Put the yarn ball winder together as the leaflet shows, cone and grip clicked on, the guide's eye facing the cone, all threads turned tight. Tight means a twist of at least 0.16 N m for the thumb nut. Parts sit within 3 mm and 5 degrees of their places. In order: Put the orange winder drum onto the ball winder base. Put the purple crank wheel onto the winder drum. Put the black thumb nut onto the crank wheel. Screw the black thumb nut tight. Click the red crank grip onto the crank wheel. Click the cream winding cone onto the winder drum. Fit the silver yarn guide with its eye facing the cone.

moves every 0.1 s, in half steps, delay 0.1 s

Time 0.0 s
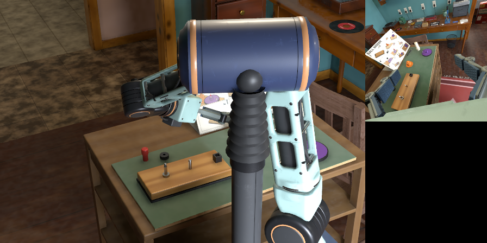C532 R514692575562547563571500430138e539619493

hold
B501499501
B504495503
B507491506
B511486509
B515482512
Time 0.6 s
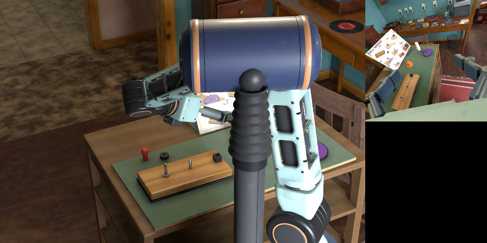C532 R515692577561547563572500431138e541619495

B518478514
B521474517
B524471519
B526469520
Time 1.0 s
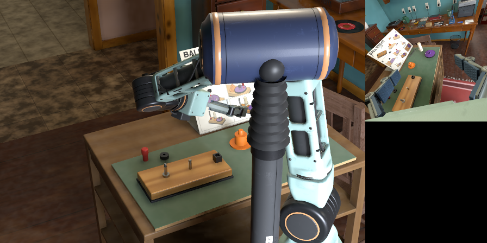C532 R519692584558547566575500434138e548619503

B528467522
B530465523
B531464524
B531464524
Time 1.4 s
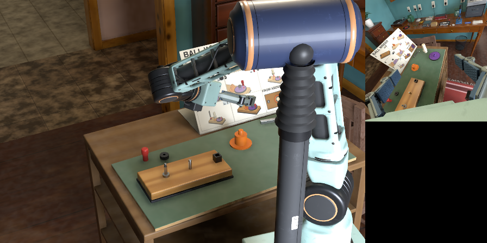C532 R524692596554547570579500439138e559619517

B530464524
B529465524
B529465523
B528467522
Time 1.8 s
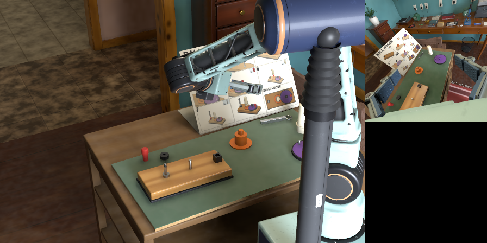C532 R529692610549547573583500445138e569619534

B526469520
B524472519
B521475517
B518478514
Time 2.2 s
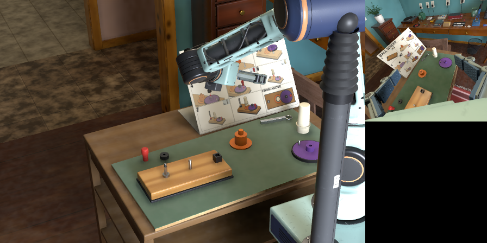C532 R532692622544547576587500450138e577619548

B514482511
B511487509
B507492506
B503496503
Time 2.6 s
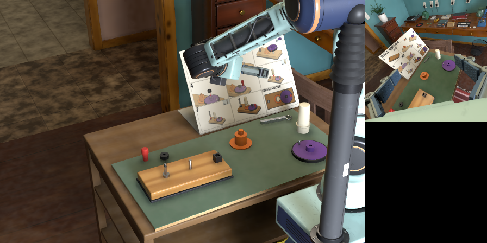C532 R534692629541547578588500453138e581619557

hold
hold
hold
hold
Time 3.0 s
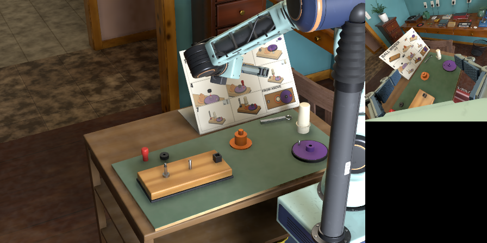C532 R534692629541547578589500454138e582619558

R496508512498496500460
R492520525494492497460
R487536545490488496460
R482550564486484496460
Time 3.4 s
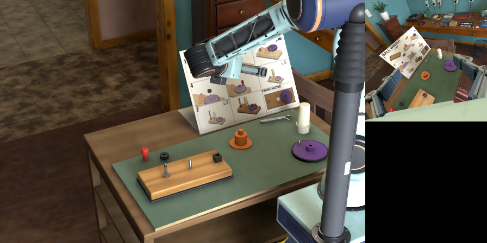C532 R533694632539548578590498456128e581619558

R480566578483478495460
R480576590481472495467
R483584593476468496500
R488588591474466498500
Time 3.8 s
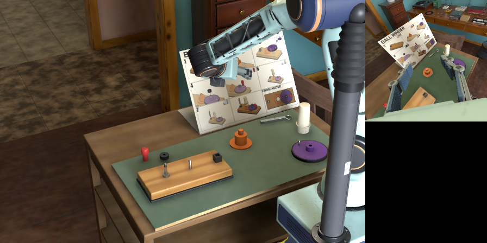C532 R529707648530556577595490471072e575621563

R497590585474466500500
R502594579473464502500
R511600573473462504500
R518604564473462506500
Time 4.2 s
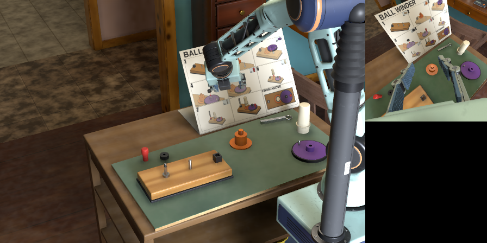C532 R527727667513571569599485497068e570623572

R528610553472464508500
R532606541474464510500
R536598528478468511500
R534582517484474512500
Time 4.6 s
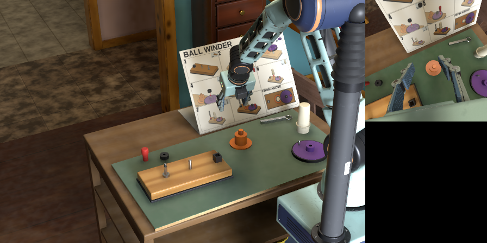C532 R533751679493584554596491526068e569629589

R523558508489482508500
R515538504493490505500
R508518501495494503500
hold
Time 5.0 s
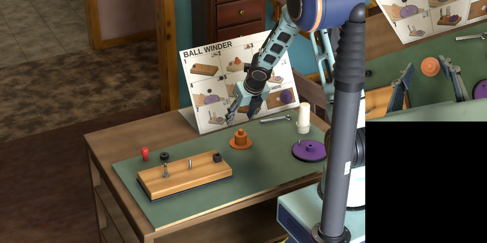C532 R538765682482588544592499540068e578634604

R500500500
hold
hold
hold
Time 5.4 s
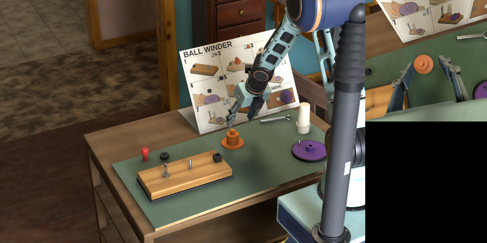C532 R538766682481588543591500541068e581635605

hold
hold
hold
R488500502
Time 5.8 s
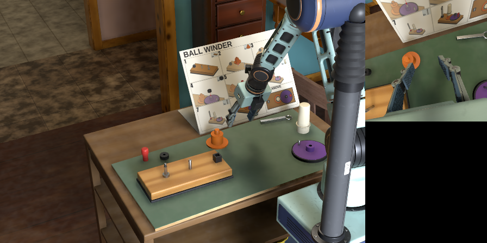C532 R538766682481588543591500541068e581635605

R471502504
R448506506
R434510508
R430528507
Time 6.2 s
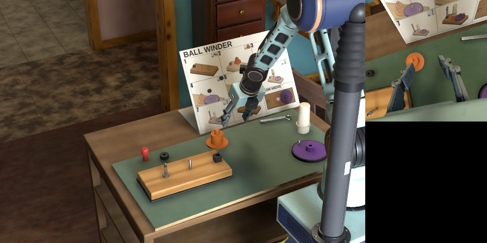C532 R532766682481588543591500541068e577636606

R438548506500502498500
R461562504
R488564502502500500500
R502550500
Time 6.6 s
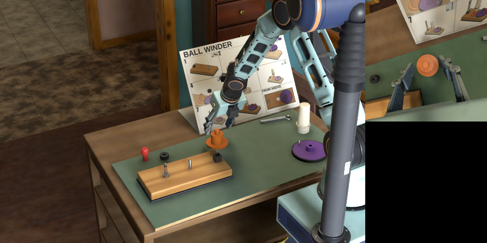C532 R520776684482589543592499540068e563644610

R502530500
R500512500
R500504500
hold
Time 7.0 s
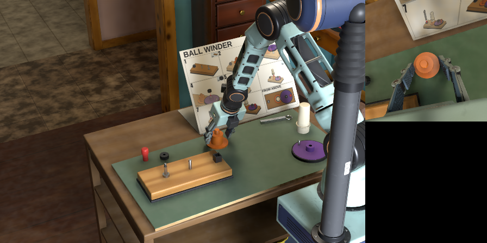C532 R520783684481588543591499541068e555649609

hold
hold
R498500500500500500462
hold
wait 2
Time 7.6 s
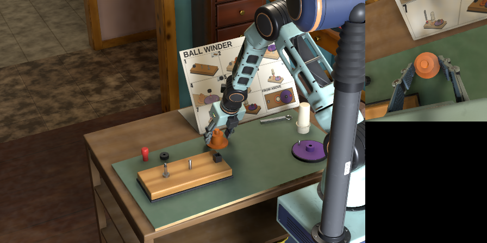C532 R520783684481588544591499541062e554649609

hold
hold
hold
hold
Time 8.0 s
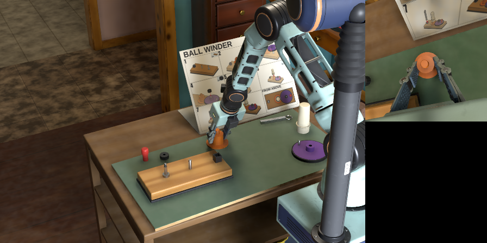C532 R520783684481588543591499541041e554649609

hold
hold
R500482500
R498462498
R493440481500498500500
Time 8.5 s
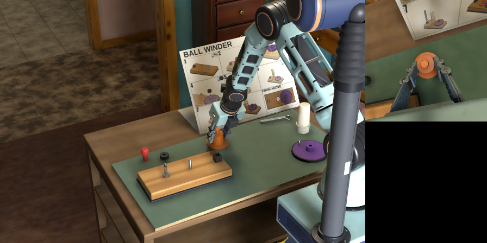C532 R519782684481588544591499540041e555648609

R484428463e538452464
R469430438500498500500
R458442420498496500500
R455456412
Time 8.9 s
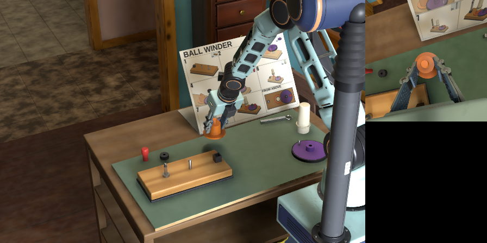C532 R516768676481588543591500542041e563638602

R454466408498498500500
R452478405500498500500
R452486403500496500500
R454496406
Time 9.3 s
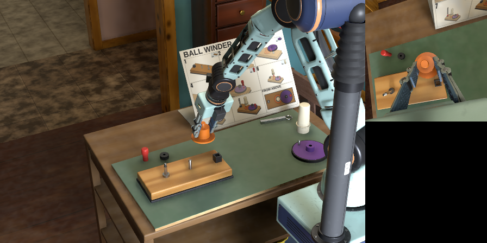C532 R506760656480588543590500543041e561631587

R459504415498498500500
R471516441
R483522465
R492514485
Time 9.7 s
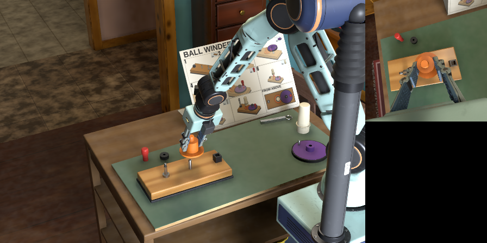C532 R498760639479588543589500545041e556630577

hold
hold
hold
hold
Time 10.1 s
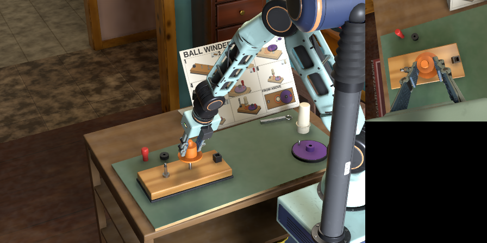C532 R497762637479588542589500545041e555630576

R500504500
R500508502
R498510502502500500500
R498508500
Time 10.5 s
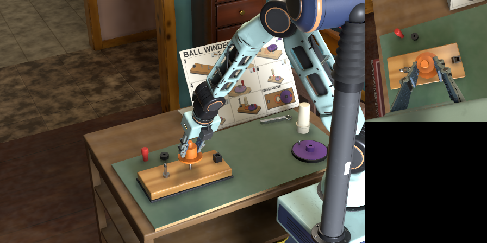C532 R496763637479588542589500545041e554631576

R500508498
R502508500
R500510500
R500512500
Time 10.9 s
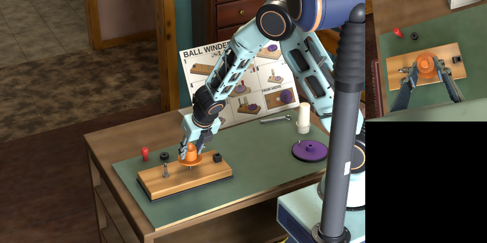C532 R496765637479588543589500545041e551632575

R500510502
R500510500
R500510500
R500512500
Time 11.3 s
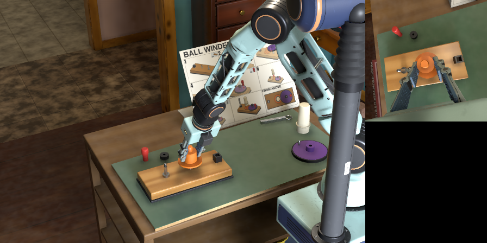C532 R496768637479588543589500545041e548633574

R500510500
R500510500
R500510500
R500510500
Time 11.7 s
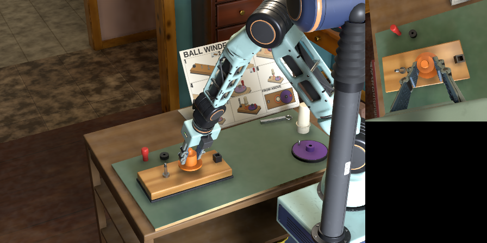C532 R496770637479588543589500545041e545635572

R500510500
R500512498
R500512500
R500510500
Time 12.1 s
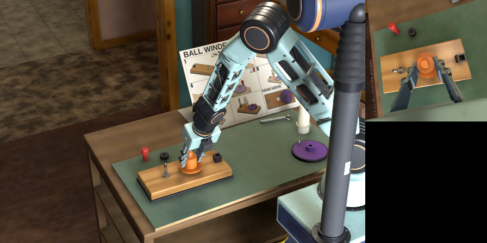C532 R496773637479588543589500545041e542637570

R500510500
R500510500
hold
hold
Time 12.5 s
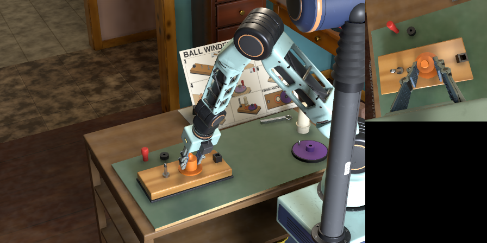C532 R496774637479588543589500545041e538639567

R500500500
hold
hold
hold
R500500500500500500515
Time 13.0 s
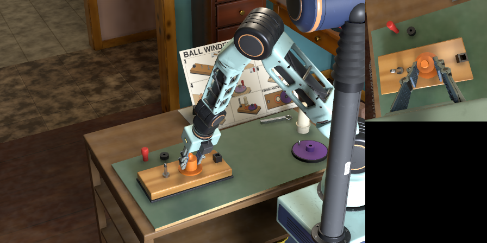C532 R496774637479588543589500545041e538639567

hold
hold
hold
hold
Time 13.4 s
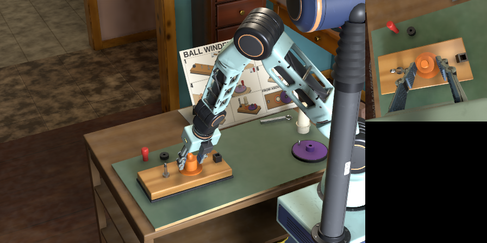C532 R496774637479588543589500545056e538639567

hold
R506492491
R509480481
R517462472
R527452472
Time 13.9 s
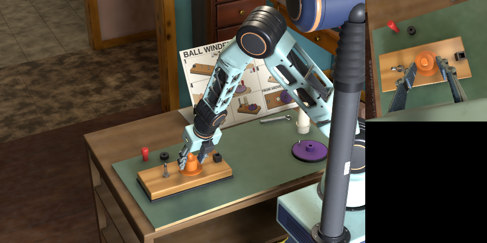C532 R497772635479588543589500545056e541637566

R556450491498504500500
R584456517498508500500
R603470539498508500500
R610484548498510500500
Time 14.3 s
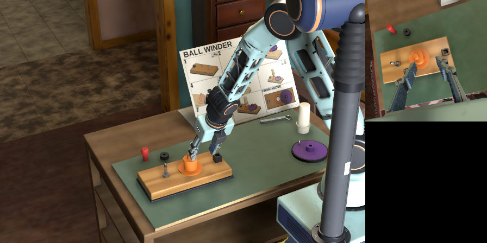C532 R509762633480588543591500542056e557627568

R612494550498512498500
R611498552498512498488
R614502550498512498500e515498510
R612506548500512500500e499502508
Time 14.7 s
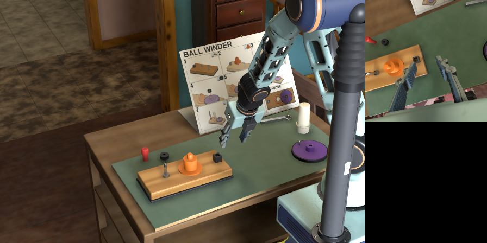C532 R533759644483589543594500535053e568624572

R613508544500512500500e493506517
R614508544500512498500e496508528
R615512542498512498500e492512537
R615516538500512498500e489518547
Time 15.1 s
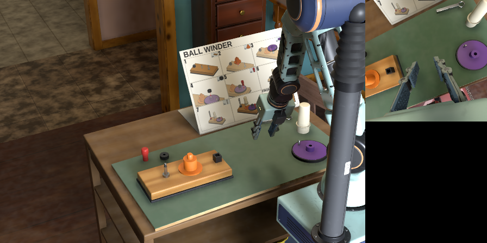C532 R557761654487589544596501527044e568625576

R614522536500510498500e485524556
R612526534500510498500
R599532528500508500500
R580534521500506500500
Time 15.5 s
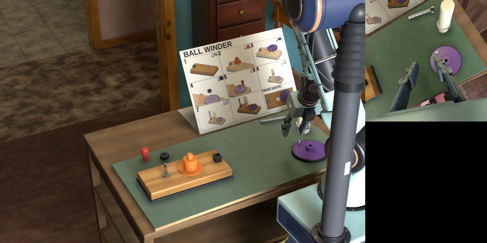C532 R582766662491589544598501520044e565630589

R551534512500504498500
R526530504
R510518502
hold
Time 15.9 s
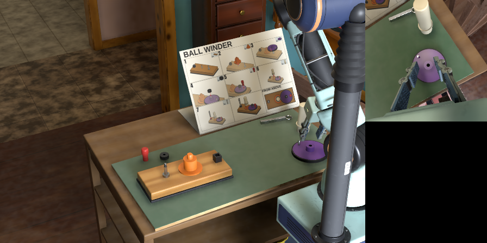C532 R595773665492589544599501517044e563638602

R500498500500502500500
hold
hold
R498510500
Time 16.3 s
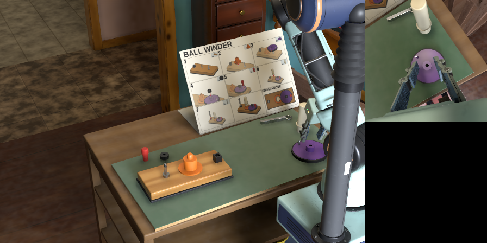C532 R595773665492589544599500516044e562639602

R498520498502500498500
R498530498
R500532498
R500528498
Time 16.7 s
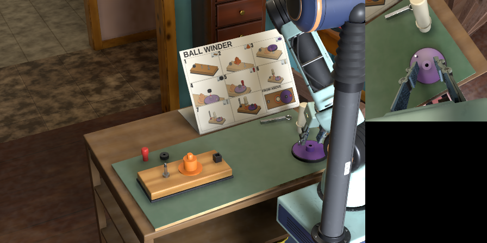C532 R595777665493589545599500516044e559642605

R500518500
R500510500
hold
hold
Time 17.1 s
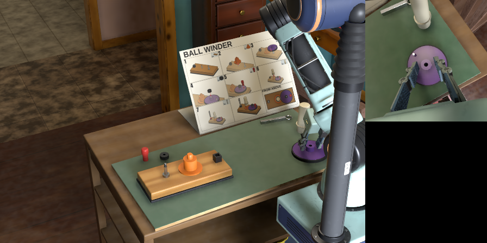C532 R595782665493589545599499516044e557647609

hold
R500500500500500498472
hold
R500500500500500500500
hold
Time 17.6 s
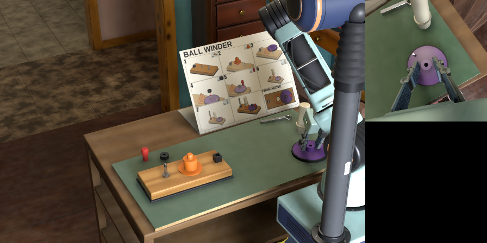C532 R595782665494589546599499516033e556647609

hold
hold
hold
hold
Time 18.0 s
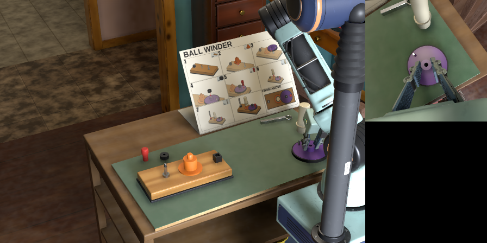C532 R595782665494589546599499516027e556647609

R500484500
R496466499500498500500
R481446493498492500500
R459434488498488500500e532432424
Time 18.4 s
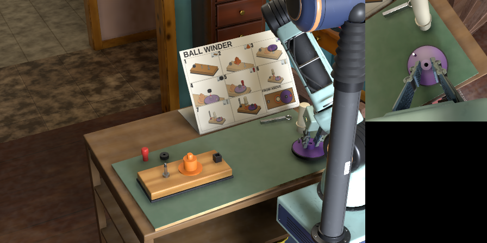C532 R594778665493589545599499517027e558643606

R432432479496482497500e535430406
R407440471496474497500
R394448469496470497500
R388458468494468499500
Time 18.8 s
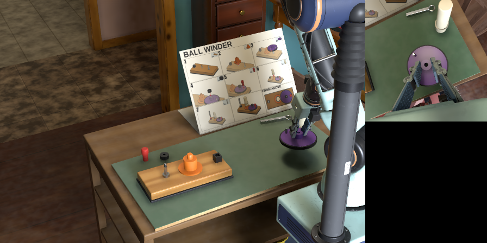C532 R581765661489590542595498530027e566629587

R386468468494464499500
R382474465496462499500e491492456
R384478464498462502500e486496463
R384480464498460502500
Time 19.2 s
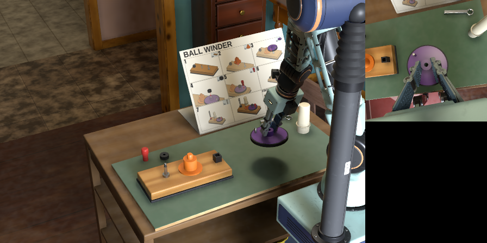C532 R556757653481592535584498554027e569624574

R384482464498460502500
R384486465497460504500
R384490465499460504500
R382492463501460504500
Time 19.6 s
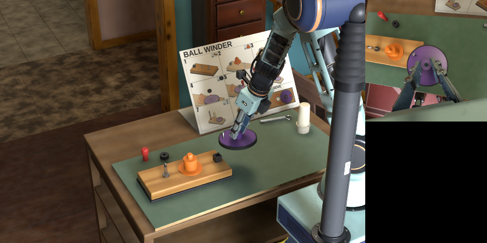C532 R530754645471592526565499576027e565625569

R380494463501462506500
R382496463503466507500
R382502465503470507500
R386506466503472507500
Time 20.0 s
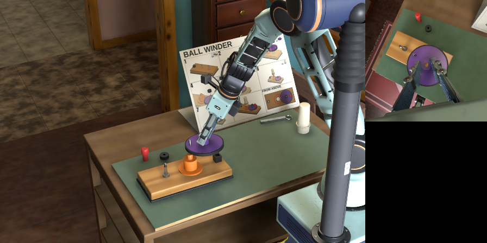C532 R505753637462591517541500591027e558627569

R397514470501476504500e451526500
R415518474501484504500e455526501
R442520483501490504500e469520505
R471520491501494504500
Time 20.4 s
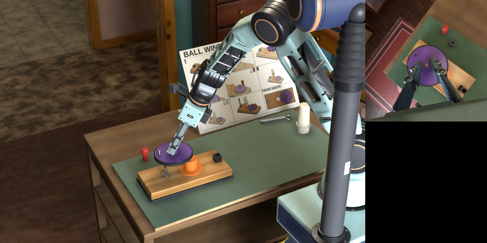C532 R482756630457590511524499597027e547633569

R490512496
hold
hold
R502500502
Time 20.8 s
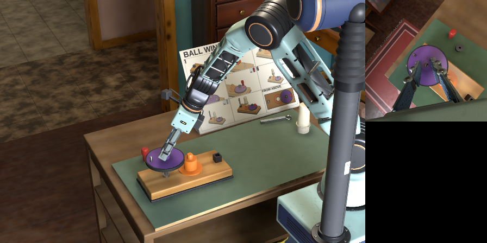C532 R478759629455589511521499598027e545635570

hold
R500502500
R500504500
R500506502502502500500
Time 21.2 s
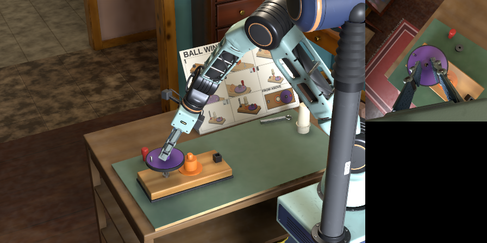C532 R478759629455589511522499598027e545635570

R500508502
R500508500
R500510500
R500510500
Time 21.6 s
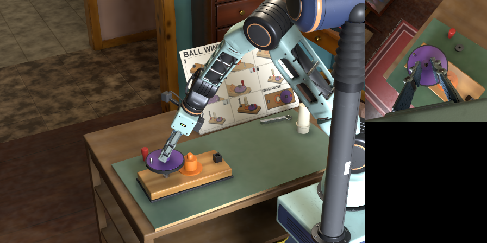C532 R478761629455589512522498597027e544635571

R500510500
R502508500
R502508500
R500508500
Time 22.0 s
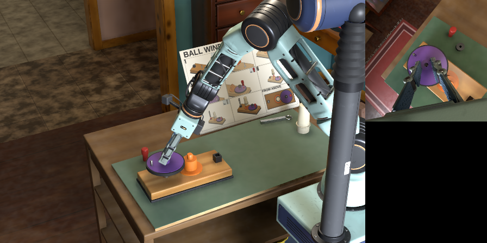C532 R478763630456589512522498597027e543636572

R500510500
R500510500
R500510498
R500514500
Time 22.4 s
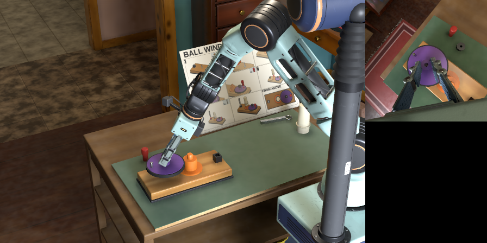C532 R478764630455588512522498597027e543637573

R500520500
R500500500
hold
hold
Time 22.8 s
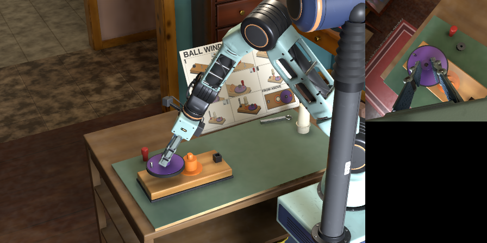C532 R478765630455589512522498597027e543637573

hold
hold
hold
hold
R502496498502496502500
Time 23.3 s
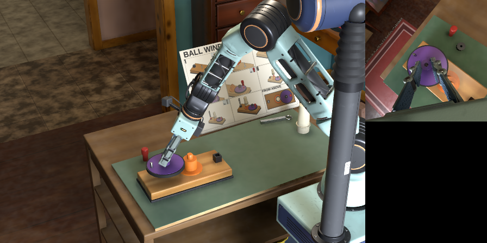C532 R478765630456589512522498597027e542637573

R502498498503496505500
R500502500
R498508500
R500510500
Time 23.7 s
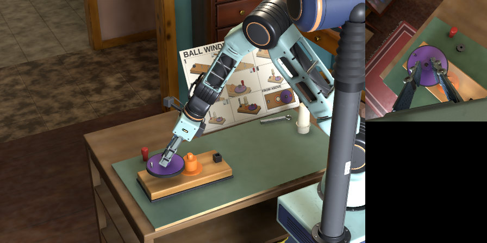C532 R478765629454588512521497598027e544637574

R500510500
R500510498
R500510500
R502508500
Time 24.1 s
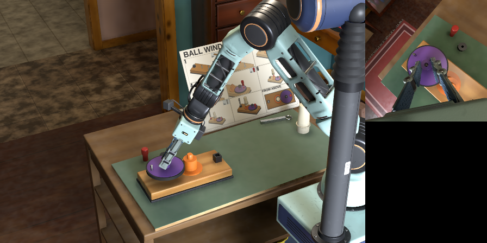C532 R478767629454588512521497598027e543638575

R500508500
R500510500
R500510500
R500508500
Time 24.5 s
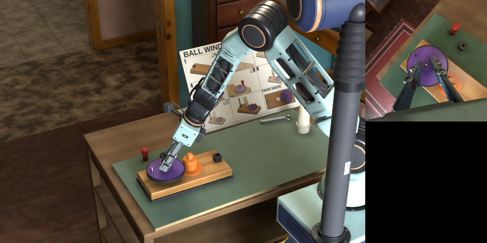C532 R478770629454588512521497598027e542639576

R500508498
R500508500
R502508500
hold
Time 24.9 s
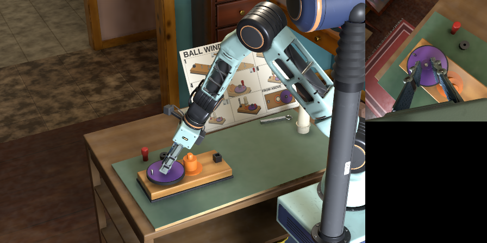C532 R478772629454588512521497598027e541640577

hold
R500502500500500500512
hold
hold
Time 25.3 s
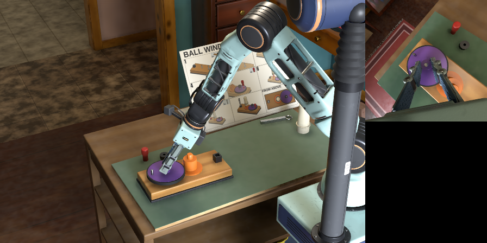C532 R478772629453588512521497598027e541640578

hold
hold
hold
R500500500
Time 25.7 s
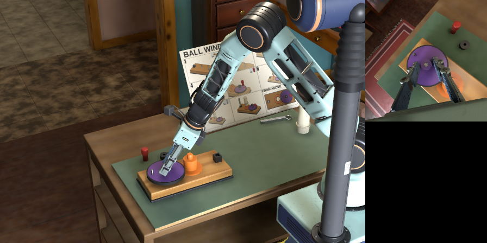C532 R478772629453588512521497598039e541640578

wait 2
R504484499
R508466499500504500500
R509450509508524501500
R504446525516548502511
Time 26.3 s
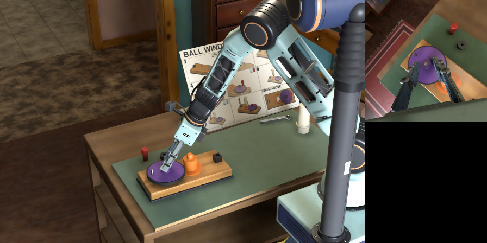C532 R479767630454587514524497597039e543638576

R497460544521574505500
R493482560523590506500
R494500562521596505500
R497506558515598506500
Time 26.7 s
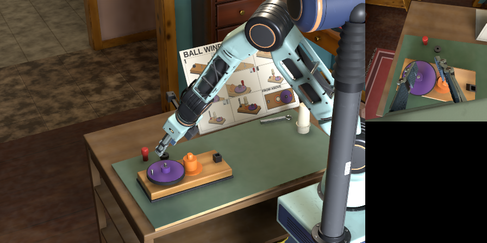C532 R479760640469581550572486568050e544635568

R494510552506600513500
R494516548495598517500
R495522546484594522500
R493524543473590528500
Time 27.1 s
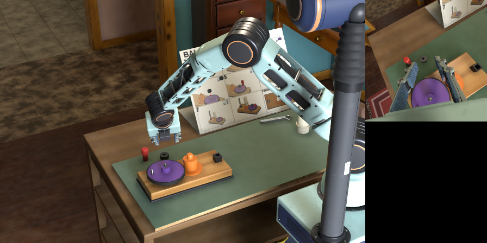C532 R477762651505579561600494500050e531647572

R493528543462582533500
R493532545452574537500
R491538543448562536500
R490540539448548532500
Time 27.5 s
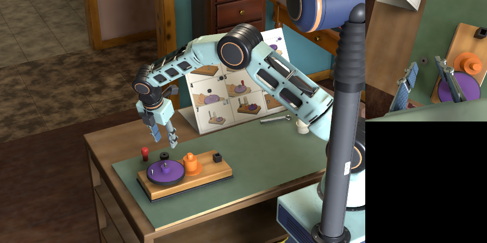C532 R476769660512595527581506442050e530659593

R494538525462530524500
R498532516477514517500
R497518506489506508500
hold
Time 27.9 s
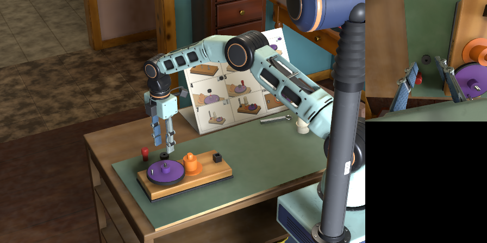C532 R474777665500600501567500426050e536671612

hold
hold
R502510500
R500522498
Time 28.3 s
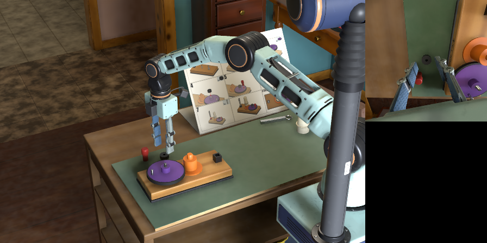C532 R474777665500600500567500425050e536672613

R500532498
R500534498
R500530500
R500520500
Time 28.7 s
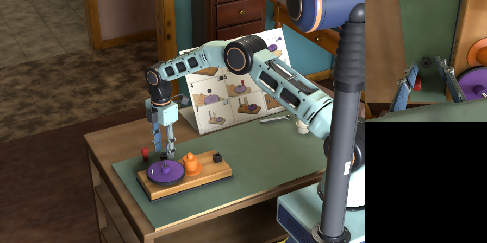C532 R474784664500600500567500425050e535675614

R500510500502500500500
hold
hold
hold
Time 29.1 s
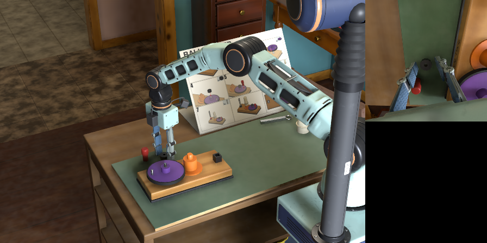C532 R474786664500600501567501425050e535676614

R500500500500500500468
hold
hold
hold
hold
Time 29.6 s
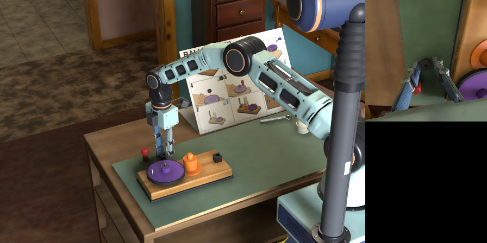C532 R474786664500600501567501425029e535676614

hold
hold
hold
R500484500500496500500
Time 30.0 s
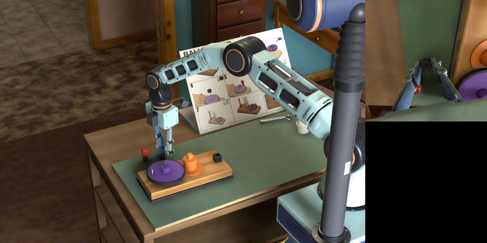C532 R474786664500600501567501425028e535676614

R500464498500490500500
R502438486500468500500
R503424468500442500500
R502420450500418500500
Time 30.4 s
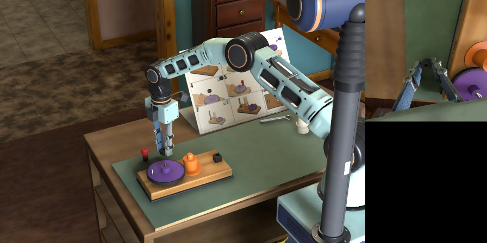C532 R475778663500600501575501434028e537671613

R503432432498404500500
R505448420498400500500
R506458412500400500500
R506472410500410500500
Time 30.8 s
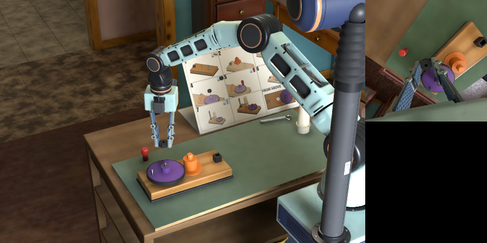C532 R475764650499600500600501495028e544656608

R506488414500424500500
R504506436498450500500
R502514460498474500500
R499512484498490500500
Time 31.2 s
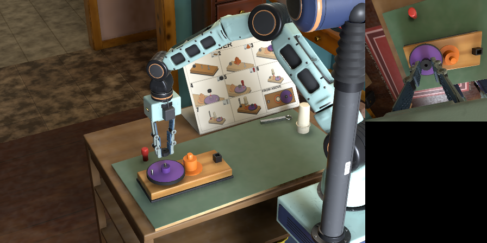C532 R477761632499600501587501549028e549648604

hold
hold
hold
hold
R502504500
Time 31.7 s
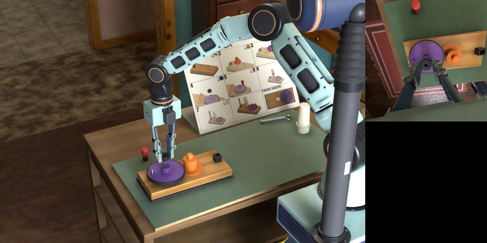C532 R477762630499600500585501553028e549648604

R502510498e496500497
R500512498e494502497
R498510498498500502500e496502499
R500508500e498504502
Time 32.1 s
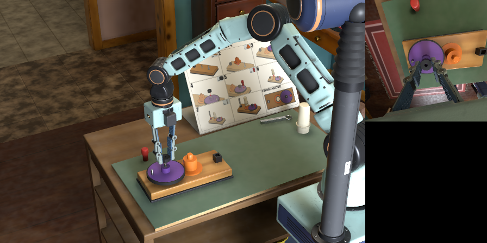C532 R477764630499600500585501553028e548648604

R500508502500500500500e499504504
R500510500
R500510500
R500510500
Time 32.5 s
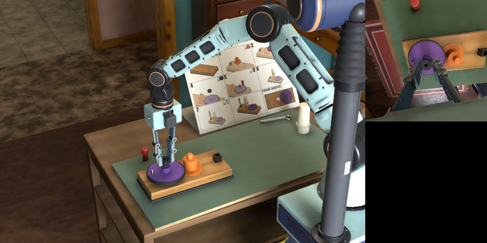C532 R477766630498600499585502553028e548649605

R500508500
R500500500
hold
hold
hold
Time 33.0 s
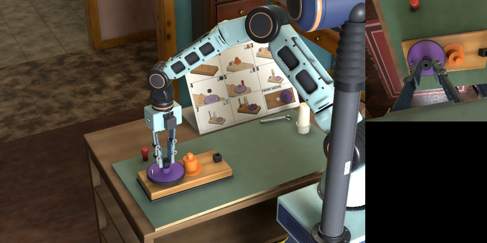C532 R477767630498600499585502553028e548650605

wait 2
R500500500500502500500
R500500500500528500500
R500502500498566500500
R500504500498588498500
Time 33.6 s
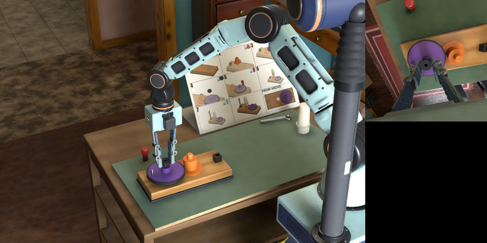C532 R477767630498600499589502546028e547649604

R500506500498596498500
R500506500498596498500
R500504500498596498500
R502504500498594498500
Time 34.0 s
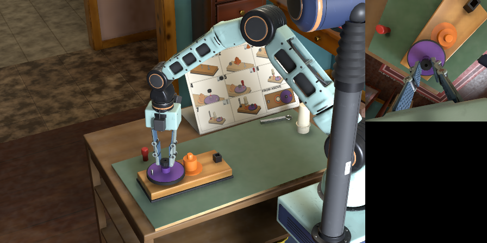C532 R477767630499600499595501470028e544648599

R502504500498594500500
R502504500498594500500
R500504500496596497500
R500504500496596497500
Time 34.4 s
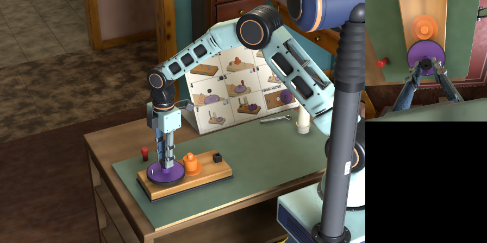C532 R477767630498600499552500415028e541647594

R500504500498594498500
R500504500498594498500
R500504500498596498500
R500504500496594497500
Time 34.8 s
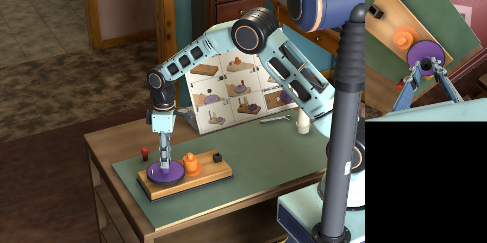C532 R477767629498600500482499402027e538647589

R502504500496594497500
R502504500496594497500
R502504500496596497500
R502504500496596499500
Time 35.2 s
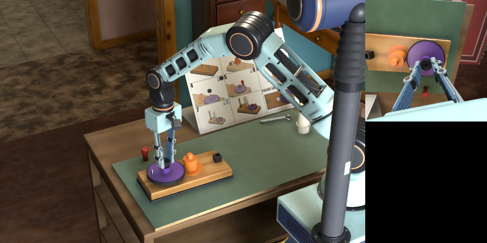C532 R477767629499600500422499437027e535648584

R502506500496596499500
R502504500496594499500
R502504500496596499500
R502506500496596497500
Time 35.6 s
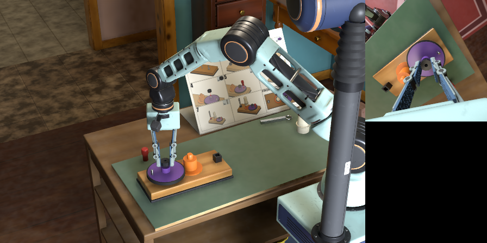C532 R477767629498600499400498504027e531649579

R502506500496594497500
R502504500496596497500
R502504500496596497500
R502504500496596497500
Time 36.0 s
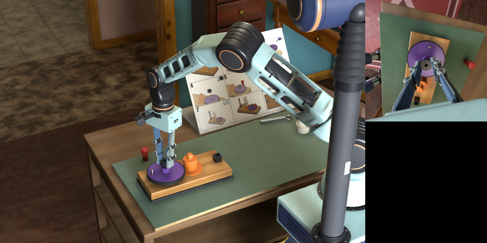C532 R477767629498600499428499569027e528651574

R502506500497594495500
R502506500497596495500
R502504500496594497500
R502504500496562497500
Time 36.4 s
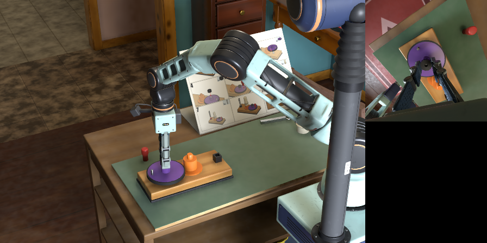C532 R477767630497600500491500600027e525653569

R502504498496524497500
hold
hold
R502504498496500499512
R502504498496492497500
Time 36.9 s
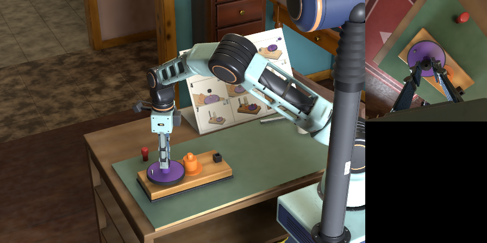C532 R477767630498600500510500599027e523655567

R502504498498450498500
R500500502502406500500
R502498502502386500500
R500498500502382500500
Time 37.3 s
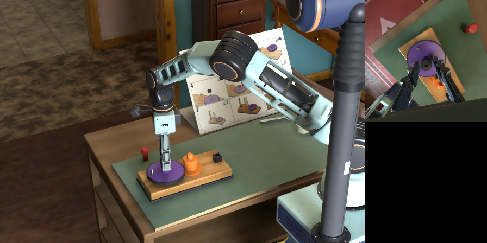C532 R477767629499600500475500597039e525653570

R498500500502384500500
R500498500502382500500e517488521
R500498502504382501500
R500500500504382501500
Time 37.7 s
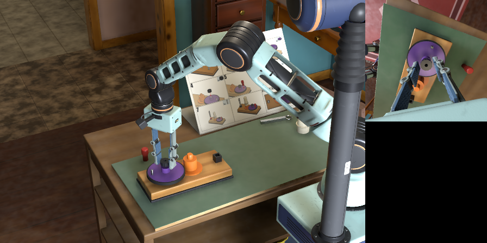C532 R477767630499600500409499541039e529650576

R500500500502384500500
R500500500502382498500
R500498500504380501500
R500498500502382500500
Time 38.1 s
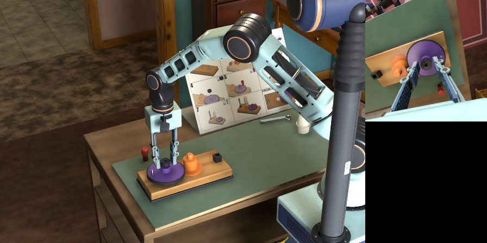C532 R477767630499600502411500454039e533648582

R500500500502382500500
R498500502504382501500
R500498500504382501500
R500498500502382500500
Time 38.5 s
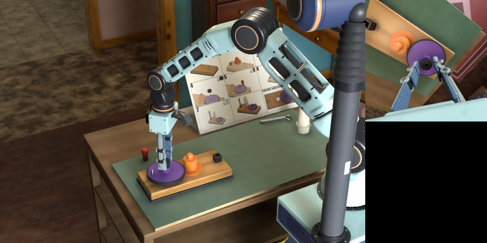C532 R477767630497600502480501402039e539646589

R500500500502382500500
R500500500504382501500e518502527
R500500500504382501500
R500500500504382501500
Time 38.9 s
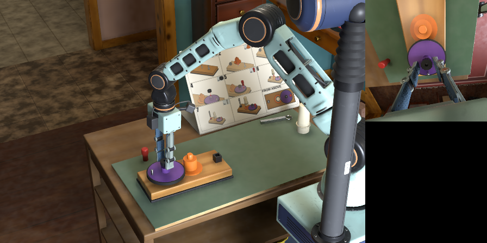C532 R477767630496600501564503423039e543646596

R500500502504382501500
R500500500502384498500
R500500500502382498500
R500500500502388500485
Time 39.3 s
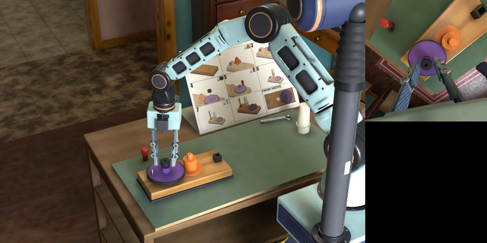C532 R477767630497600500600503502039e548649603

R502500500502432500500
R500500500500486502500
R500500498498546502500
R500502498498594500500
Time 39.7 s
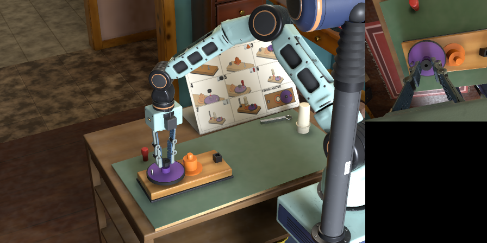C532 R477767630497600499586503551028e550650608

R500502498498616500500
R498502498496620499495
R498502498496616499500e476490462
R498502500496616499500
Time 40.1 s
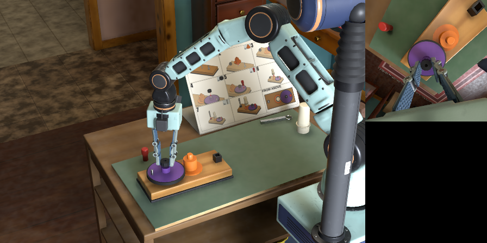C532 R477767630496600500596503473028e547648602

R498502500498618500500
R498502502498620500500
R498502502498616500500
R498502502498618500500
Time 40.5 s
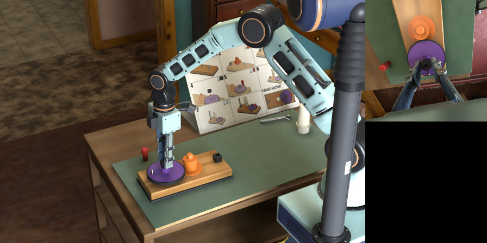C532 R477767630497600501540502408027e542646594

R498502502498618502500
R498502502498618502500
R500502502496618499500
R500502502496618499500
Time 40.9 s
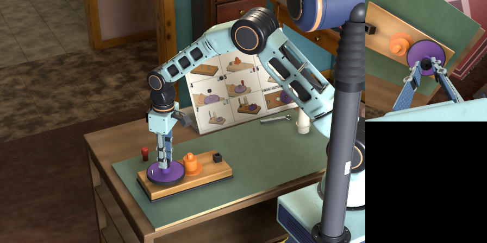C532 R477767629498600502454501411027e537646587

R500502502498618502500e475510468
R500502502498618502500
R500502502498616500500
R502502502498618500500
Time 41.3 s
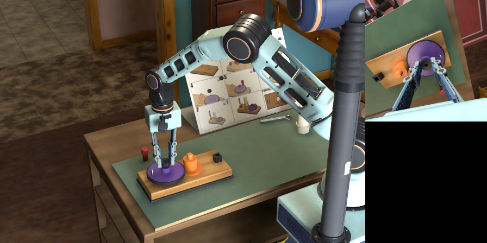C532 R477767629499600501402499481027e532648580

R502502502498618500500
R502504502496618499500
R502504502496620499500
R502504502498618498500
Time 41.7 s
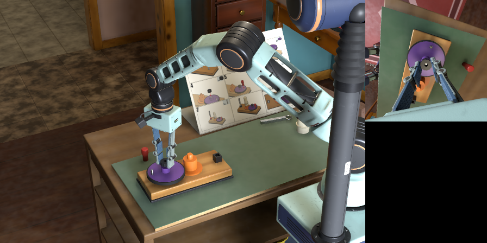C532 R477767629499600499423499564027e528651575

R502504502498616498500e475522468
R502504502498608498512
R502504502498570498500
hold
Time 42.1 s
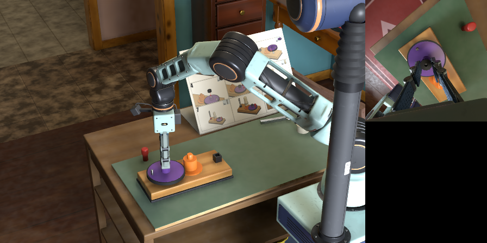C532 R477767630498600499499501600028e524655568

R500500500500504500500
hold
R500500498
hold
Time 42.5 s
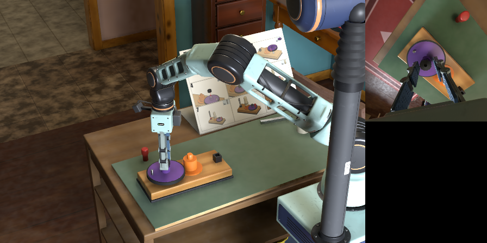C532 R477767630498600499511501599039e523655568

hold
hold
R500500500500450500500
R500500500502400502500
R500498502502384502500
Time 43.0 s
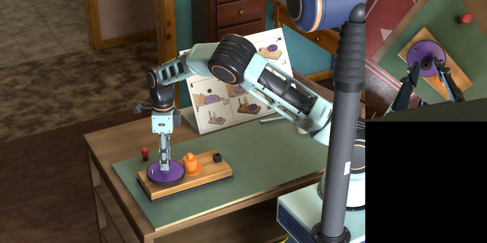C532 R477767630499600499496501600039e524655569

R500498500502384502500
R500500500504382503500
R500500500504380503500
R500500500502382502500
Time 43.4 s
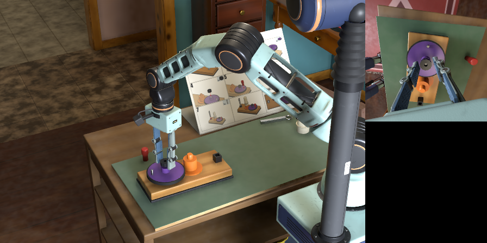C532 R477767630498600499420499560039e529651576

R500500500502382502500e516492525
R500498500502382502500
R500500498502382500500
R500500502504382503500
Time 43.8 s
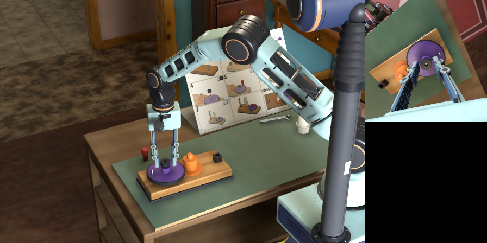C532 R477767630498600499403498475039e533649581

R500500502502382502500
R500498500502382502500
R500500500502382502500
R500500500504384503500
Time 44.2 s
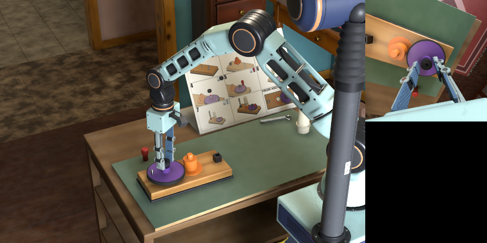C532 R477767630498600499460498408039e537648589

R500500500504382503500
R500500498502384500500
R500500500502382500500
R500500500502380502500
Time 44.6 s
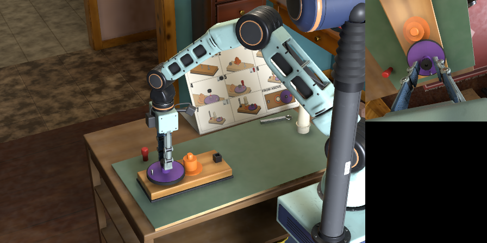C532 R477767630498600499545500411039e541648595

R500500500502382502500e518504525
R500500500504382503500
R498498500504382503500
R500500500502384502500
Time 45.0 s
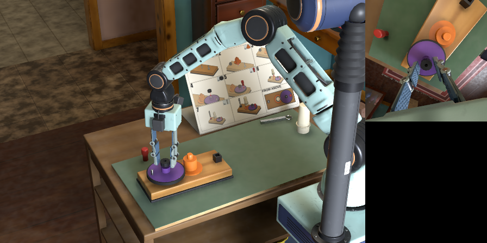C532 R477767630498600499598501481039e545649602

R500500500502390502485
R500500500502432500500
R500500500500486500500
R500500500498546500500
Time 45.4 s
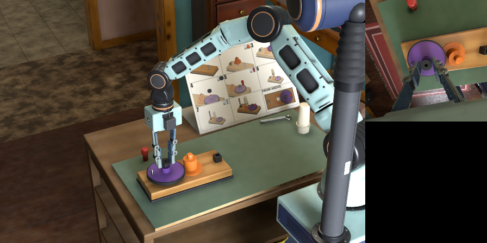C532 R477767630498600499586502551029e549651607

R500502500498594500500
R500502500498616498494
R500502500496618497500
R500502500496618497500
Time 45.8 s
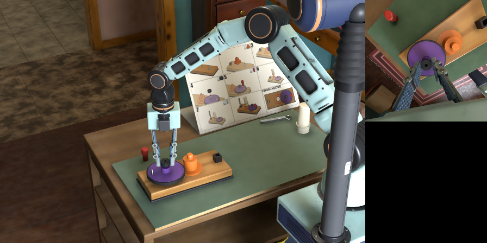C532 R477767630498600499600502496029e547649603

R498502500498616498500
R498502500498618498500
R498502500496618497500e473498463
R498502500496616497500
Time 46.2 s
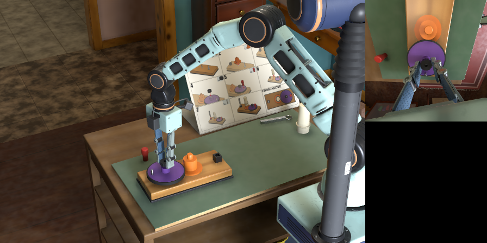C532 R477767630498600499559501419029e543648597

R498502500496616497500
R498502502496616497500
R498502502496618497500
R498502502498620498500
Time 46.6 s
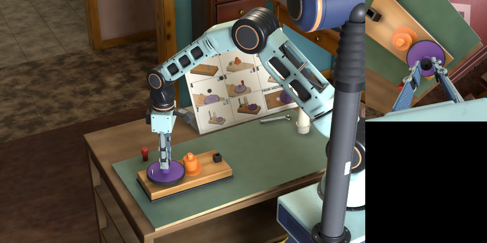C532 R477767630498600499475498403029e538647589

R498502502498616500500
R500502502498616500500
R500502502496618497500
R500502502496618497500
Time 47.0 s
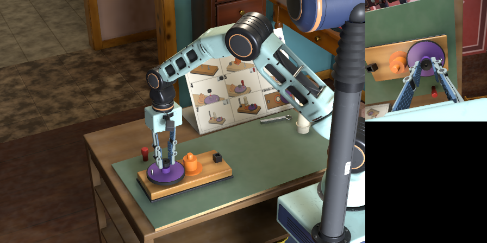C532 R477767629498600499409498459029e534648583

R500502502498618498500
R500504502500618498500e475512464
R502504502499618496500
R502504502499618496500
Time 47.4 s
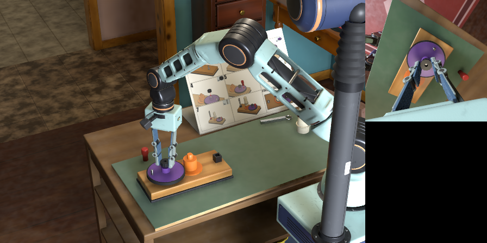C532 R477767629498600499411498546029e529650577

R502504502498618498500
R502504502498618498500
R502504502496610497510
R502504502498568498500
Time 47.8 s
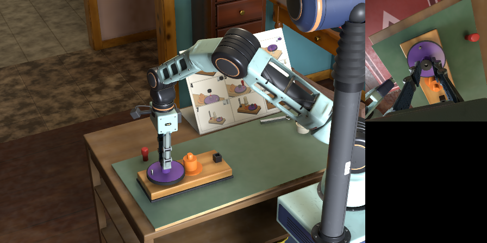C532 R477767630497600499480500598029e525653570

R502502500498524498500
hold
hold
hold
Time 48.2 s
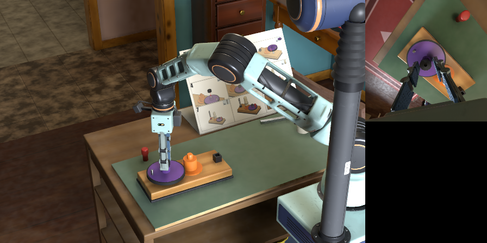C532 R477768630498600498511502599039e523655569

R500500500502450500500e505494505
R500500500504400503500
R500498500502384502500
R500498500502382502500
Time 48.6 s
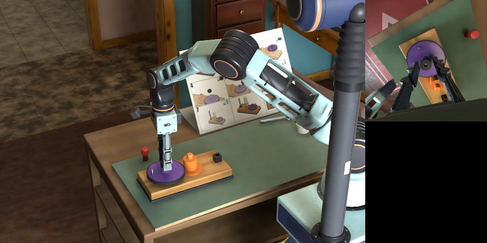C532 R477768630498600499464500593039e525654570

R498500500502382502500
R500500500502382502500
R500498502504382503500
R500498500502384502500e518490525
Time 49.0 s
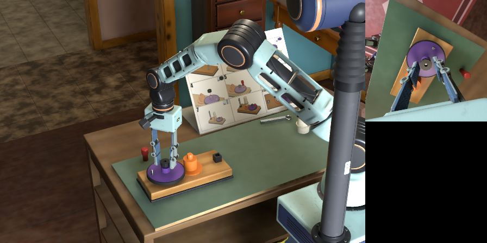C532 R477768630498600499405499531039e529650577

R500500498502380502500
R500502500502380502500
R500500500502382502500
R500498500502382502500
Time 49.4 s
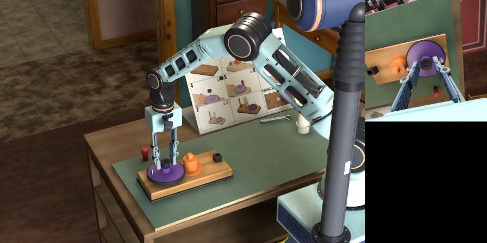C532 R477768630498600498417498444039e534648584

R500498500504384503500
R500498500504382503500
R500500500502380502500
R500500502502382502500
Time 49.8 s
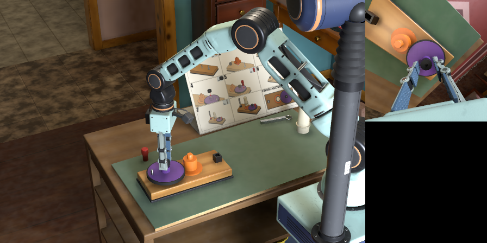C532 R477767630498600499492498400039e538647590

R500500500502384502500e516504525
R500500498502384502500
R500500500504382503500
R500500502504380503500
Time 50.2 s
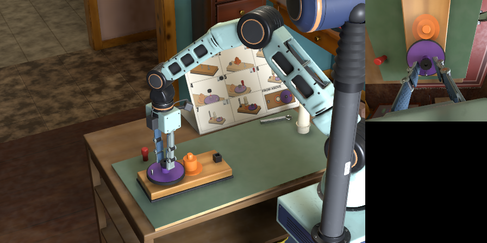C532 R477768630498600498573500431039e542648597

R500500500502382502500
R500500500502384502500
R500500500504382503500
R500500500504390503485
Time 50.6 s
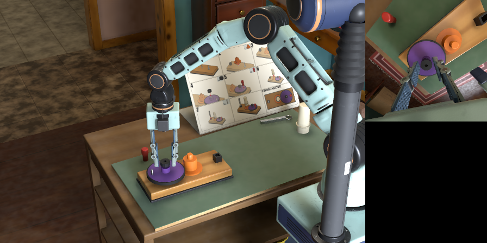C532 R477768630499600498599502513039e547650604

R500500500502432500500
R500500500500486500500
R500500500498548500500
R500502500496594497500
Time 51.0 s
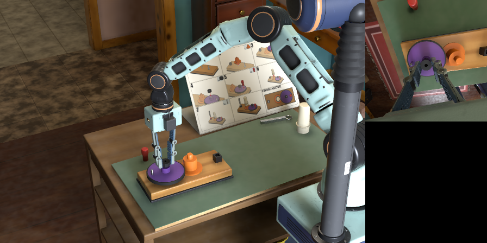C532 R477767630498600499589502546028e549651608

R500502500496616497494e477488466
R500502500498618498500
R500502500498618498500
R500502500496618497500
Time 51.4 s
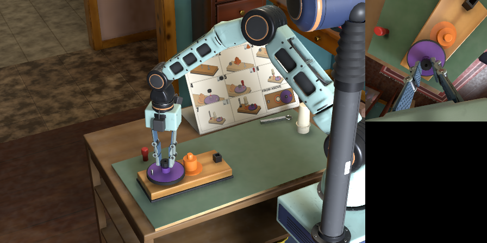C532 R477768630498600498593501464027e545649601

R498502500496618497500
R498502500498618498500
R498502500499620496500
R498502500497618495500
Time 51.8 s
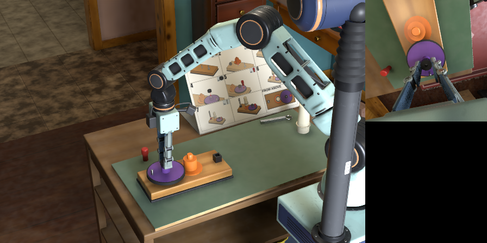C532 R477768630498600499530499405027e541648595

R498502500496618497500
R498502502496618499500
R498502502496618497500
R498502502496618497500e475508466
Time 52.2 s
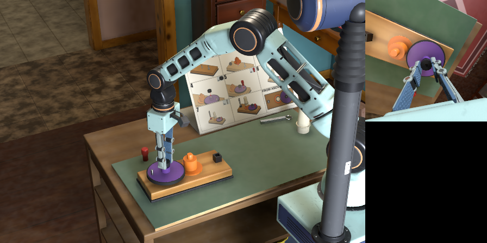C532 R477768629498600499444498417027e537647588

R500502502496618497500
R500502502498618498500
R500502502498618498500
R500502502498616498500
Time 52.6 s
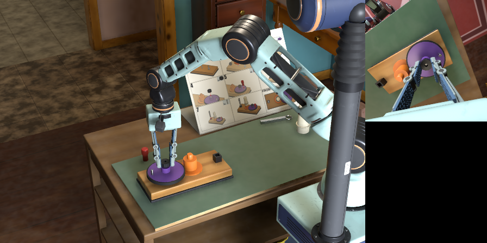C532 R477767629498600498400498492027e532649581

R500504502498616498500
R502504502498618498500
R502504502497620495500
R502504502497618495500
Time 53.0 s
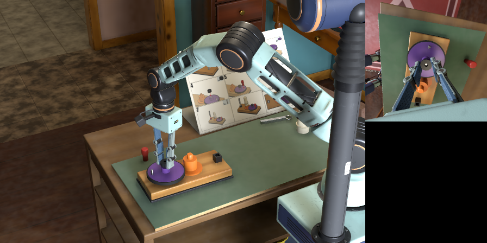C532 R477767629497600499431499572027e528651575

R502504502499616496500e473522465
R502504502499610496512
R502504500499570496500
R502504500498526498500
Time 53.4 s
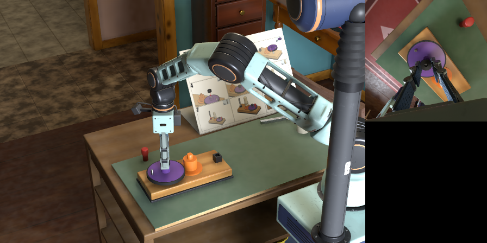C532 R477767630498600499506501600027e524655569

hold
hold
hold
hold
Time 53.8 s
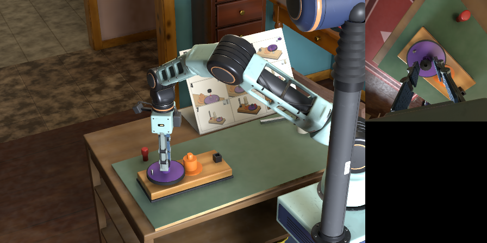C532 R477768630498600498511502599039e523656568

hold
hold
R500500500502450500500
R500500500504400503500
R500498500502384502500
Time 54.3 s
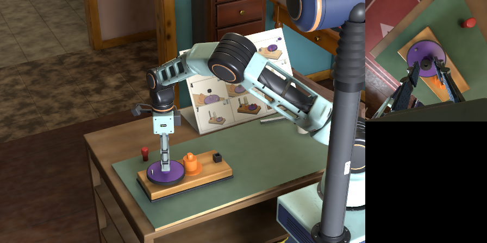C532 R477768630498600499485501599039e523655569

R500498500502384502500
R500500500502382502500
R500500500502382502500e518488525
R500498502504380503500
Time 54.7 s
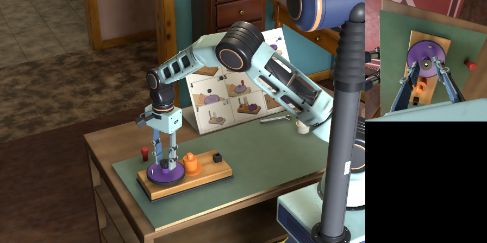C532 R477768630498600499414499551039e528651576

R500500500502380502500
R500500500502382502500
R500500500502382502500
R500498500502382502500
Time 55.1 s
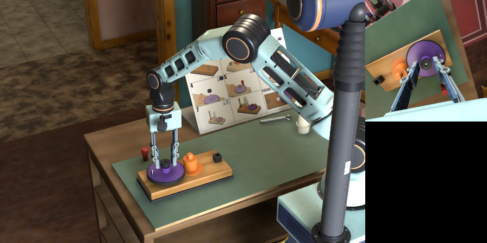C532 R477768630498600499407498464039e532649582

R500498500502382502500
R500500500502384502500
R498500500504384503500
R500500500504382503500
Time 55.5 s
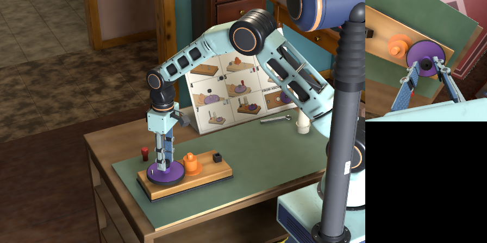C532 R477768630498600498470498405039e537648589

R500500500502384502500e516502525
R500500500502382502500
R500500500502382502500
R500500500502382502500
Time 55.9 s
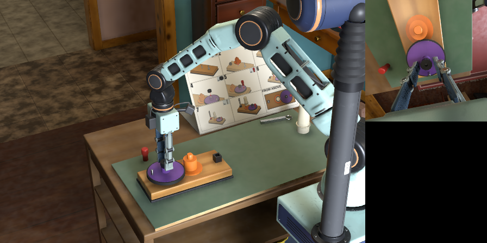C532 R477768630498600498555499417039e541648595

R500500500504382503500
R500500500504382503500
R500500500502382502500
R500500500502382502500
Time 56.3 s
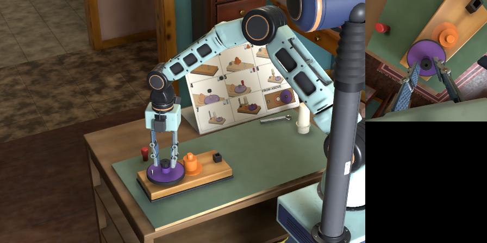C532 R477768630499600499600501491039e545649602

R500500500504390503500
R500498500502432502500
R500500500500478500500
hold
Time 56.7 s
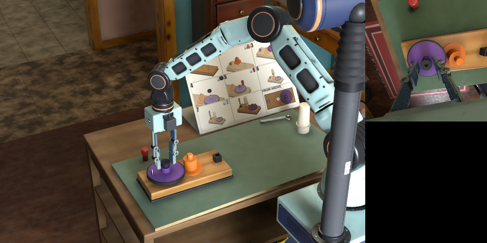C532 R477768630498600499585502552039e549651608

R500500500500500500500
hold
hold
R500500500500502500483
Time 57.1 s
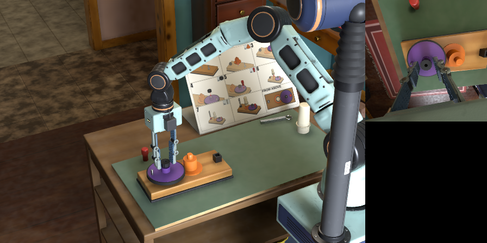C532 R477768630499600499585502553039e549651608

R500500500500510500500
R500502500498546500500
R500502500498586498500e482490473
R500502500498608498500
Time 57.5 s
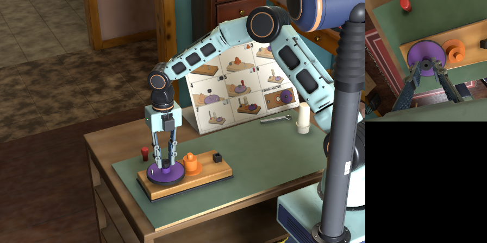C532 R477768630498600498595502531028e548651607

R500502500498610498493
R500502500498610498500
R500502500498608498500
R498502500498608498500
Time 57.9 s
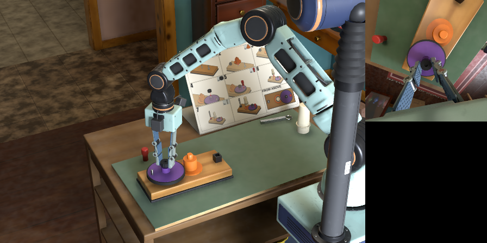C532 R477768630498600499587501451028e544649600

R498502500496610497500
R498502500496610497500
R500502500498610498500
R500502500498608498500e477500466
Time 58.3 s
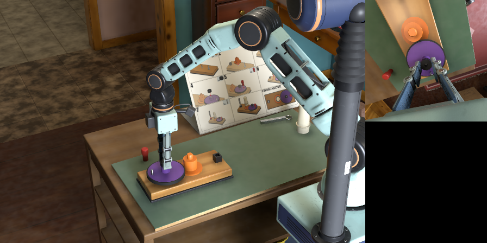C532 R477768630498600499522499402027e540648594

R500502500498610498500
R500502500498610498500
R500502500496610497500
R500502500496610497500
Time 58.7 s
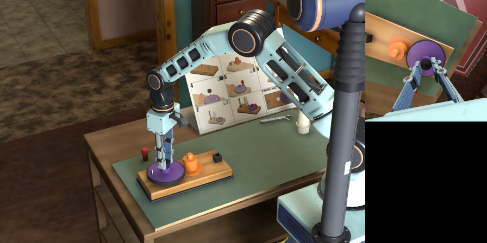C532 R477768630498600499443498418027e536648587

R500502500496606497500
R500502500498586498500
R500502500498570498500
R500502500498562500500
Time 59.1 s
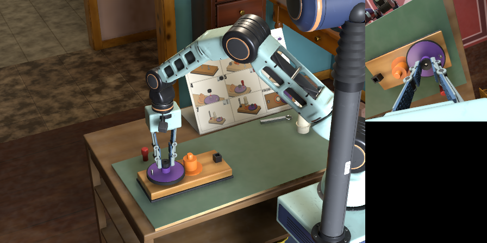C532 R477768630499600499403498476027e532649582

R500502500498560500500
R500502500498560498500
R500502500498560498500
R500502500498560498500
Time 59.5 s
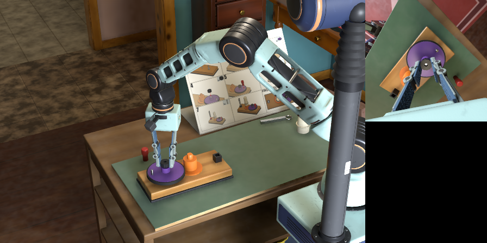C532 R477768630498600499402499522027e530650579

R500502500498558498500
R500500500500488500500
hold
hold
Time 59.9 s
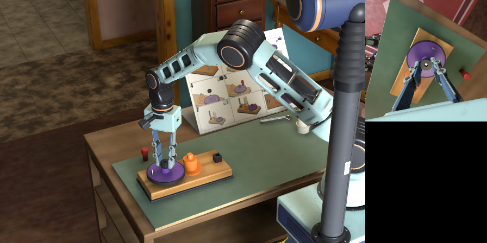C532 R477768630499600499406499534027e529651577

hold
hold
R500500500500498500512
hold
hold
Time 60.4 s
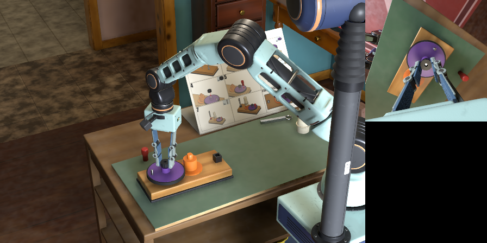C532 R477768630499600499406499533029e530650578

hold
hold
hold
R500484502
R499468504500502502500
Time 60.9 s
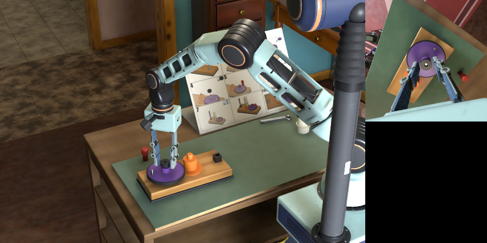C532 R477768630499600499405499533039e530650578

R494456515503516507500
R487458528505534509507
R480472539504550513500
R476488549503562519500
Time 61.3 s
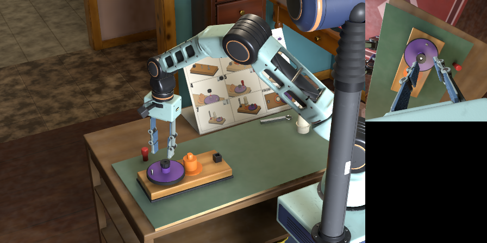C532 R475759634493600502413493549046e532647577

R476498551501566522500
R476502547500568524500
R477504545498568524500
R477506541496566526500
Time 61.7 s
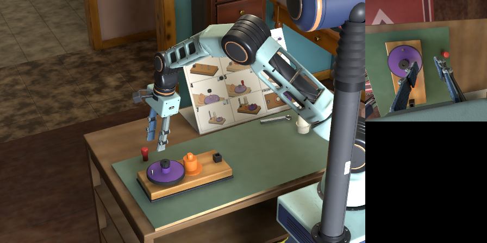C532 R469758644480598509449482584046e532648578

R479508543494564527500
R479512543491564529500
R479516543489564531500
R477520543487560530500e493516519
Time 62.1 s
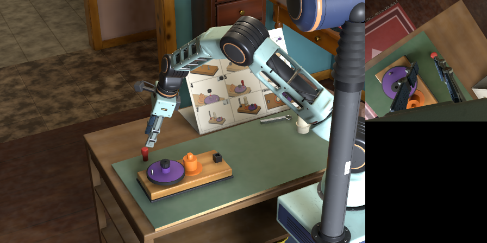C532 R464761654466593516500483598046e531650580

R479524541485554528500
R482530536486546526500
R488530524491532519500
R492528513496518512500
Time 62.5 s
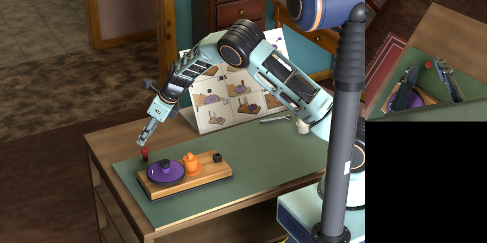C532 R460766662455587522540497592046e530654586

R495516503
R500506500500502502500
hold
hold
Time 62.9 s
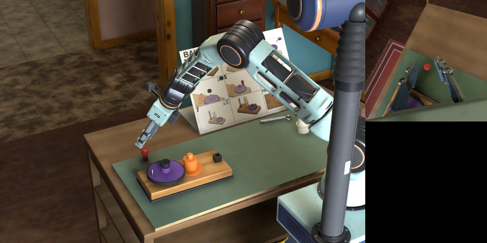C532 R460769663453585524545500589046e530655589

R498512500
R498524500500498498500
R498538500
R498542500
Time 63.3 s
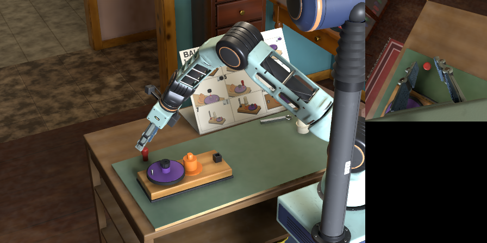C532 R459773663454586523544499590046e529657589

R502538500
R502526500
R500512500
hold
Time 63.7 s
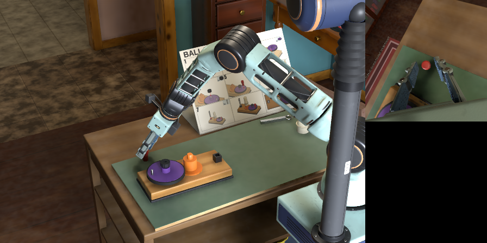C532 R459780663454586523544499590046e528661593

hold
hold
R500500500500500498466
hold
hold
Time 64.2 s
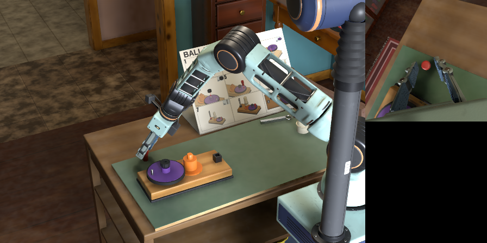C532 R459780663454586523544499590046e528661593

hold
hold
hold
hold
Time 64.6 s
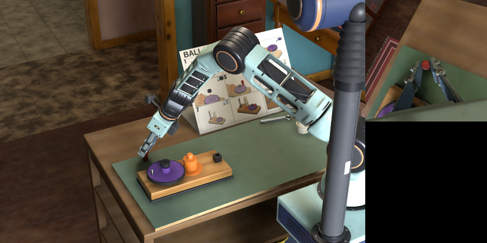C532 R459780663455586523544499590023e527661592

hold
hold
hold
R500484500
R500464498500498500500
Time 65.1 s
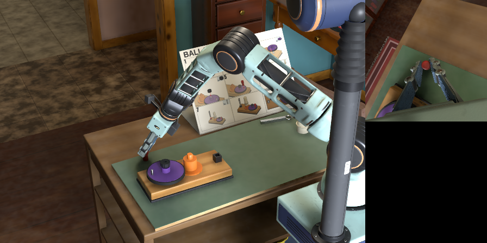C532 R459780663455586523544499590022e527661592

R505440483500492500500
R508428463500486500500
R514428439498478498500
R517438418498472498500
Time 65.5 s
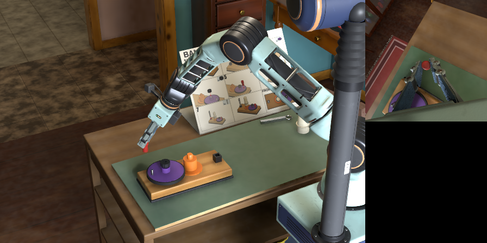C532 R460766658453586520537499593022e531653588

R519454406500472498500
R522466400500472498500
R520484402498474500500e536462467
R519498408498478500500e528470474
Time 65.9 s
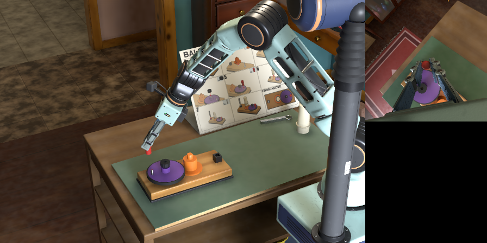C532 R465757637450586511517498598022e541640580

R513512433498486500500
R508518461498492500500
R504516485
hold
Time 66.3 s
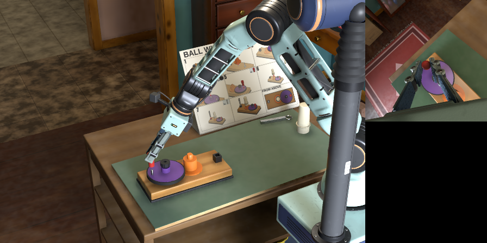C532 R468759625449586505508499600022e546636577

hold
hold
R500502500
R500506500502500498500
R500508500
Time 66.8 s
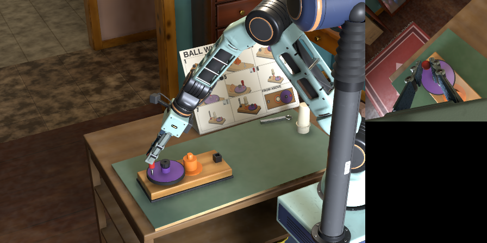C532 R468760625449586505508499600022e546636578

R500508500502500500500
R500508500
R500508500
R500508500
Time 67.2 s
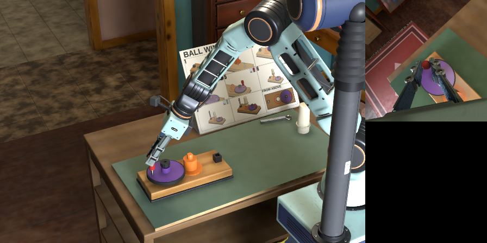C532 R468761625450586506508497600022e545637578

R500510500
R500510500
R500510500
R500510500
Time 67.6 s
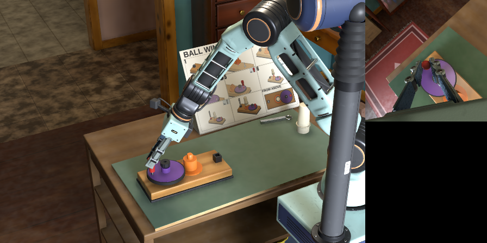C532 R468764625450586506508498600022e544637579

R500510500
R500510500
R500510500
R500508500
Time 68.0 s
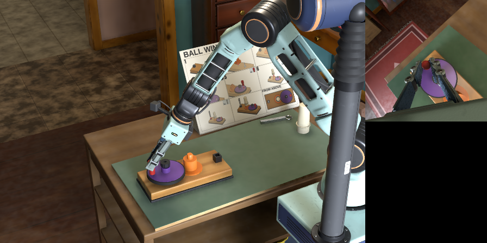C532 R468766625450586506508497600022e544638581

R500508500
R500508500
R500510500
R500514500
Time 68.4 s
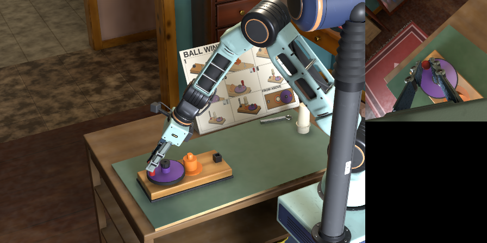C532 R468767625449586506508497600022e543639582

R500516500
R500518500
R500520500
R500522500
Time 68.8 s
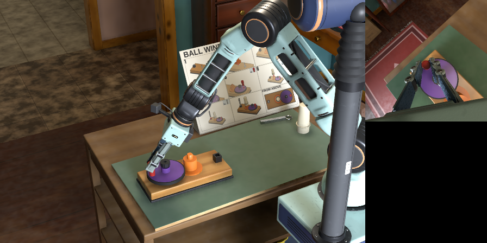C532 R467767625449586506508497600022e543639582

R502526500
R502528500
R500502502
hold
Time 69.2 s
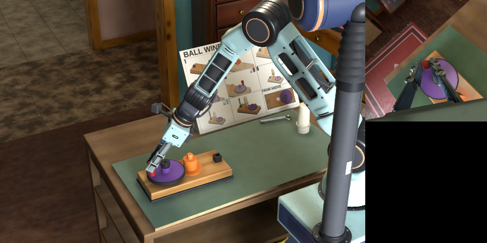C532 R467767625448585506508497600022e543639583

hold
hold
hold
hold
R502498500
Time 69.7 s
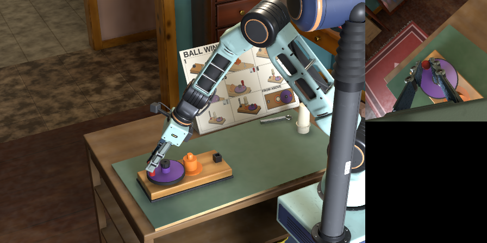C532 R467767625449586506508498600022e543639582

R502494500
R500492500
R500494500
hold
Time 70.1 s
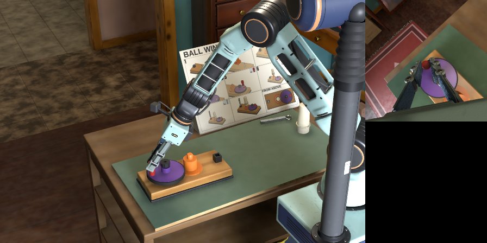C532 R468766625450586506508498600022e543639581

hold
R500500500500500500500
hold
hold
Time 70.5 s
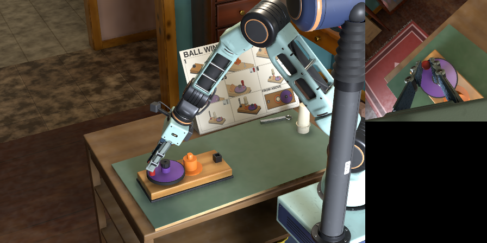C532 R468766625450586506508498600022e543639581

hold
R500500500500500500510
hold
R502500498
hold
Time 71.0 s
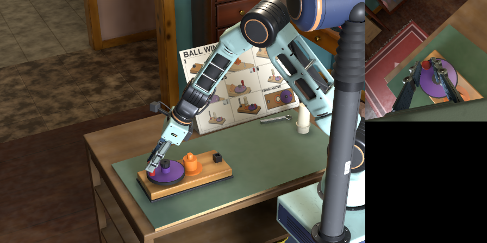C532 R468766625450586506508498600033e543639581

hold
hold
R510488500
R525472498502500500500
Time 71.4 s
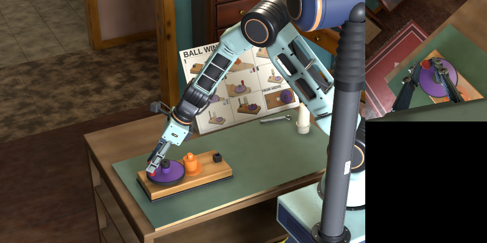C532 R468766625450586506508498600033e543639581

R545458499502502500500
R562454506498506498532
R583456525496514497500
R603462543497520495500
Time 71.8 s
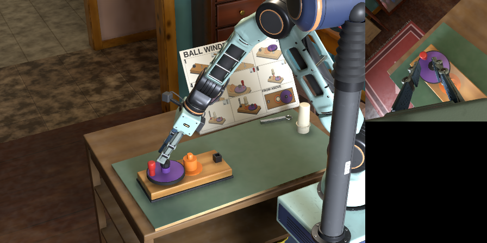C532 R479757626450587508511498599037e552632578

R611470556497526493500
R612476562495530493500
R611482566495532493500
R611486568497534493500
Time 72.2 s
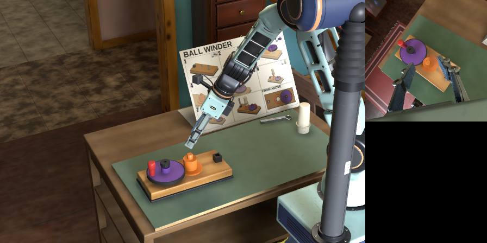C532 R503750638456588515531500595065e563626575

R610488570497536493500
R610490570497540493500
R610492572499542494500
R610492572501542496500
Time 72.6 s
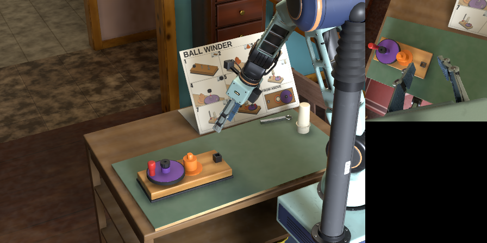C532 R527748653464590524557500583065e570624575

R608494574500540498500e496506514
R608496574500540498500e491508521
R604500571502540498500
R608500576504540499500
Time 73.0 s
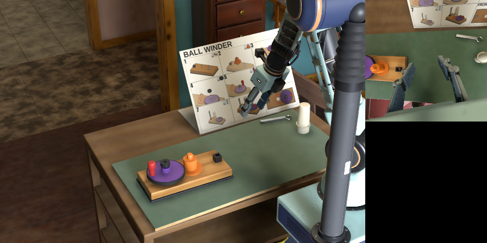C532 R550746669474591533579500562065e570625579

R609502576504536499500
R606504573504534501500
R606508573506532501500
R602512571506528501500
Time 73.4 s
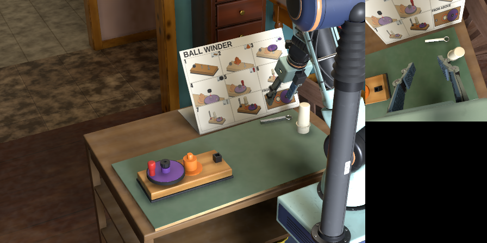C532 R573747685483590541592499538065e569628589

R595520566506524501500
R578524555504518501500
R551526536504512501500
R527524520504506501500
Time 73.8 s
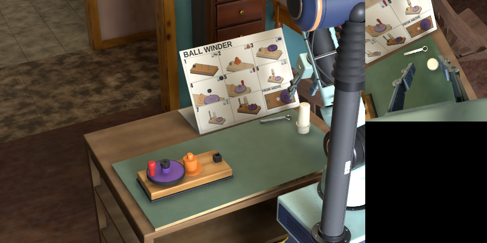C532 R592751699490588546597500523065e571635602

R509516507
hold
R498500500
hold
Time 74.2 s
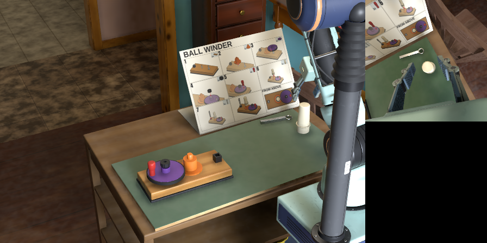C532 R595754700490588547598500521065e573637606

R500502500
R500512498
R498524498
R500542498498502500500
R500558498e499526532
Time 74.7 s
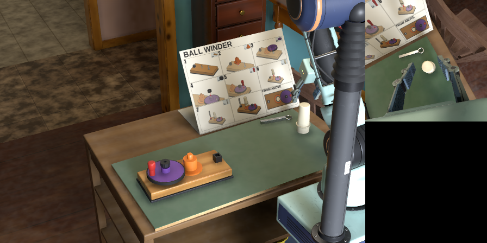C532 R594757700490588547598499522064e573638607

R500564500e503528535
R500558500e505526531
R500542498e504520523
R500526498
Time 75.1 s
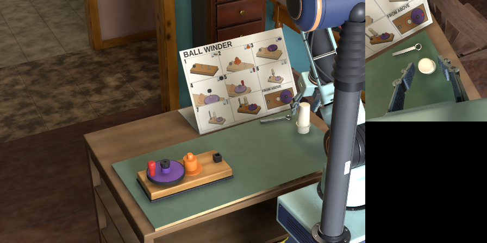C532 R594770700491588546598499521065e573644615

hold
R500504500
hold
hold
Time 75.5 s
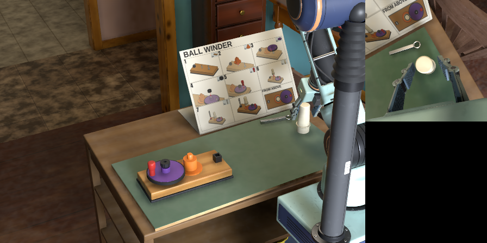C532 R594773700491588547598499521065e574645616

R500498500500500500463
hold
hold
hold
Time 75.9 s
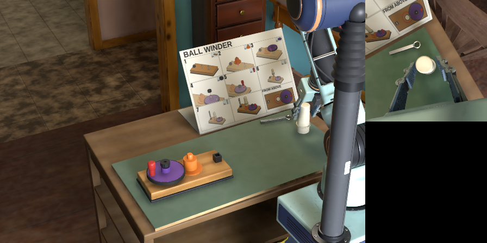C532 R594773700491588547598499521048e574645616

hold
hold
hold
hold
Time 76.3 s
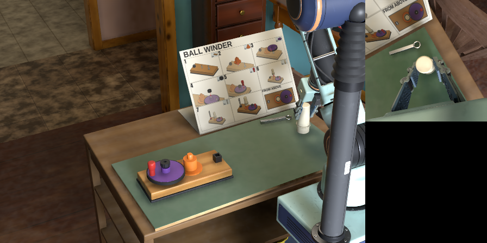C532 R594773700491588547598499521038e574645616

R500484500
R496464499500498500500
R480440489500494500500
R457426475500492500500
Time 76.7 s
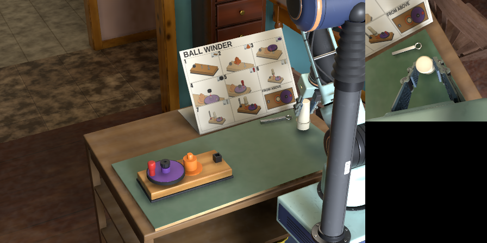C532 R594768700490588547598499522038e574643614

R432428457498488500500
R412436444498484500500
R400450438498480500500
R397460435496478499500
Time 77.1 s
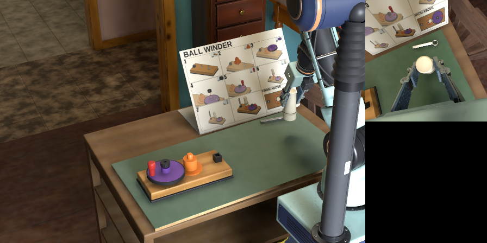C532 R578753690486588545595499532038e571632598

R395468435496478499500
R389472432498476500500
R390476430498474500500
R390480430498474500500
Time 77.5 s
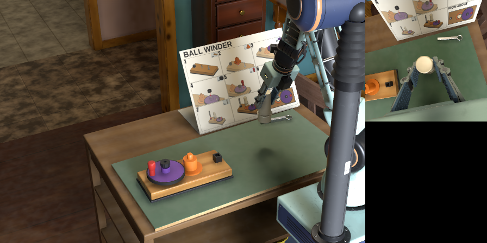C532 R555746675479589541588499548038e570626582

R391486432500476502500
R389488432500476502500
R390490430500476502500
R390494430500478502500
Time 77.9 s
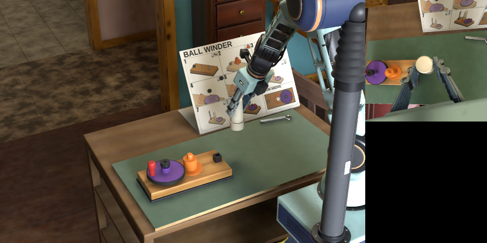C532 R531743660472589536578499563038e570623572

R391500432502480502500
R391504432502480502500
R401510436500484502500e465510478
R415516446500488502500
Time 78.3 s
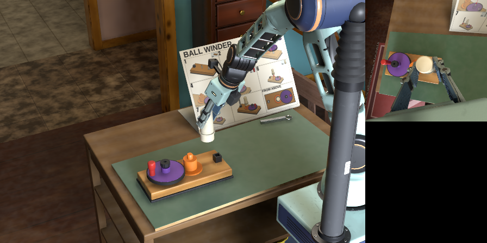C532 R507743645466588532568499574038e566623566

R441522462500492502500
R469522479500496502500
R487514492
hold
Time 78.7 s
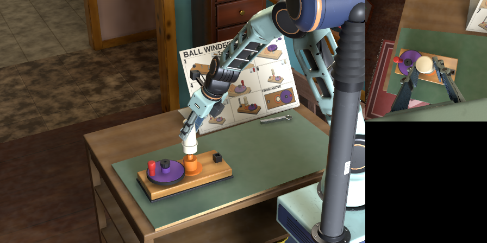C532 R496748637464588531564500577038e559626564

hold
hold
hold
R500504500
R500508500
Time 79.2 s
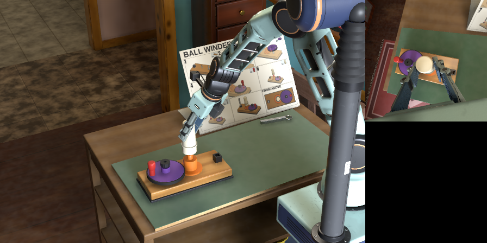C532 R496748638464588531564500577038e559626564

R502508500
R502508500
R500510498
R500510500
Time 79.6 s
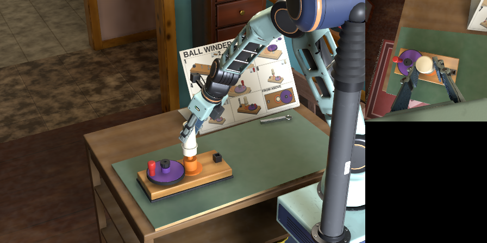C532 R496750638464588531564500577038e559626566

R500510500
R500512500
R500512500
R500510500
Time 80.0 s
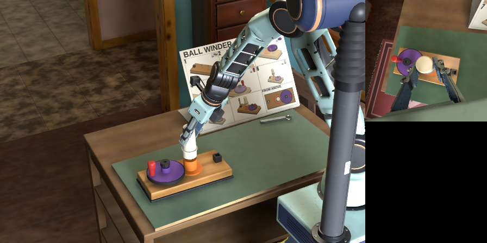C532 R496752637464588531564500577038e558627567

R500510500
R500510500
R500508500
R500508500
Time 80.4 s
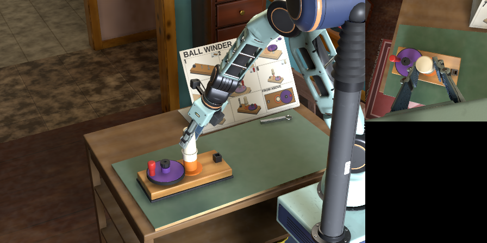C532 R496754637464588531564500577038e557627569

R500510500
R500514500
R500516500
R500520500
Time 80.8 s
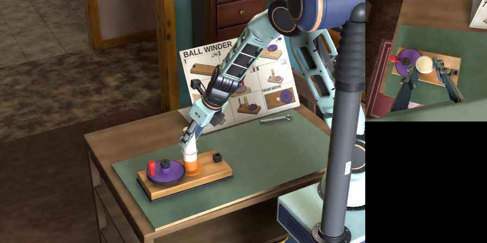C532 R496755637463588531564500577038e557627570

R500522500
R498500502500500500500
R500500502498500498500
hold
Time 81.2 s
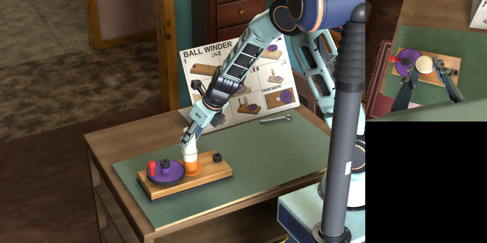C532 R496755637463587531564500577038e558627571

hold
hold
hold
R500492500
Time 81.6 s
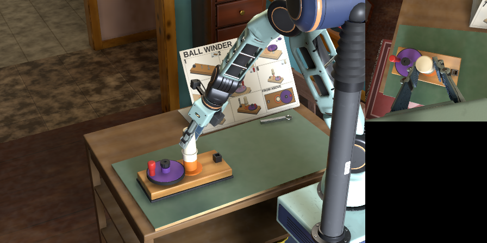C532 R496755638463588531564500577038e557627570

R502486500
R500488500
R500492500
hold
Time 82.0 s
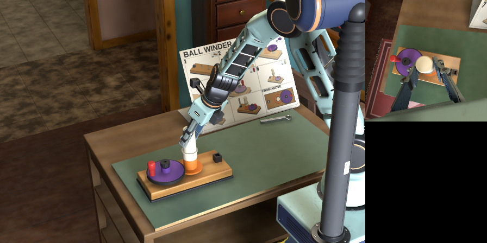C532 R496754637464588531564499577038e557627568

hold
R502500500
R500506500500500500515
R500508500
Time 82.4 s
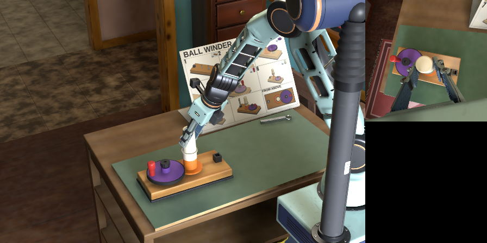C532 R496754638464588531564500577038e557627568

hold
hold
hold
hold
hold
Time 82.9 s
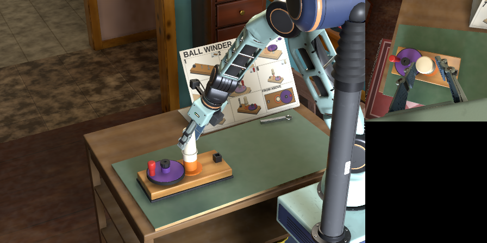C532 R496755638464588531564499577053e557628569

R509490493
R516476486
R524462477
R534456477500498500500
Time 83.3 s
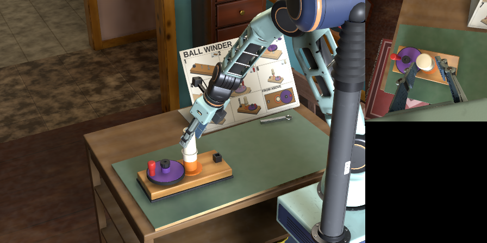C532 R498752636464588531564499577053e559626567

R549450496500494500500
R563450522500490498500
R577464553499486494500
R585482576497482491500
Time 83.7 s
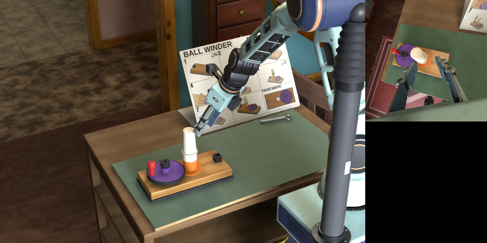C532 R510740637463588529559499580053e573621562

R585496588497478493500
R582502594499474494500
R578508593499472494500
R578514593499472494479
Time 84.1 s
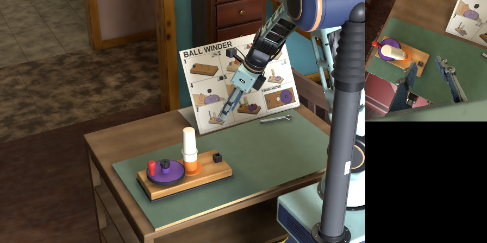C532 R528739656463590521544498590053e573622572

R578518595499470494500
R576522593499470496500
R574526593501470496500e485556605
R574530593500468498500
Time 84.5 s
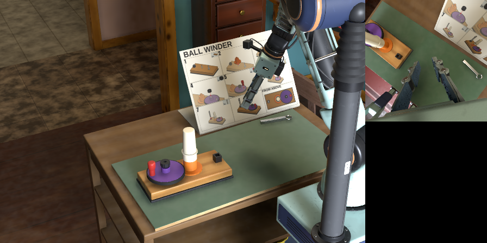C532 R545744677463592510523498597032e566631592

R572534592500468498500
R573538590500472498500
R571544590500472500500
R569552590500474500500
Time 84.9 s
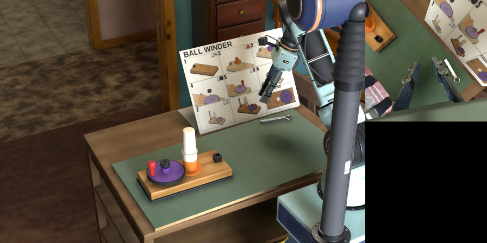C532 R561751697463593500499499600032e568647616

R564562585502476500500
R557568578502478502500
R545574562502484502500
R531574545502488500500
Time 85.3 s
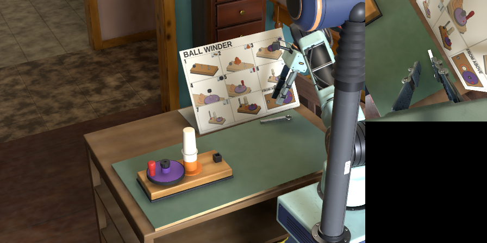C532 R575765714463593491480501598032e581671636

R516558527504492501500
R504540513
R499520504502500500500
hold
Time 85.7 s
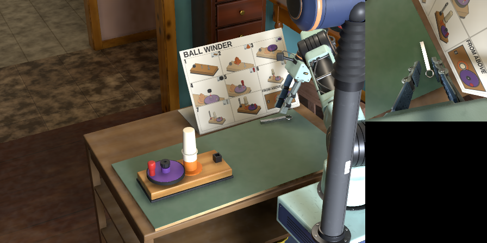C532 R578777719463592490475500597032e588687643

hold
hold
R498508500
R498520500502500498500
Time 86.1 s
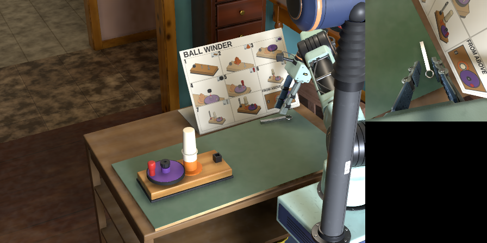C532 R578777719463592490475500597032e588688643

R498532500
R498534500
R500530500
R500520500
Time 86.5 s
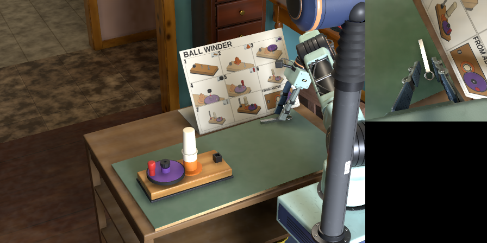C532 R577784719464593491474500597032e587690643

R500510500
hold
hold
hold
R500500500500500498468
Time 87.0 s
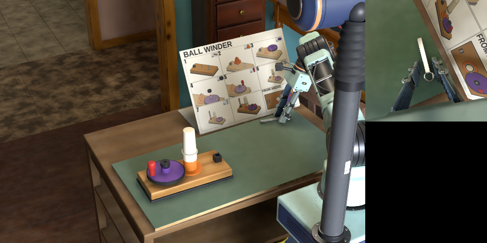C532 R577786719464593491475500597032e587691644

hold
hold
hold
hold
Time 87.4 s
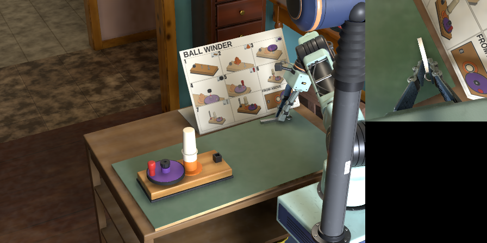C532 R577786719465593491475500597012e587691644

hold
hold
hold
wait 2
R500482500500498502500
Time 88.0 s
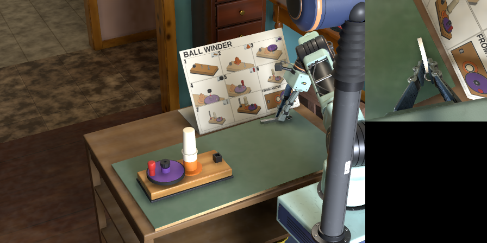C532 R577786719465593491475500597011e587691644

R498462498501492504500
R488438488509472509500e496460489
R476424474516452517500e492444485
R464426458521438522500
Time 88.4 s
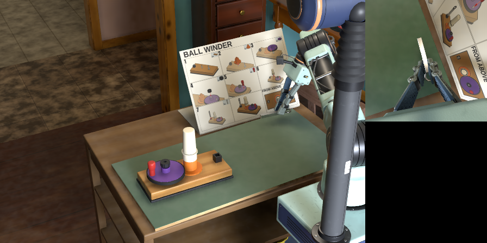C532 R576776717461592490461493592011e587686643

R458438447524430526500
R454450444526428528500
R456460444528428531500
R456468444532430531500
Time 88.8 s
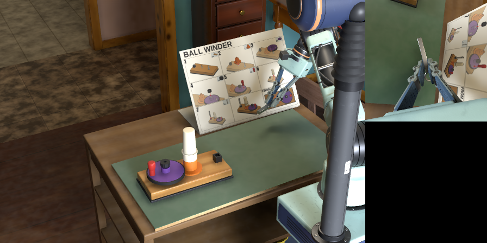C532 R566763706450585484425467558011e586672638

R458472447535432534500
R457474449537436534500
R459478449537438534500
R457480449539438535500e512480488
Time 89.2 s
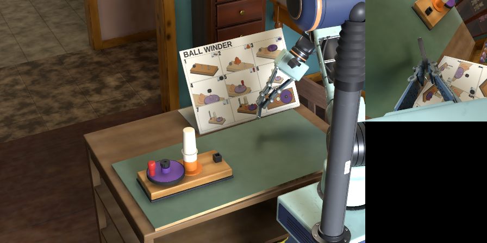C532 R557757694439576478421438505011e589663633

R459482449543440537500e512482488
R457484449544442539500
R457484449546444540500
R457486449546448540500
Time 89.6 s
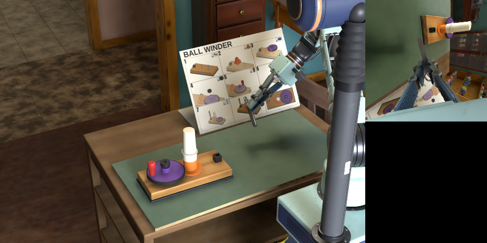C532 R548754682430566472451427452011e592658630

R456486446548450540500
R454488442552452543500
R453492440554456543500
R449494437554458545500
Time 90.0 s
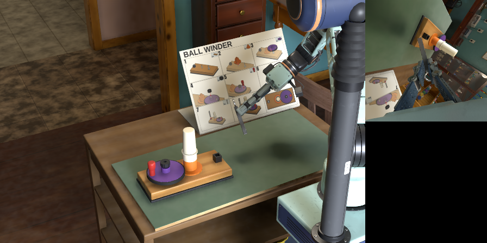C532 R538751670422554467497444417011e597655628

R446496433554460545500
R444502430552464541500e510500500
R447508435547472536500e506504503
R461516451530482525500
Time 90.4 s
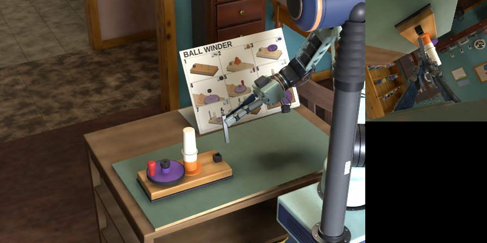C532 R526751655417541463534485407011e601654628

R478520470516488515500
R490514488507494505500
hold
hold
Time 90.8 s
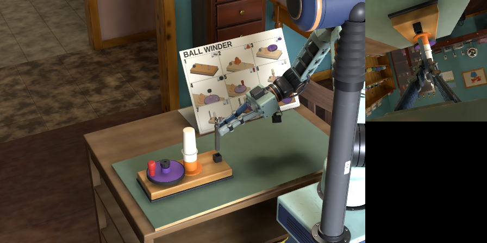C532 R522754650416538461542499409011e602657629

hold
R500500500
R500504500
R500508500
R500512500498500502500
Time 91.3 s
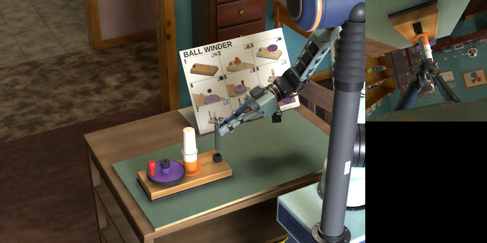C532 R522755650416538461542499409011e601657629

R498512498
R500512498
R500510500
R500510500
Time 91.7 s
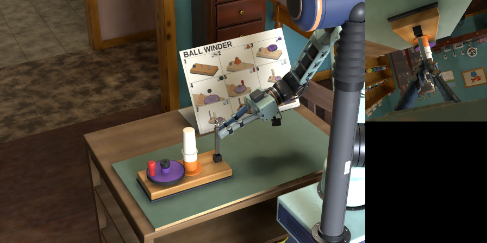C532 R521757649416537461542499409011e602659631

R500510500
R500510500
R500510500
R500510500
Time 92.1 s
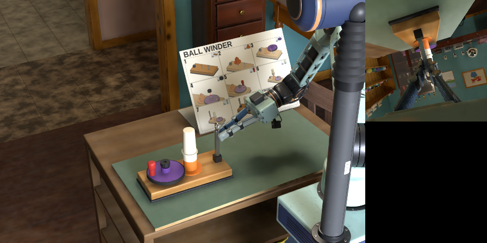C532 R522759649416537461542499409011e602661632

R500510500
R500510500
R500510500
R500510500
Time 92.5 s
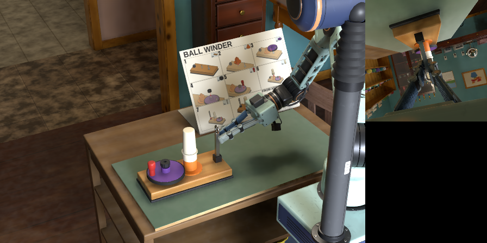C532 R522762649416537461542499409011e602663633

R500510500
R500512500
R500510500
hold
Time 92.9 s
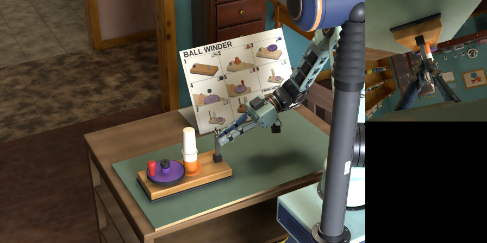C532 R522764649416537461542499409011e602664634

hold
R500504502500500498515
hold
R500502500
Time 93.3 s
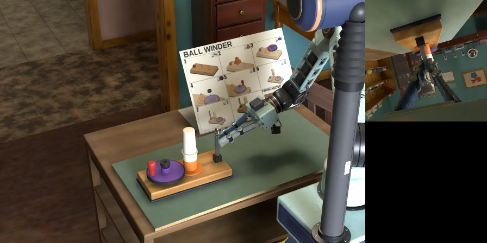C532 R522764649416537461542499409012e602665634

hold
hold
hold
hold
hold
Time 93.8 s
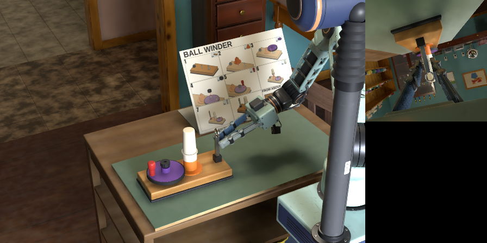C532 R522765649416537461542499409026e602665634

R507486505
R517472509
R527458510
R532446505500500500540
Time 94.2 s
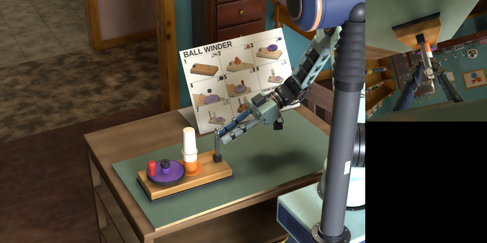C532 R524761651416538461542499409026e602663633

R532432491500500500540
R529420472500498502540
R528416464500498502535e503434444
R526420464
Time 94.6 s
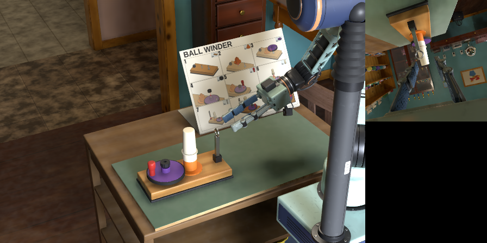C532 R531745647416537461542499409054e606651625

R519440473
R513460482
R505482493
R500494498
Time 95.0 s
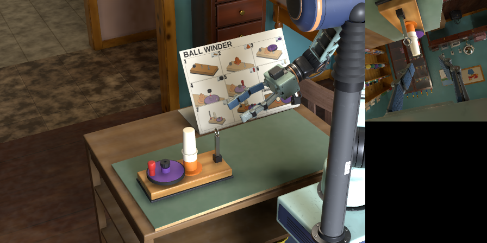C532 R535733642416538461541499409070e606640614

R500500500
hold
hold
hold
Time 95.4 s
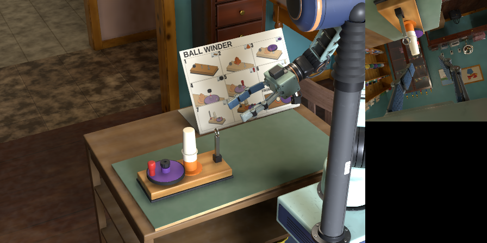C532 R535733642416537461542499409070e606640614

hold
hold
hold
hold
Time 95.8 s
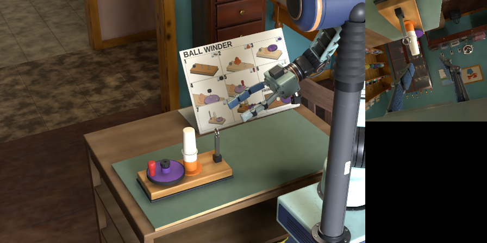C532 R535733642416537461542499409070e606640614

hold
hold
hold
hold
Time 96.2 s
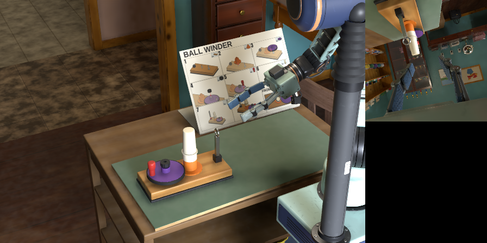C532 R535733642416537461542499409070e606640614

done
